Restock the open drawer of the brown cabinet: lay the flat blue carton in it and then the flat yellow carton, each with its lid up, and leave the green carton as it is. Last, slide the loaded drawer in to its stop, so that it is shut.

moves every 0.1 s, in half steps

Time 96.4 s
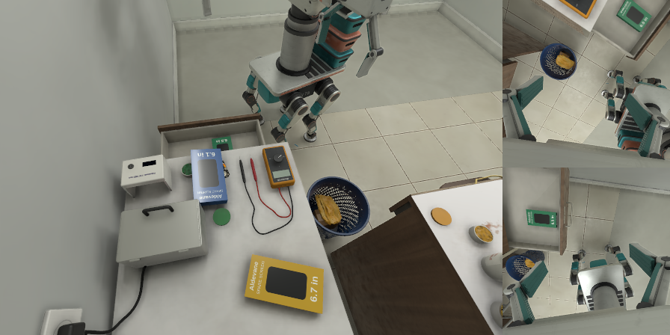C559 R458592466500600500451500587144e432531546 L559585384500600500451500587144e629502426

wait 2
L499500496500498502500
L500500490501494504500e510510492
L500500480501490506500e515520484
L499502471502488511500e522530478
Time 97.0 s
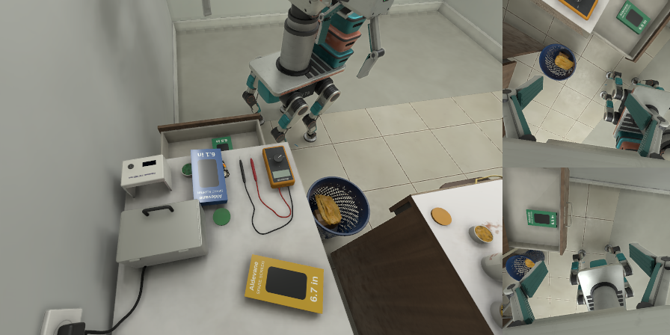C559 R458592466500600500451500587144e432531546 L558585383498600500448499586144e631503425

L498502463502484513500e528540470
L498504455503480515500e533548465
L497508447505476517500e534558457
L497514438507472519500e535568451
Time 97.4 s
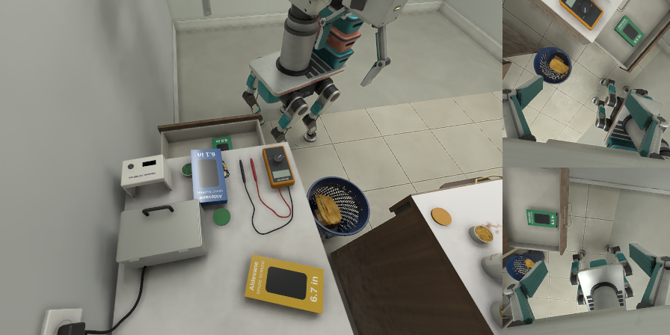C559 R458592466500600500451500587144e432531546 L558585376490599501440493580144e635511420

L496520432509468520500e534578445
L493526428511466520500e529588440
L489532425513464521500e524594435
L483542422515464519500e515602429
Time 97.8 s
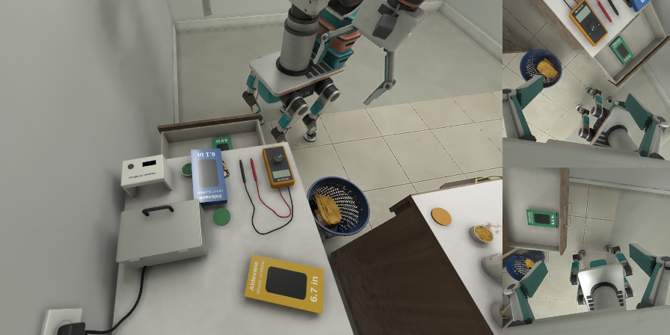C559 R458592466500600500451500587144e432531546 L557589364477597505428480566144e641525410

L476550420517462517500e505606426
L467560423518464515500e490610421
L456566425520464512500e478612421
L444572427521464510500e463610420
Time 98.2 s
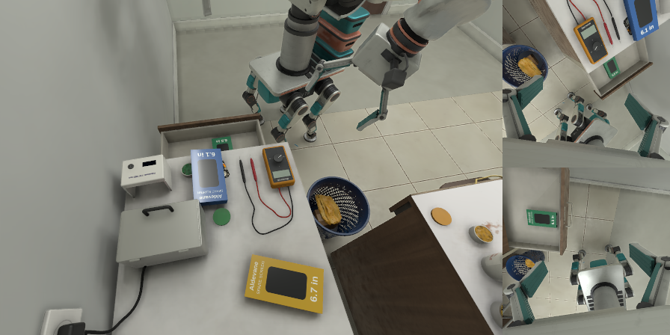C559 R458592466500600500451500587144e432531546 L552598351466594509418466546144e640543397

L433574431521466506500e447604419
L420576437522466504500e435600421
L410574445520470500500e422592425
L399572451519470495500e407582427
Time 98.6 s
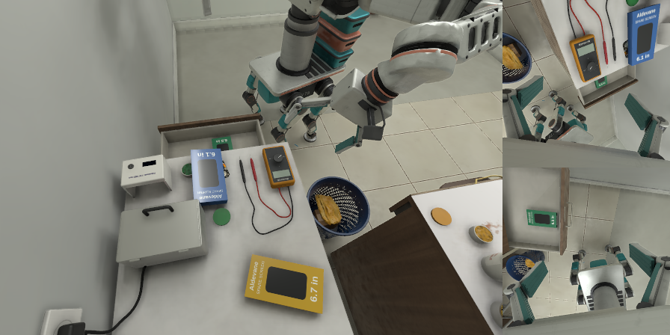C559 R458592466500600500451500587144e432531546 L540611340461591515412459524144e630560384

L389566460516474493500
L382556465514474490500
L381546473510476488500e382542446
L380536477506478487500e382528457
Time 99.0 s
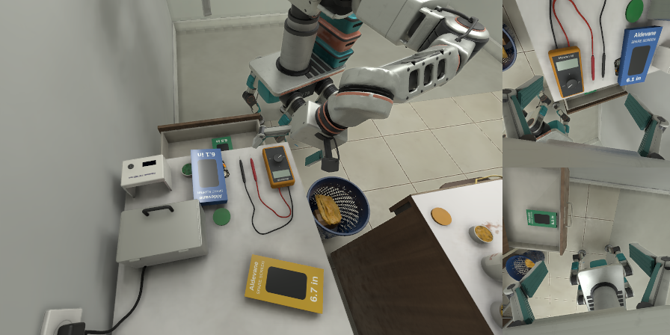C559 R458592466500600500451500587144e432531546 L521621334464591519408462507144e611571373

L382524481503480484500e378512464
L385512484499480484500e383502473
L391502487495482485500e382494477
L397494488493482484500e391486487
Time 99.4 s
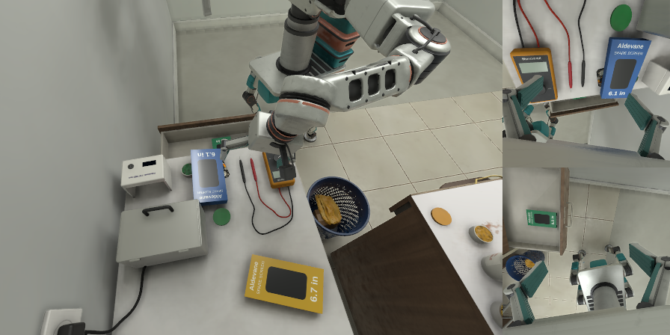C559 R458592466500600500451500587144e432531546 L502624331470594517404471496144e590572367

L404486489490482486500e398480492
L414480491488484486500e407476498
L424474493488484488500e416474501
L434472492488486490500e428474505
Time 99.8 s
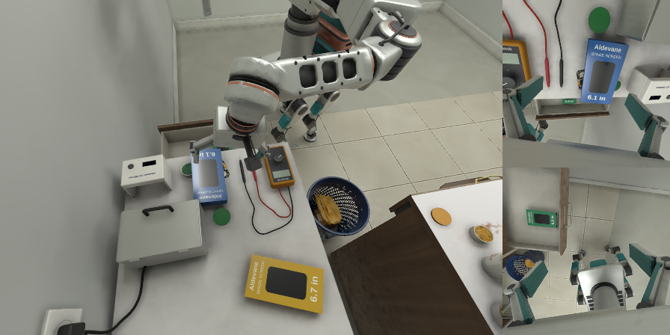C559 R458592466500600500451500587144e432531546 L487621329477597509403479488144e573569366

L442472494487488492500e440474508
L452474494487490494500e450476507
L462476495489492496500
L472484497492494497500
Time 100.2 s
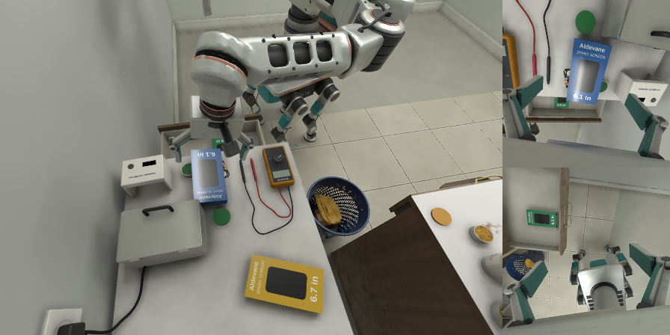C559 R458592466500600500451500587144e432531546 L478617328481598501403482483144e563565368

L482488497
L490492498498498500500
L496496499498498500500
hold
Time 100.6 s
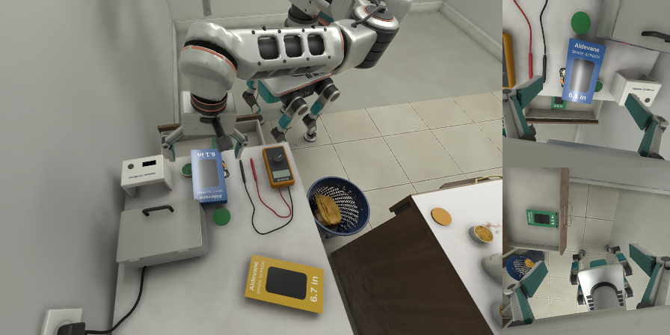C559 R458592466500600500451500587144e432531546 L476615328482598499403482481144e561564368

hold
hold
hold
R498512500500500498500e496506497 L500514500500500498500e496516497
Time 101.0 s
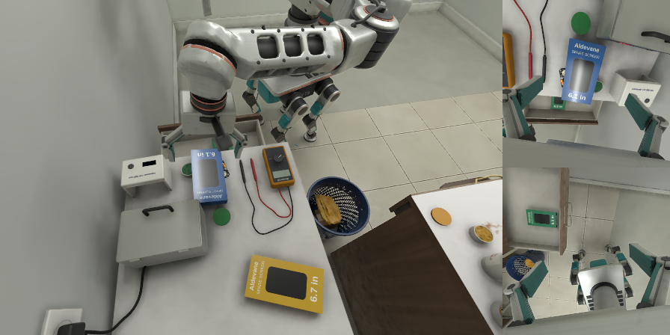C559 R458592466500600500451500587144e432531546 L476615328482598499403482481144e561563368

R498534498e489520494 L500540500503500496500e496548491
R496558497503500496500e477540490 L500568500e495580483
R496572497503500496500e470552486 L500582500503500496500e500596478
R498566500e468554488 L500572498e504594476
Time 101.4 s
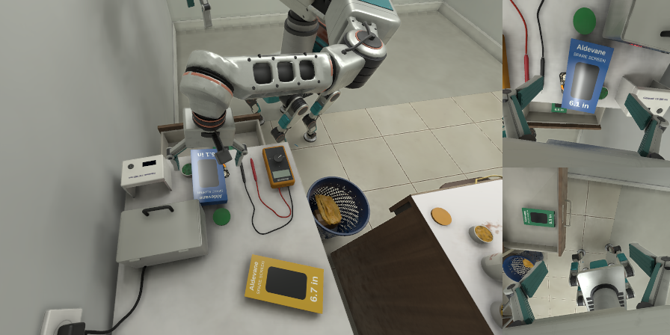C559 R457603465502600501450500587144e429537545 L476627328485599500403485481144e560574366

R502552502e471546491 L500550500e506582477
R504536503498500502500e475540491 L500528500497500504500e508572477
R502518500497500504500e483524495 L500508500e507556481
R502500500 L500490498497500504500e506532489
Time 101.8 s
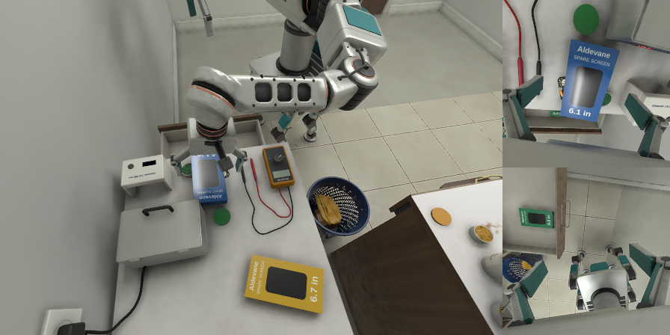C559 R458609466501600500451500587144e424544543 L476632328484599499403484481144e561587362

R502490502499500504500 L500482500
R504492503
hold
hold
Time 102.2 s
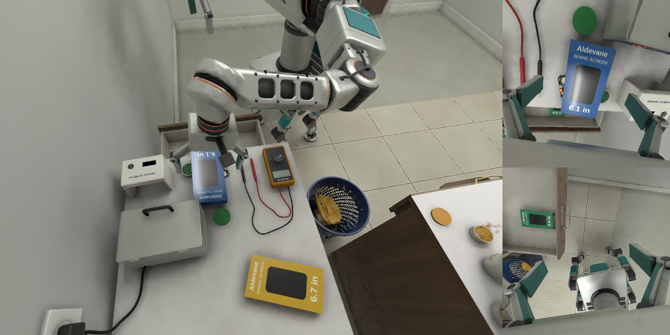C559 R458607466500600500451500587144e425543543 L476630328482598498403482481144e562588362

hold
L498510502502500500478
L496524501
L492548501502502498500
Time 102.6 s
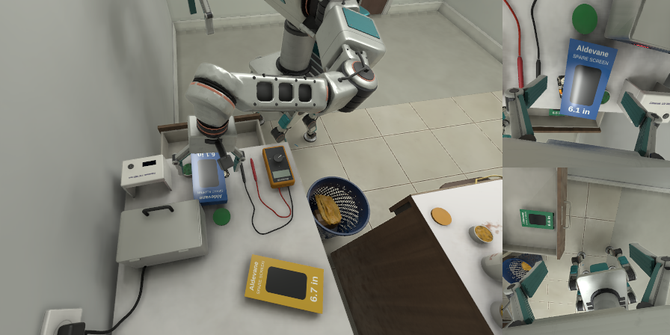C559 R458607466500600500451500587144e425543543 L475632328483598499403483481124e561589362

L490558498
L490556500
L490554500
L492546501
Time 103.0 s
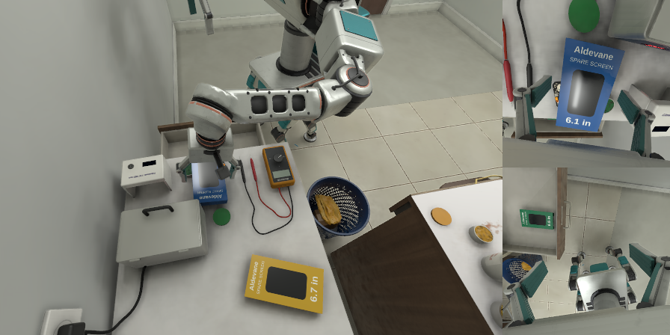C559 R458607466500600500451500587144e425543543 L474642328483599500403483482122e560593362

L494536499
L496520499500500500500
hold
hold
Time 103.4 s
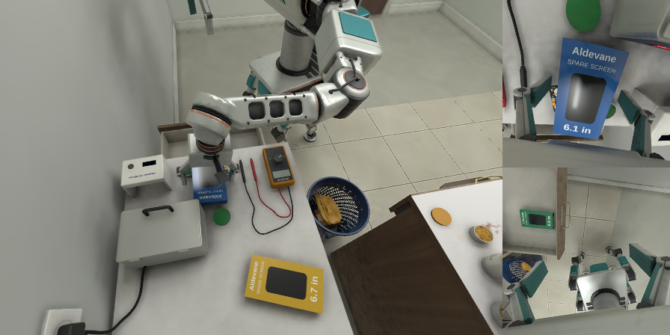C559 R458607466500600500451500587144e425543543 L473645328483599500403483482122e560595362

L500500500500500500463
hold
hold
hold
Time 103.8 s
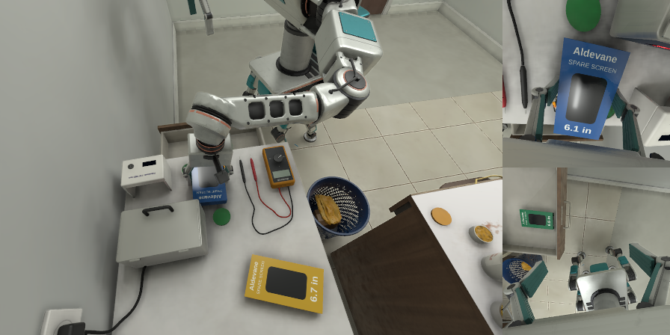C559 R458607466500600500451500587144e425543543 L473645328483599500403483482090e560595362

hold
hold
L500500500500500500493
L500502500500500500504
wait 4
L504484501502500500500
L508466503504500501500
L510436510508504501500
L512418524512510500500
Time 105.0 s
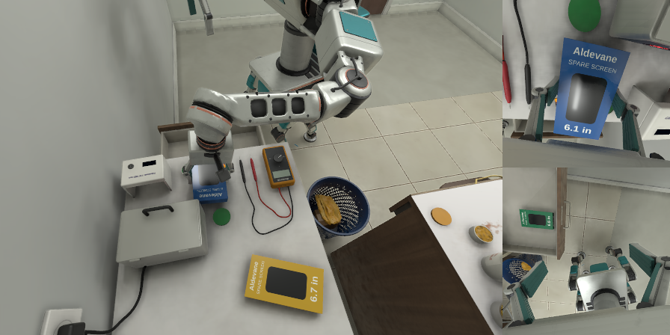C559 R458608466500600500451500587144e425543543 L474641329483598501403483482090e560593362

L502424557515522497500
L490444590515534495500
L477468616514542492500
L473480627514546492500
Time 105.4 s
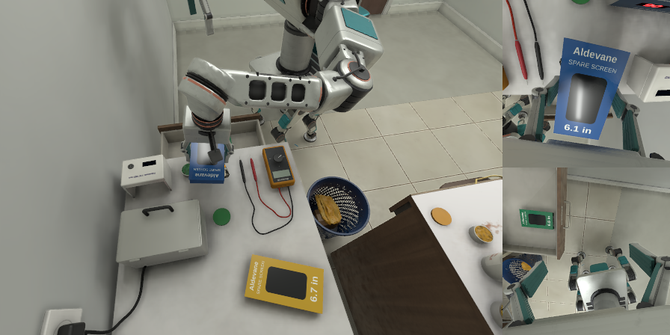C559 R458608466500600500451500587144e425543543 L473630341486598511401486496090e558588362

L473488629514546492500
L471490631514548492500
L471492631514548490500
L471490631514548490500
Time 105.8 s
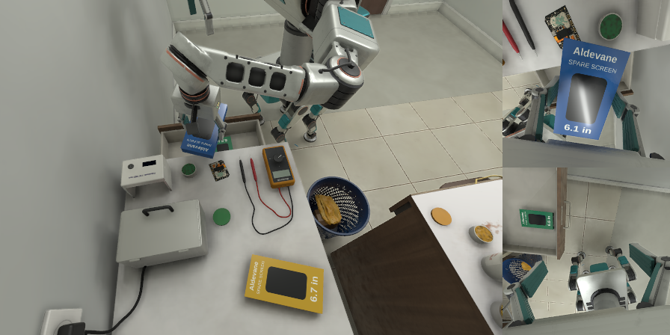C559 R458607466500600500451500587144e425543543 L468628362494598521403490522090e552587363

L471490629514546492500
L472494625512546492500
L469504614511546494500
L466520598507548495500
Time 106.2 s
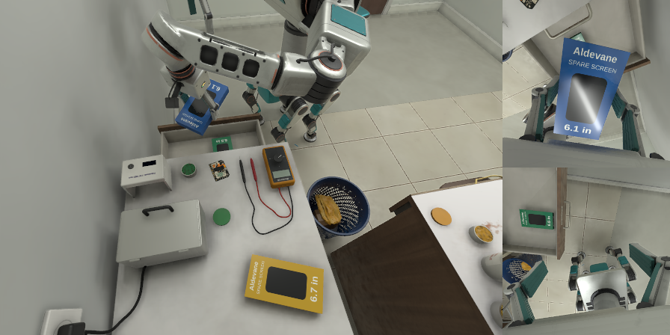C559 R458607466500600500451500587144e425543543 L464627383506596527412492547090e541585366

L461544570504548499500
L458568543500548502500e434552527
L454592510495546505500e442572528
L452610485490544508500e452588530
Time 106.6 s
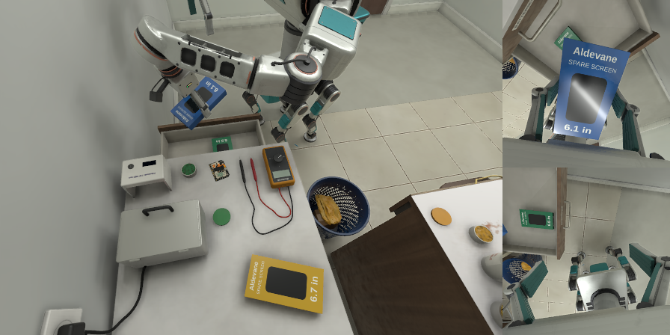C559 R458608466500600500451500587144e425543543 L457637393514596525428492569090e530592370

L451620467488542512500
L450624459487540514500
L451626455485540514500
L451628455485540514500
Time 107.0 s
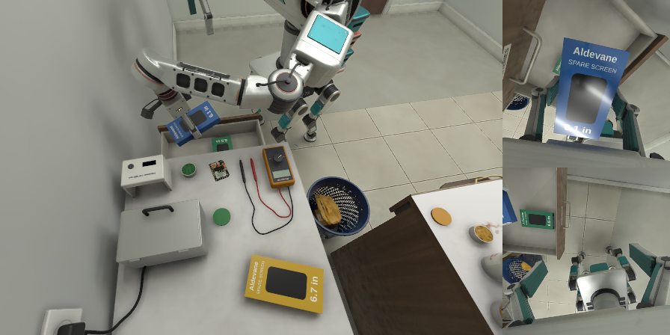C559 R458607466500600500451500587144e425543543 L448657387513598516448493585090e523607376

L451628455485540514500
L453624457485540514500
L456612460485536514500
L462596465488532512500
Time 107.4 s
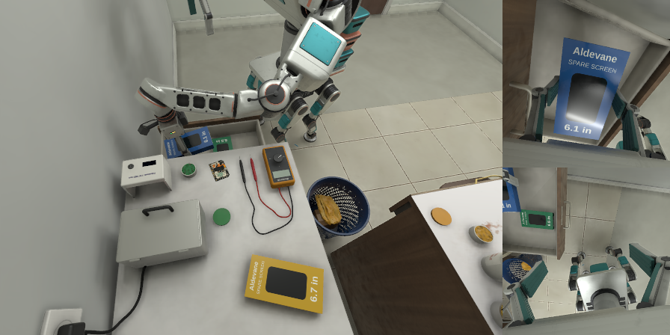C559 R458607466500600500451500587144e425543543 L441678380509599507469496595090e518620384

L470572472490524510500
L479550480493516507500
L488528486
L493512493497504504500
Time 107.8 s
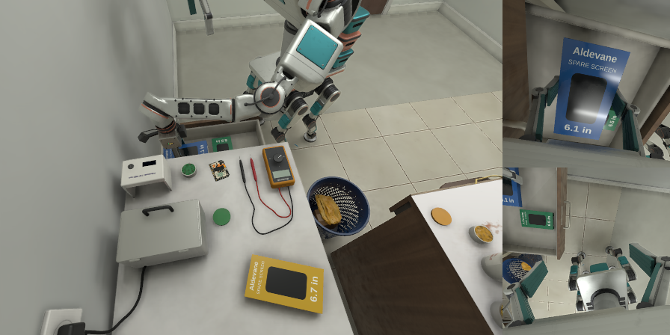C559 R458607466500600500451500587144e425543543 L437688376506600502480499598090e516625388

hold
hold
hold
L500512498
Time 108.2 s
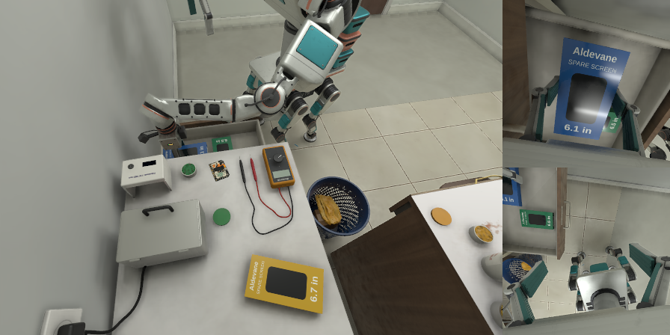C559 R458608466500600500451500587144e425543543 L436689376505600502481499598090e516625388

L501528494498500502500
L502554490497500504500
L500574488497500506500
L500584486497500506500
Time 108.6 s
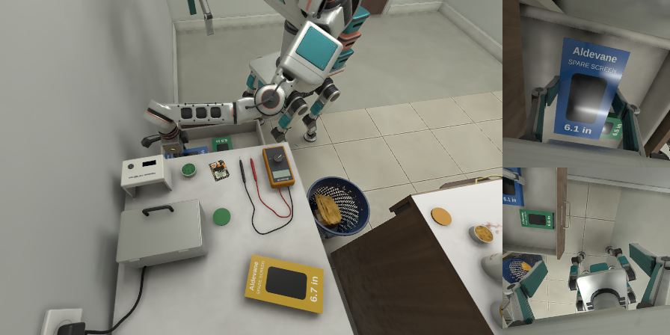C559 R458608466500600500451500587144e425543543 L436696375504600501481500598090e517628390

L500584488497500506500
L502576490497500506500
L501566494
L500554498
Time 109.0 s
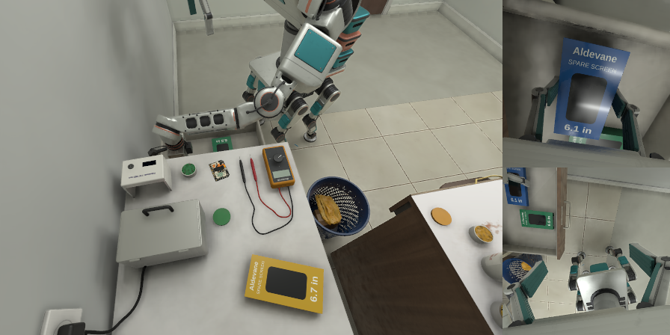C559 R458607466500600500451500587144e425543543 L437709373501600500481501598090e517633392

L500544498
L500536500
L500528500500500500513
hold
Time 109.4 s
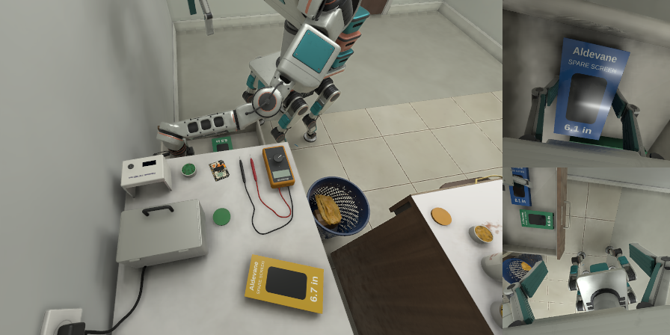C559 R458607466500600500451500587144e425543543 L437716373501600500481501598091e516634395

L500506500
hold
hold
hold
L500486500
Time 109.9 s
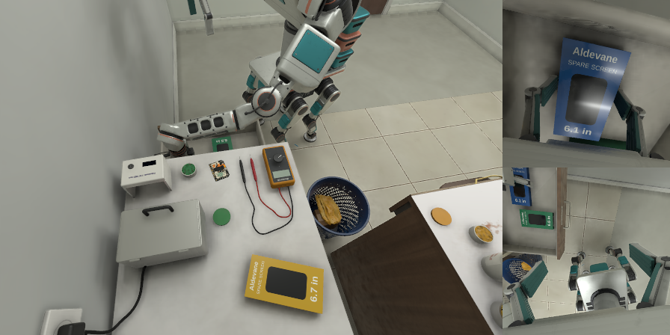C559 R458608466500600500451500587144e425543543 L437717373501600500481501598103e516634395

L500470500
L500452500
L500438502
L498416510
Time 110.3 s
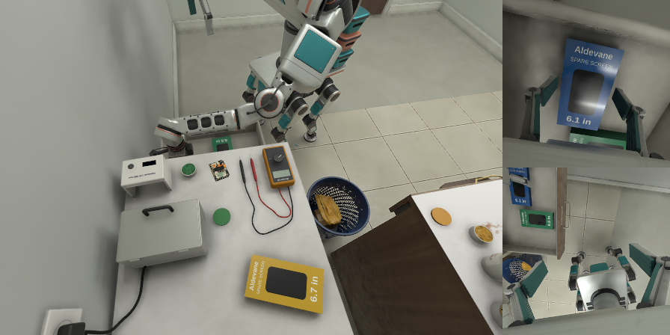C559 R458607466500600500451500587144e425543543 L437709373500600499481501598103e518633393

L497396518500500500540
L497376528500500500540
L498368532500500498540
L503362529
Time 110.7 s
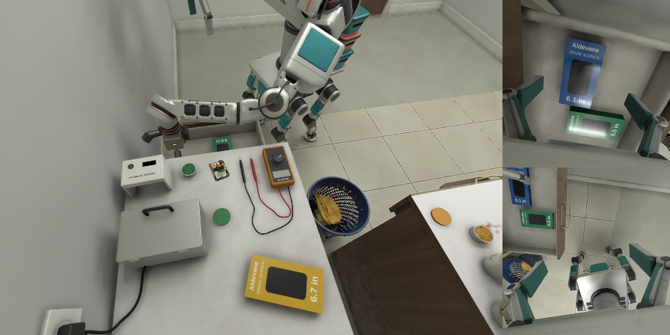C559 R458607466500600500451500587144e425543543 L436689377500600499481501598144e520629388

L510360522
L515358517503500496500
L518358513
L519358509
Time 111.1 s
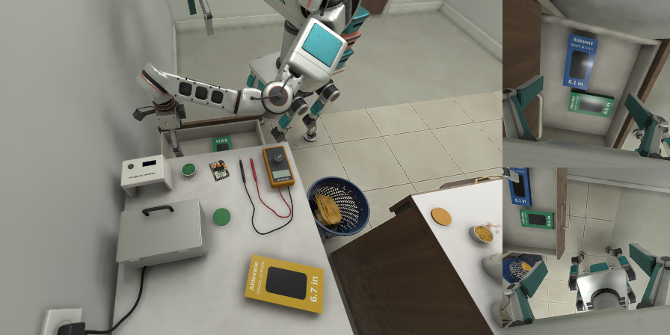C559 R458608466500600500451500587144e425543543 L438665380501600499481501598144e520619382

L524360502
L533364488500500500500
L544372469499498504500
L557390443496496509500
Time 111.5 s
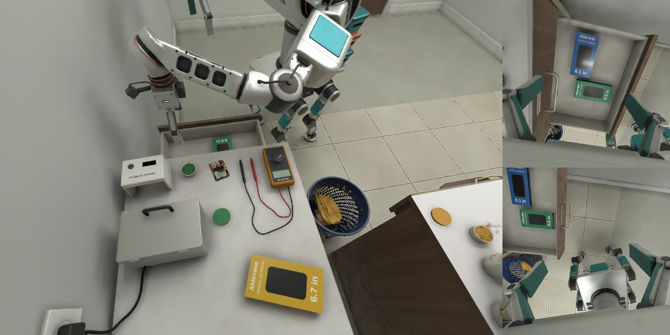C559 R458608466500600500451500587144e425543543 L444643378499600498481502598144e524605375

L567412423496496513500e579462455
L574440404495496517500e593490460
L576462392495496519500e600512465
L578482384494496521500e605526470
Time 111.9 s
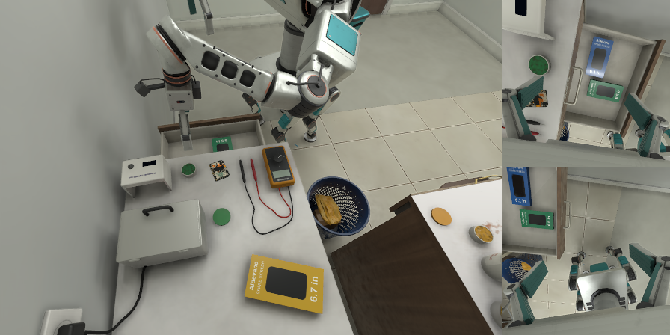C559 R458607466500600500451500587144e425543543 L456633362489599495478503598144e538601368

L578494382492496521500e605532478
L578500380492496521500e604534484
L578500380490496523500
L580502380490494523500
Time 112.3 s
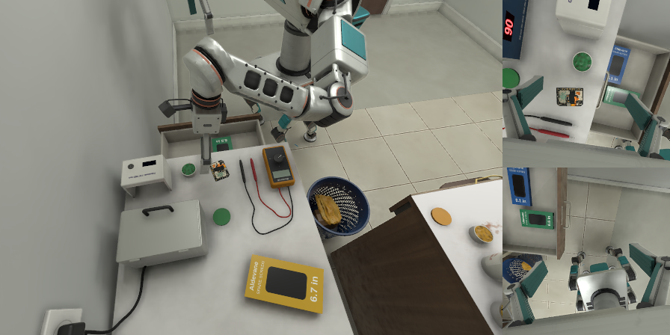C559 R458607466500600500451500587144e425543543 L469632342476597490476504597144e556607365

L578504382490494523500
L582502383492494523500
L584500385492496523500e592512506
L586502385492496523500
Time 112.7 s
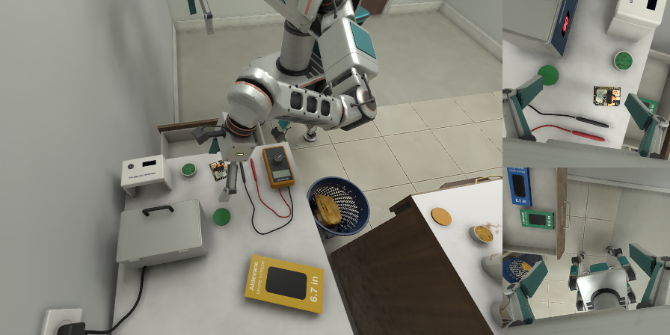C559 R458607466500600500451500587144e425543543 L483633322464592486473504596144e573609364

L585504387490496523500
L587502388490494523500
L589500390490494523500
L591500390490494523500e563500513
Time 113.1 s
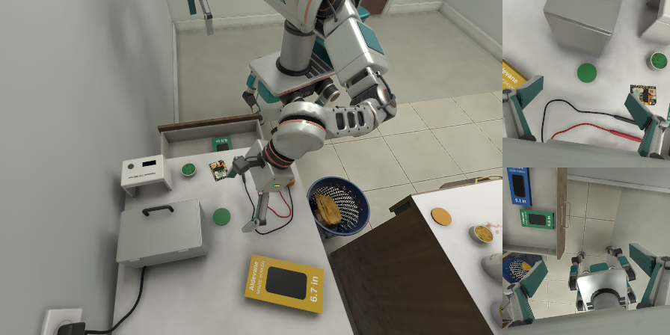C559 R458607466500600500451500587144e425543543 L497633304452586480469505595144e587610366

L591502390490494523500
L593502391490496523500
L591502390492494523500
L591500390492494523500
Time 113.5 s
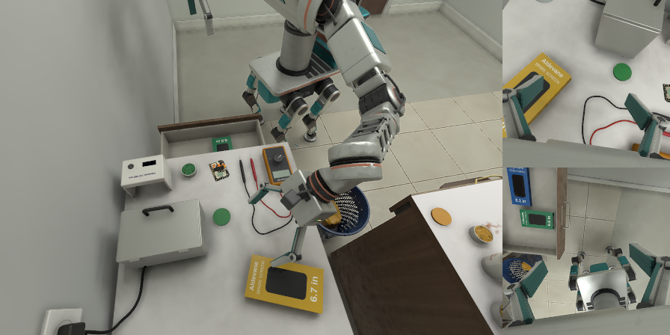C559 R458607466500600500451500587144e425543543 L513633285442577475466505594144e594610368

L588502394490494521500
L580502403491496519500
L570502417491496517500
L552500436494496513500
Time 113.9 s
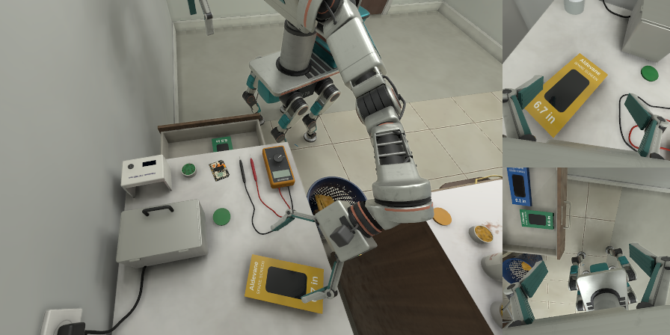C559 R458607466500600500451500587144e425543543 L526633269434569471464505593144e591610368

L534502455496496509500
L517502475
hold
hold
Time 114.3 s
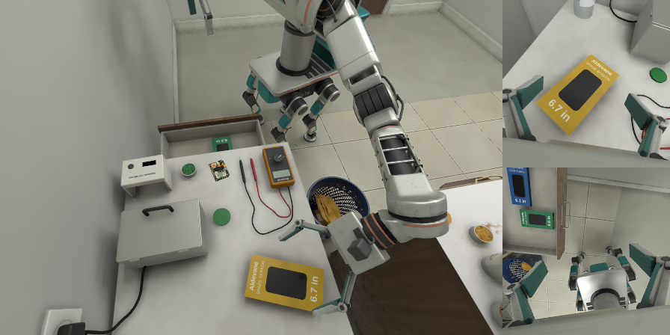C559 R458608466500600500451500587144e425543543 L529634265432566469463505593144e588608366

hold
L500500500
hold
L496504497
L485512491
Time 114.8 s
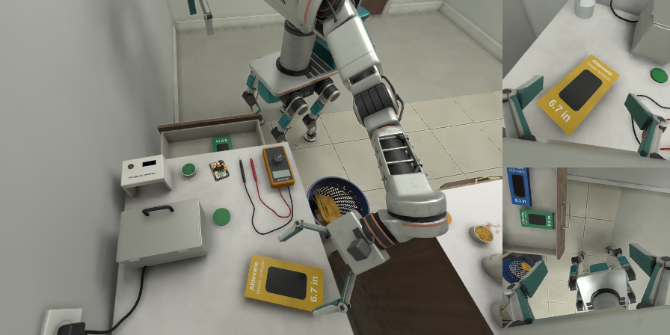C559 R458607466500600500451500587144e425543543 L529634265432566469463505593144e588609366

L474528487
L463542481500500498500
L459550480
L461550481
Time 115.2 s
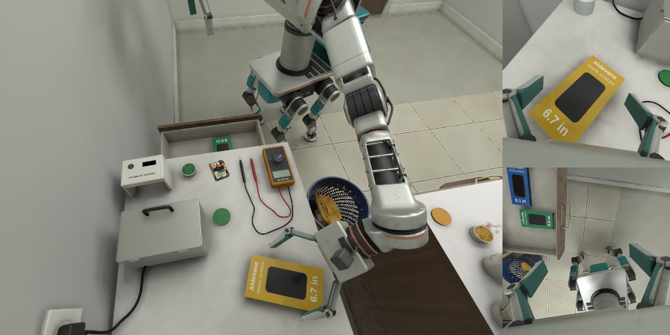C559 R458608466500600500451500587144e425543543 L523641262432567469463505593144e581608365

L468546484
L478538488
L487528496
L497516506501500496500
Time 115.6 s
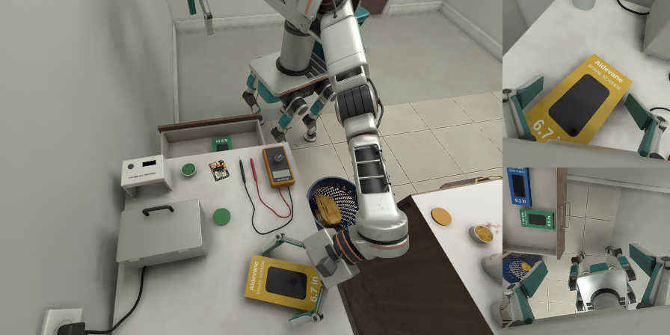C559 R458608466500600500451500587144e425543543 L520647260432567469463505593144e574607364

L507508518503502492500
L515502531506504489500
L519500542507506485500
L521500551509508481500
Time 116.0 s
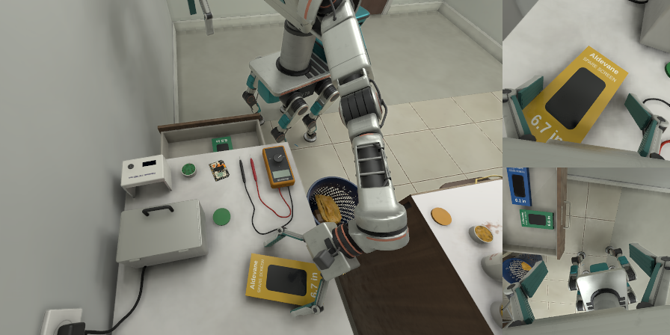C559 R458607466500600500451500587144e425543543 L522647265437572473465505594144e578610365

L525498555512510480489
L524496559512510480500
L526496558512510480478
L524500557511508482500
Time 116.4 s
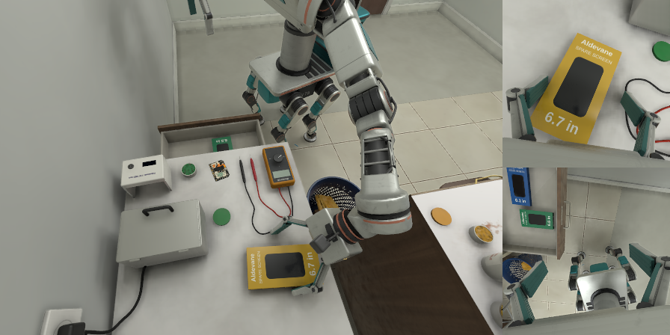C559 R458607466500600500451500587144e425543543 L526647275445581480470503595123e586611367

L522502549511508484500
L517504542510506488500
L513502529508506491500
hold
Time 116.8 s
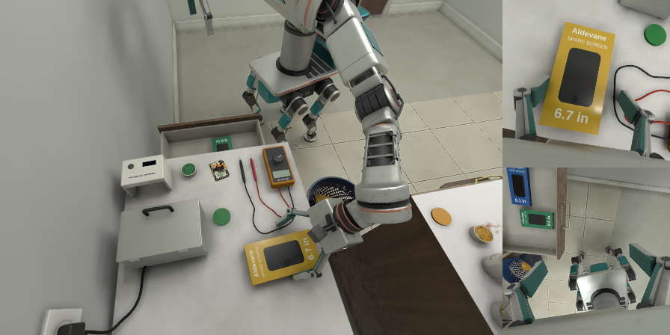C559 R458608466500600500451500587144e425543543 L529647281450585486474500596122e591610367

hold
hold
L500500500500500500500
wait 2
L490498488501500496500
L480496478501500492500
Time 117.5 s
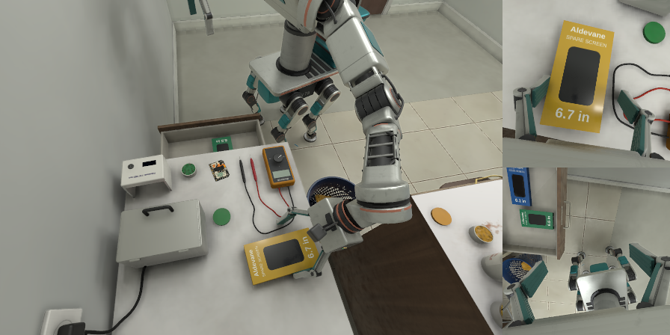C559 R458607466500600500451500587144e425543543 L529647281451586487474500597122e590610367

L471492468502498490500
L469492470502498488500
L480492478
L488496490
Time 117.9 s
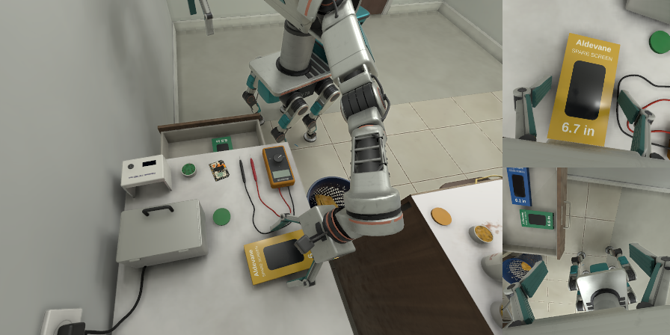C559 R458607466500600500451500587144e425543543 L524646277455589488474500596122e577605364

L497500495500500498500
L500502498500500500464
hold
L500500500
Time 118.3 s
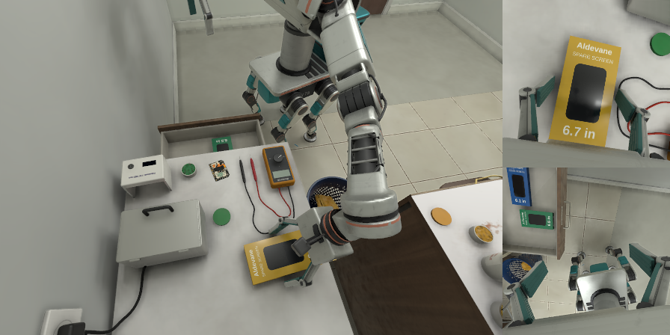C559 R458608466500600500451500587144e425543543 L524646276456589488474500596102e575605363

hold
hold
hold
L500500500500500500494
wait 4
L506482503500500498500
L509464506501500496500
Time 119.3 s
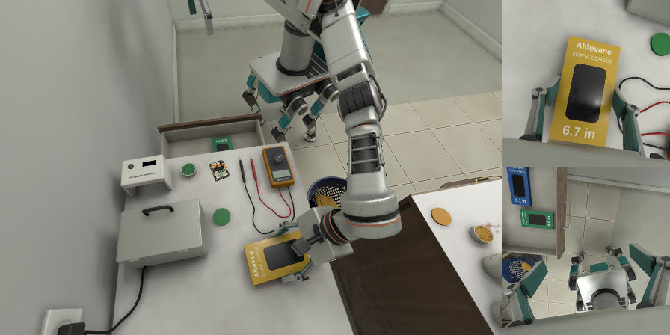C559 R458608466500600500451500587144e425543543 L524646276456589488474500596090e575605363

L514434515501500492500
L511418528501500492500
L492426557501500492500
L466450589503502496500
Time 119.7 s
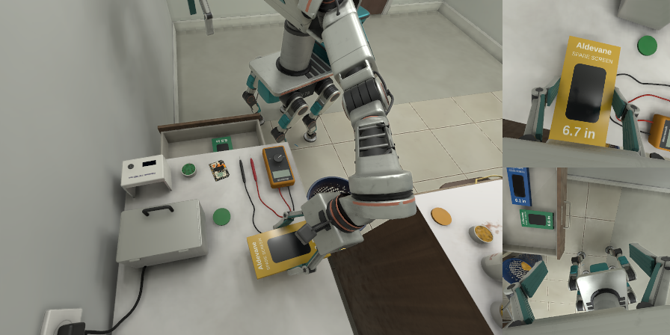C559 R458607466500600500451500587144e425543543 L525634280460591488473501596090e578602363

L443476614
L433490626504504503500
L428494629
L426496631503506505500
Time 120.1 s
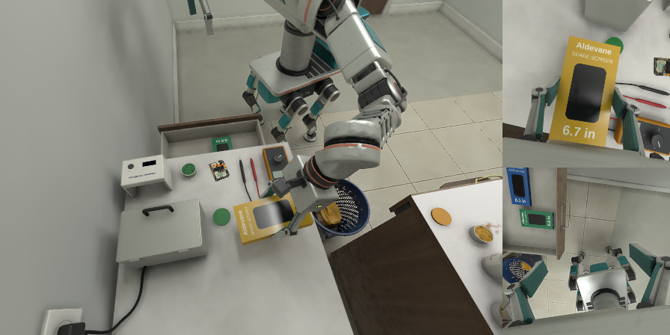C559 R458608466500600500451500587144e425543543 L515631299461591488474502596090e592604366

L426498631e535498510
L426498631
L426496629504504503500
L427496627
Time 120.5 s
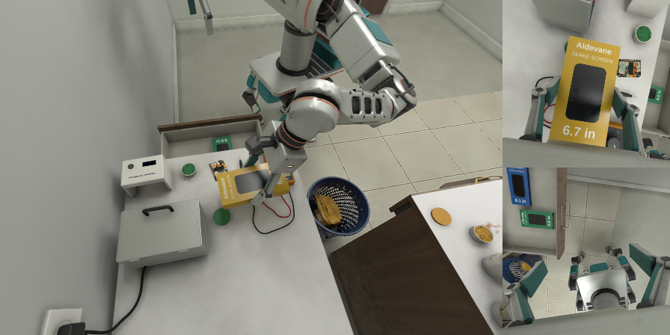C559 R458607466500600500451500587144e425543543 L503630321460591489476501597090e597603368

L425496627501504504500e486512498
L425496627e472518495
L425496627501504504500e461524493
L425492625e449524491
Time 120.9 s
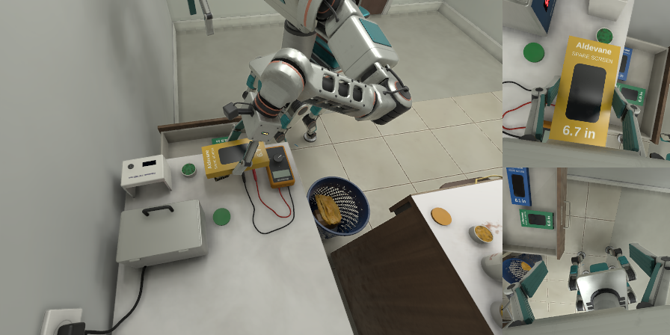C559 R458608466500600500451500587144e425543543 L491629342458590489477501597090e593605367

L427494625501504504500e437526491
L425492625e426526491
L427494625e418526493
L427492625500504502500e408522494
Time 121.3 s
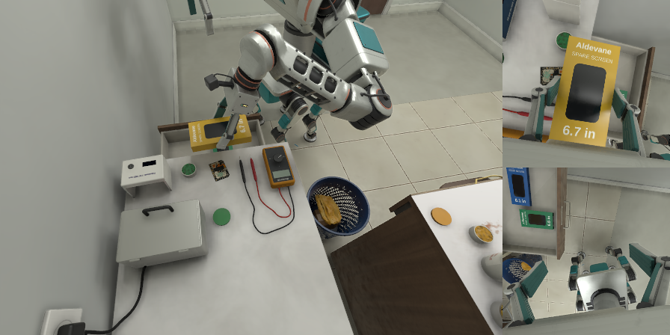C559 R458608466500600500451500587144e425543543 L479629363456589490478500598090e581610365

L427492625500504502500e401518497
L425492625e394514499
L425492623501502504500e389508505
L425494623e386506510
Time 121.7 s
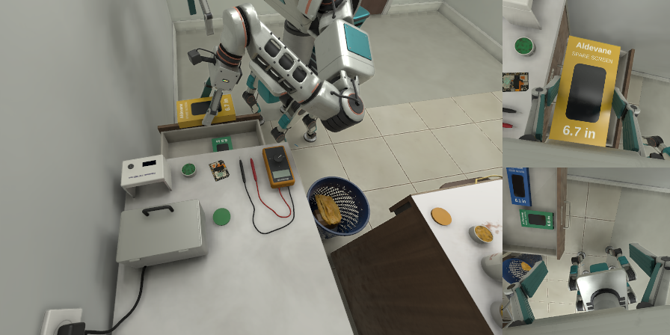C559 R458608466500600500451500587144e425543543 L466627383456589490480501598090e564612365

L424512618501504504500e389516519
L422534608e395530530
L426568582e418558540
L434596553499502504500
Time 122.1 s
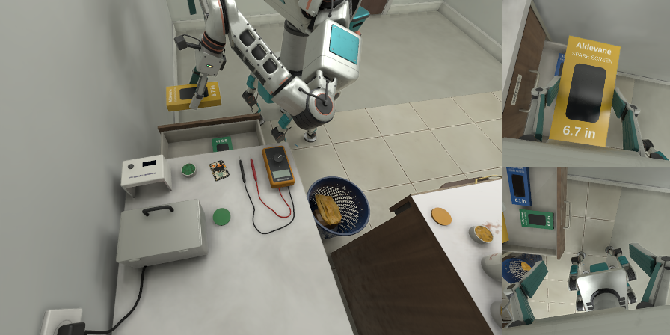C559 R458607466500600500451500587144e425543543 L453632402454588491481500598090e546616369

L443620524
L451634503
L457636490
L460638487
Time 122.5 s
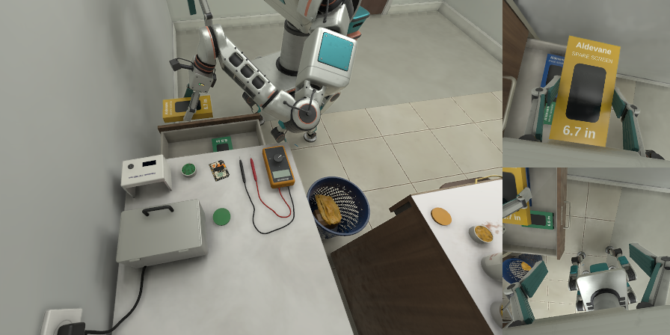C559 R458608466500600500451500587144e425543543 L444652405453588491482500598090e543632378

L460638485e517582552
L460638485
L464626485
L470608486499500504500
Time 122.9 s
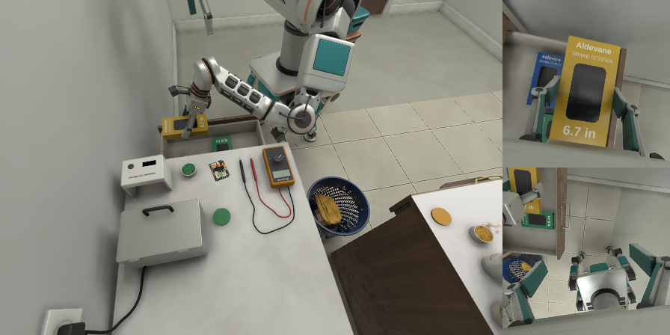C559 R458608466500600500451500587144e425543543 L437675403453588492482500598090e545644386

L477582490
L485560491
L493534495
L497516495
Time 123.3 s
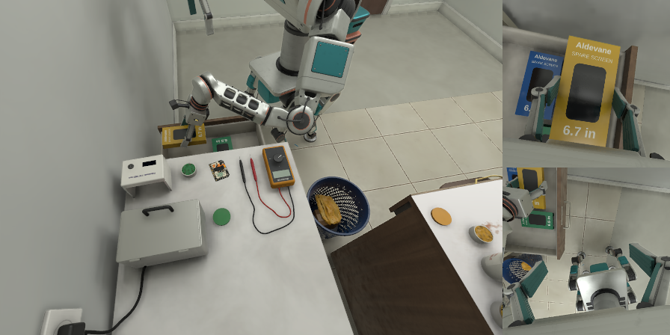C559 R458607466500600500451500587144e425543543 L434686402452587492482500598090e546648389

hold
hold
hold
hold
L502512500
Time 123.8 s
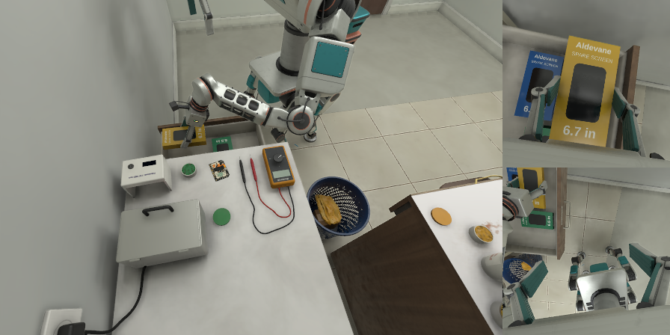C559 R458608466500600500451500587144e425543543 L434687401452587491482500598090e546648390

L502530502498498498500
L502556502
L502574502499500496500
L502584500501500496500
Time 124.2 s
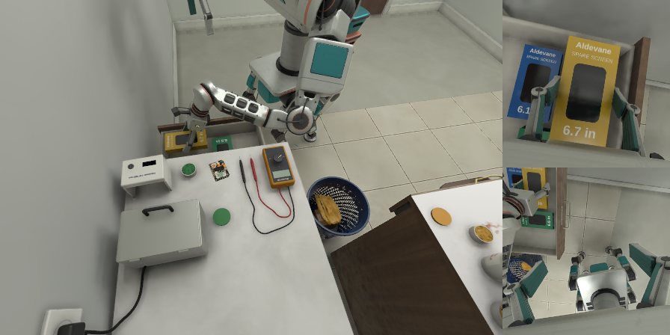C559 R458608466500600500451500587144e425543543 L434696402454588491481501598090e546650392

L502584502
L501578504500500498500
L500566502
L500554500
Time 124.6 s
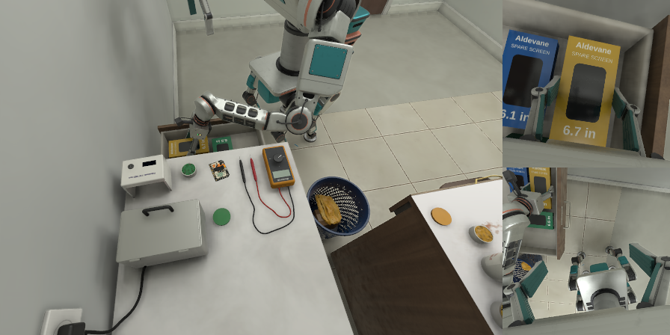C559 R458608466500600500451500587144e425543543 L434709402455589491481501598090e547654395

L500544500
L500534500
L500526500500500500510
L502516500
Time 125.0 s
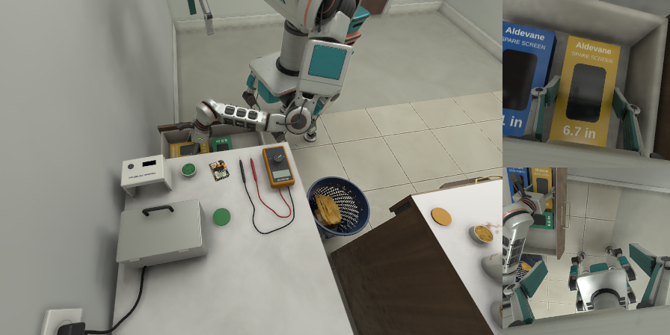C559 R458607466500600500451500587144e425543543 L434715402455589491481500598090e547655397

L502508500
hold
L500502500
hold
hold
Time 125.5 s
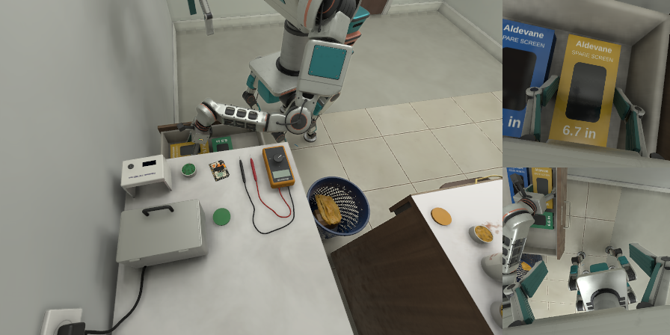C559 R458608466500600500451500587144e425543543 L434716402455589491481500598100e547656397

L504486501
L508470501
L512452500
L514440502
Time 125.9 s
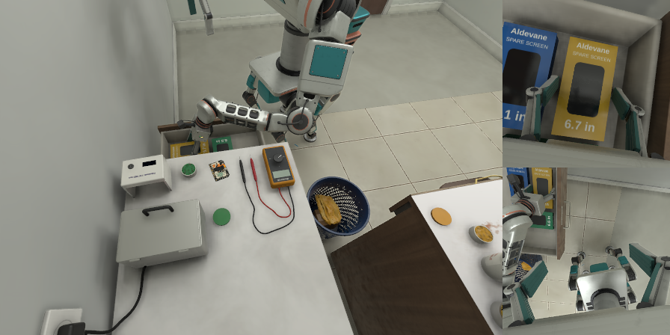C559 R458607466500600500451500587144e425543543 L436711402455589491481501598101e548655396

L518418503
L521398506500500498460e504472468
L522380516495498495460e487468469
L512378533489496492460
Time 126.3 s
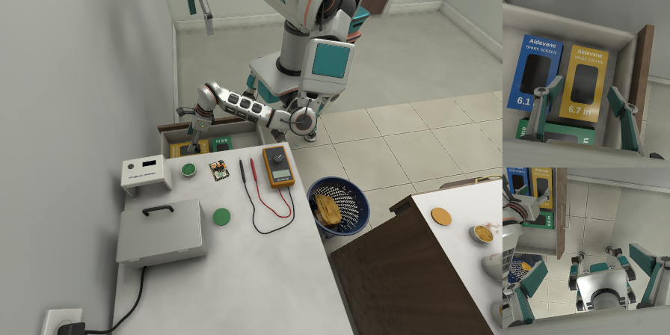C559 R458607466500600500451500587144e425543543 L439694404456589490481502598072e549651391

L494402558478494486460
L472434576469492480460
L458464588460490475460
L449480592458488474471
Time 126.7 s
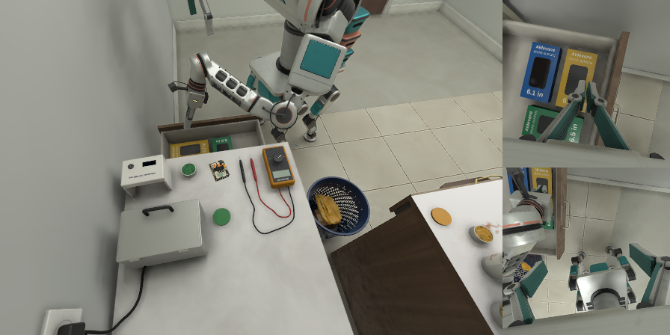C559 R458608466500600500451500587144e425543543 L435683416467590472477521595000e533649397

L447486594456488474500
L445490594458488476500
L445492594456488476500
L447502590458490476500
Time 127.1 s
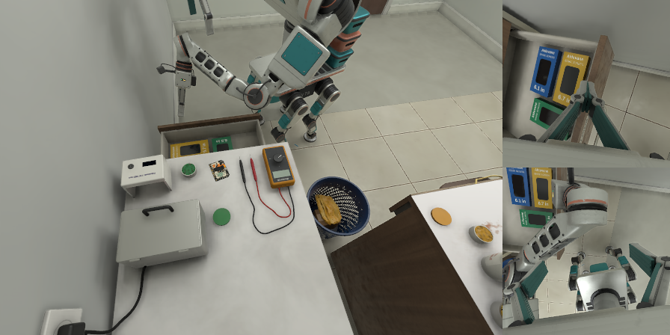C559 R458608466500600500451500587144e425543543 L426682431482584449476547585000e510648419

L455534571463492479500e413460621
L462568544471494483500e433452581
L476592508481496491500e459462535
L486596485
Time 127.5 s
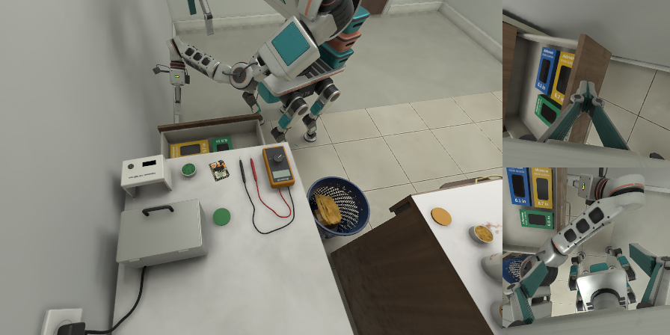C559 R458608466500600500451500587144e425543543 L420692439493575435478563575000e497641437

L494580477
L498560479
L498536487
hold
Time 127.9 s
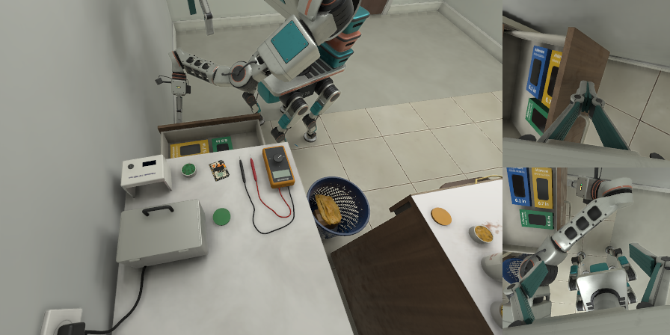C559 R458607466500600500451500587144e425543543 L419702436492575435478563575000e497641437

hold
hold
hold
L502502488
L506502479
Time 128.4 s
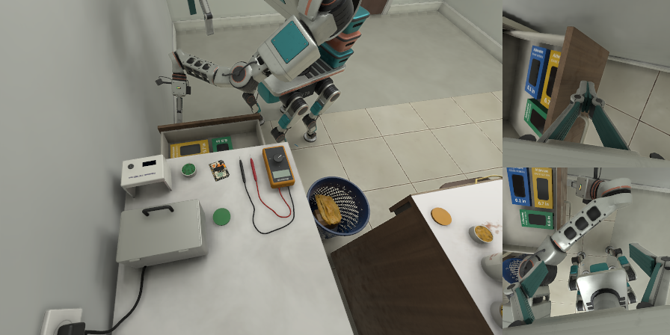C559 R458608466500600500451500587144e425543543 L420702435492576435478562575000e497641436

L508502465
L510500457
L512500445
L514500433e518498444
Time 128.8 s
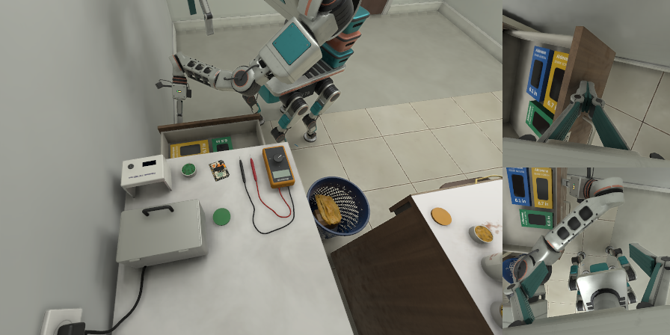C559 R458608466500600500451500587144e425543543 L421702430492576436478562576000e499642431

L518500408e523496429
L522500390e529494418
L524500378e536494415
L525500372e539490416
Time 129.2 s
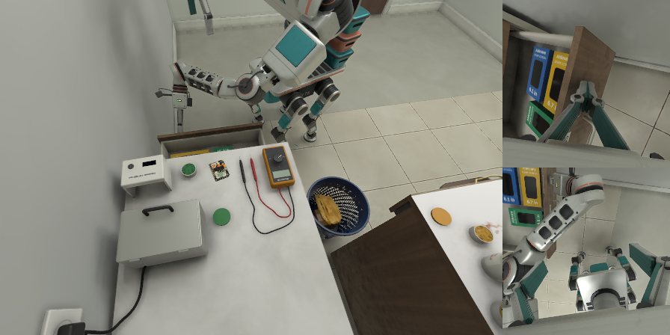C559 R458608466500600500451500587144e425543543 L424702414492576435478562576000e504641419

L525500370e541486418
L527500371e540482422
L527500369e540480426
L527500369e539478430
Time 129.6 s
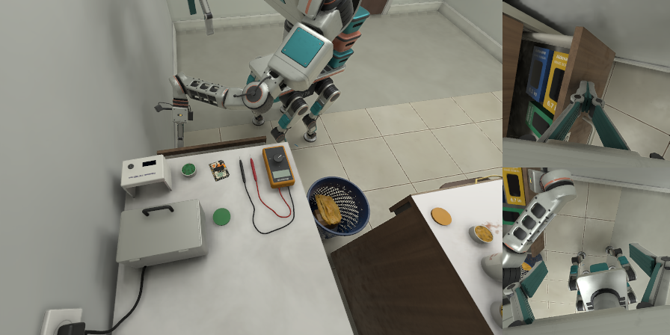C559 R458607466500600500451500587144e425543543 L428702394491576436478562576000e511639406

L527500369e538478434
L527500371e537478440
L526500377e534478447
L525500383e530478455
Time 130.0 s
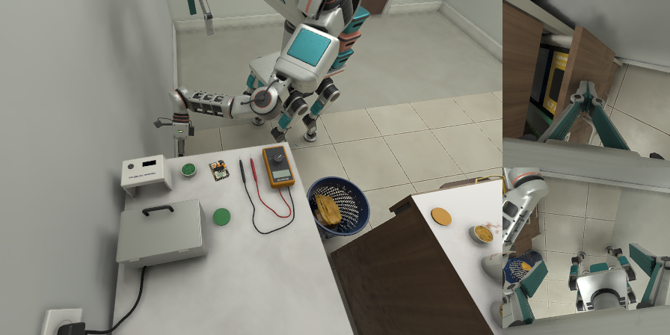C559 R458608466500600500451500587144e425543543 L432702373491576436478562576000e517635395

L522500398
L519500414
L516500434
L511500451
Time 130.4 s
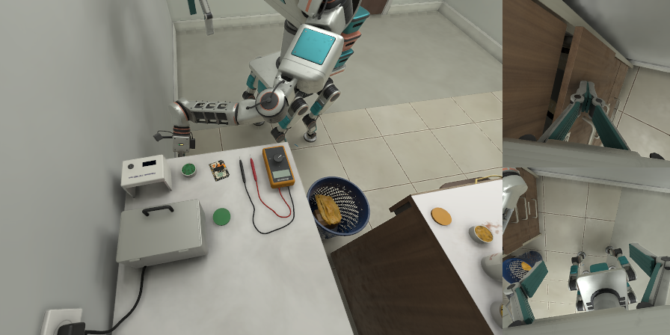C559 R458607466500600500451500587144e425543543 L434702359491576436478562576000e521632390

L508500467
L506500479
L504500487
L504500489
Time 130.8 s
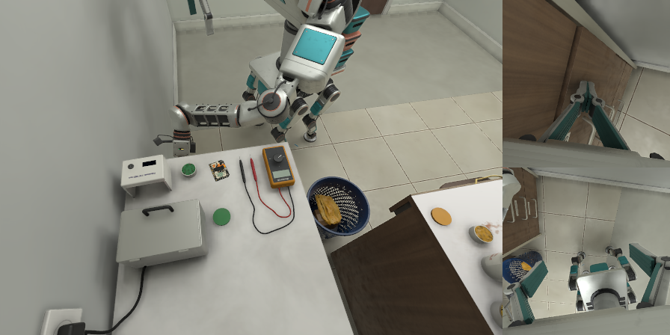C559 R458608466500600500451500587144e425543543 L435702355491576435478562575000e522632389

L504500489
hold
L504500491
L504500491
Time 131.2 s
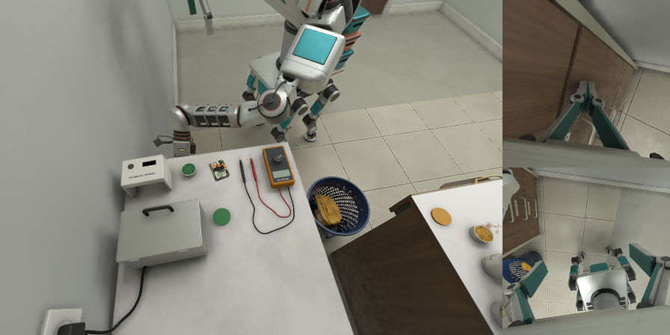C559 R458608466500600500451500587144e425543543 L435702354491576435478562575000e522632388

L504500491
L504500491
L502500490
L502500490
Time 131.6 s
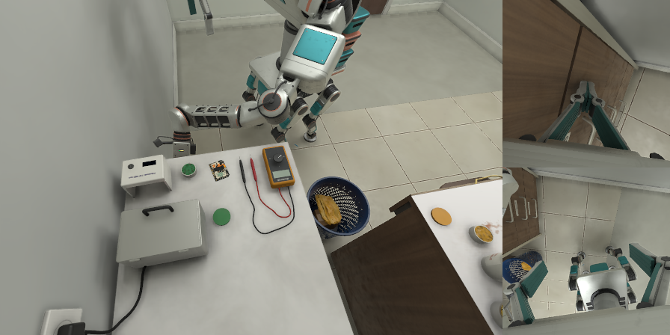C559 R458607466500600500451500587144e425543543 L436702353491576435478562575000e522632388

hold
hold
L499498508
L495494526
L490488557
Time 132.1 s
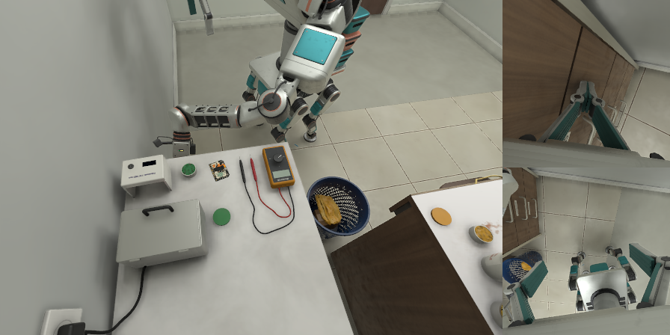C559 R458607466500600500451500587144e425543543 L436702354492576435478562575000e522632388

L483482586500500500540e478508520
L477474606500500498540e470508529
L476466612500500498540e465508534
L477462604500500500540e467510535
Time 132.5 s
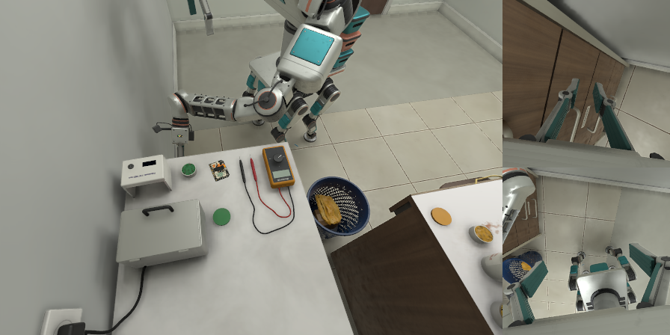C559 R458608466500600500451500587144e425543543 L432698369492576435478562575039e518633392

L482466590500500500540e470508533
L486474569498500500540
L489482549500500498540
L495488526500498500540
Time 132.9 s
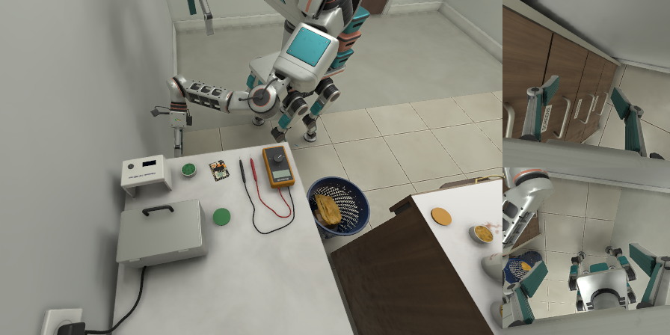C559 R458608466500600500451500587144e425543543 L430693382492575435478562575108e514634397

L498496512500498500536
hold
hold
hold
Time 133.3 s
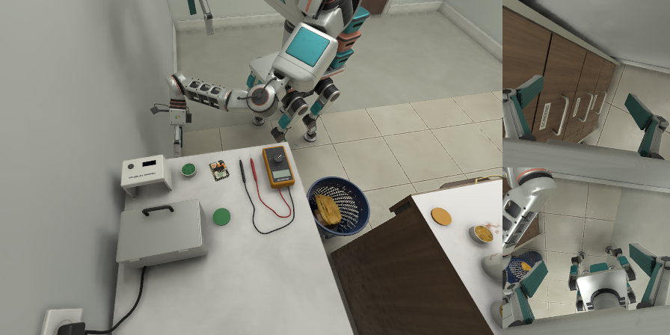C559 R458608466500600500451500587144e425543543 L429693384492575435478562575144e514635398

hold
hold
hold
hold
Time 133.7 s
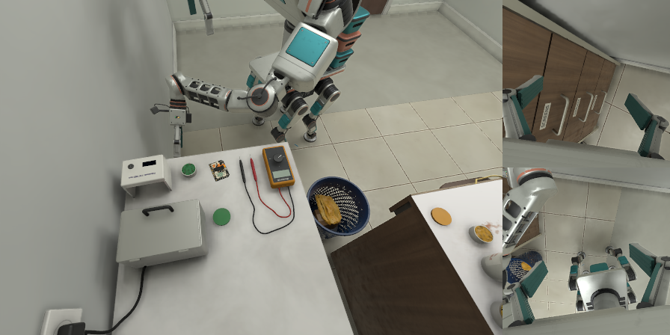C559 R458608466500600500451500587144e425543543 L429693384492575435478562575144e514635398

hold
hold
hold
hold
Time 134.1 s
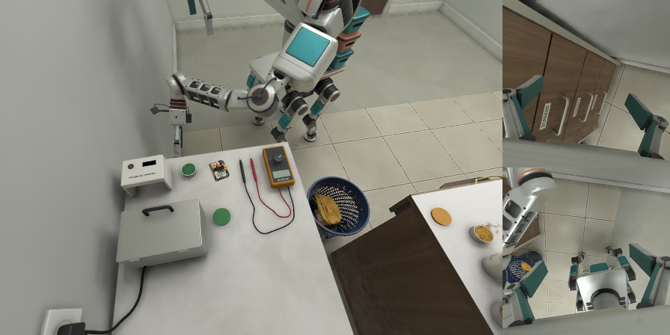C559 R458608466500600500451500587144e425543543 L429693384492575435478562575144e514635398

done
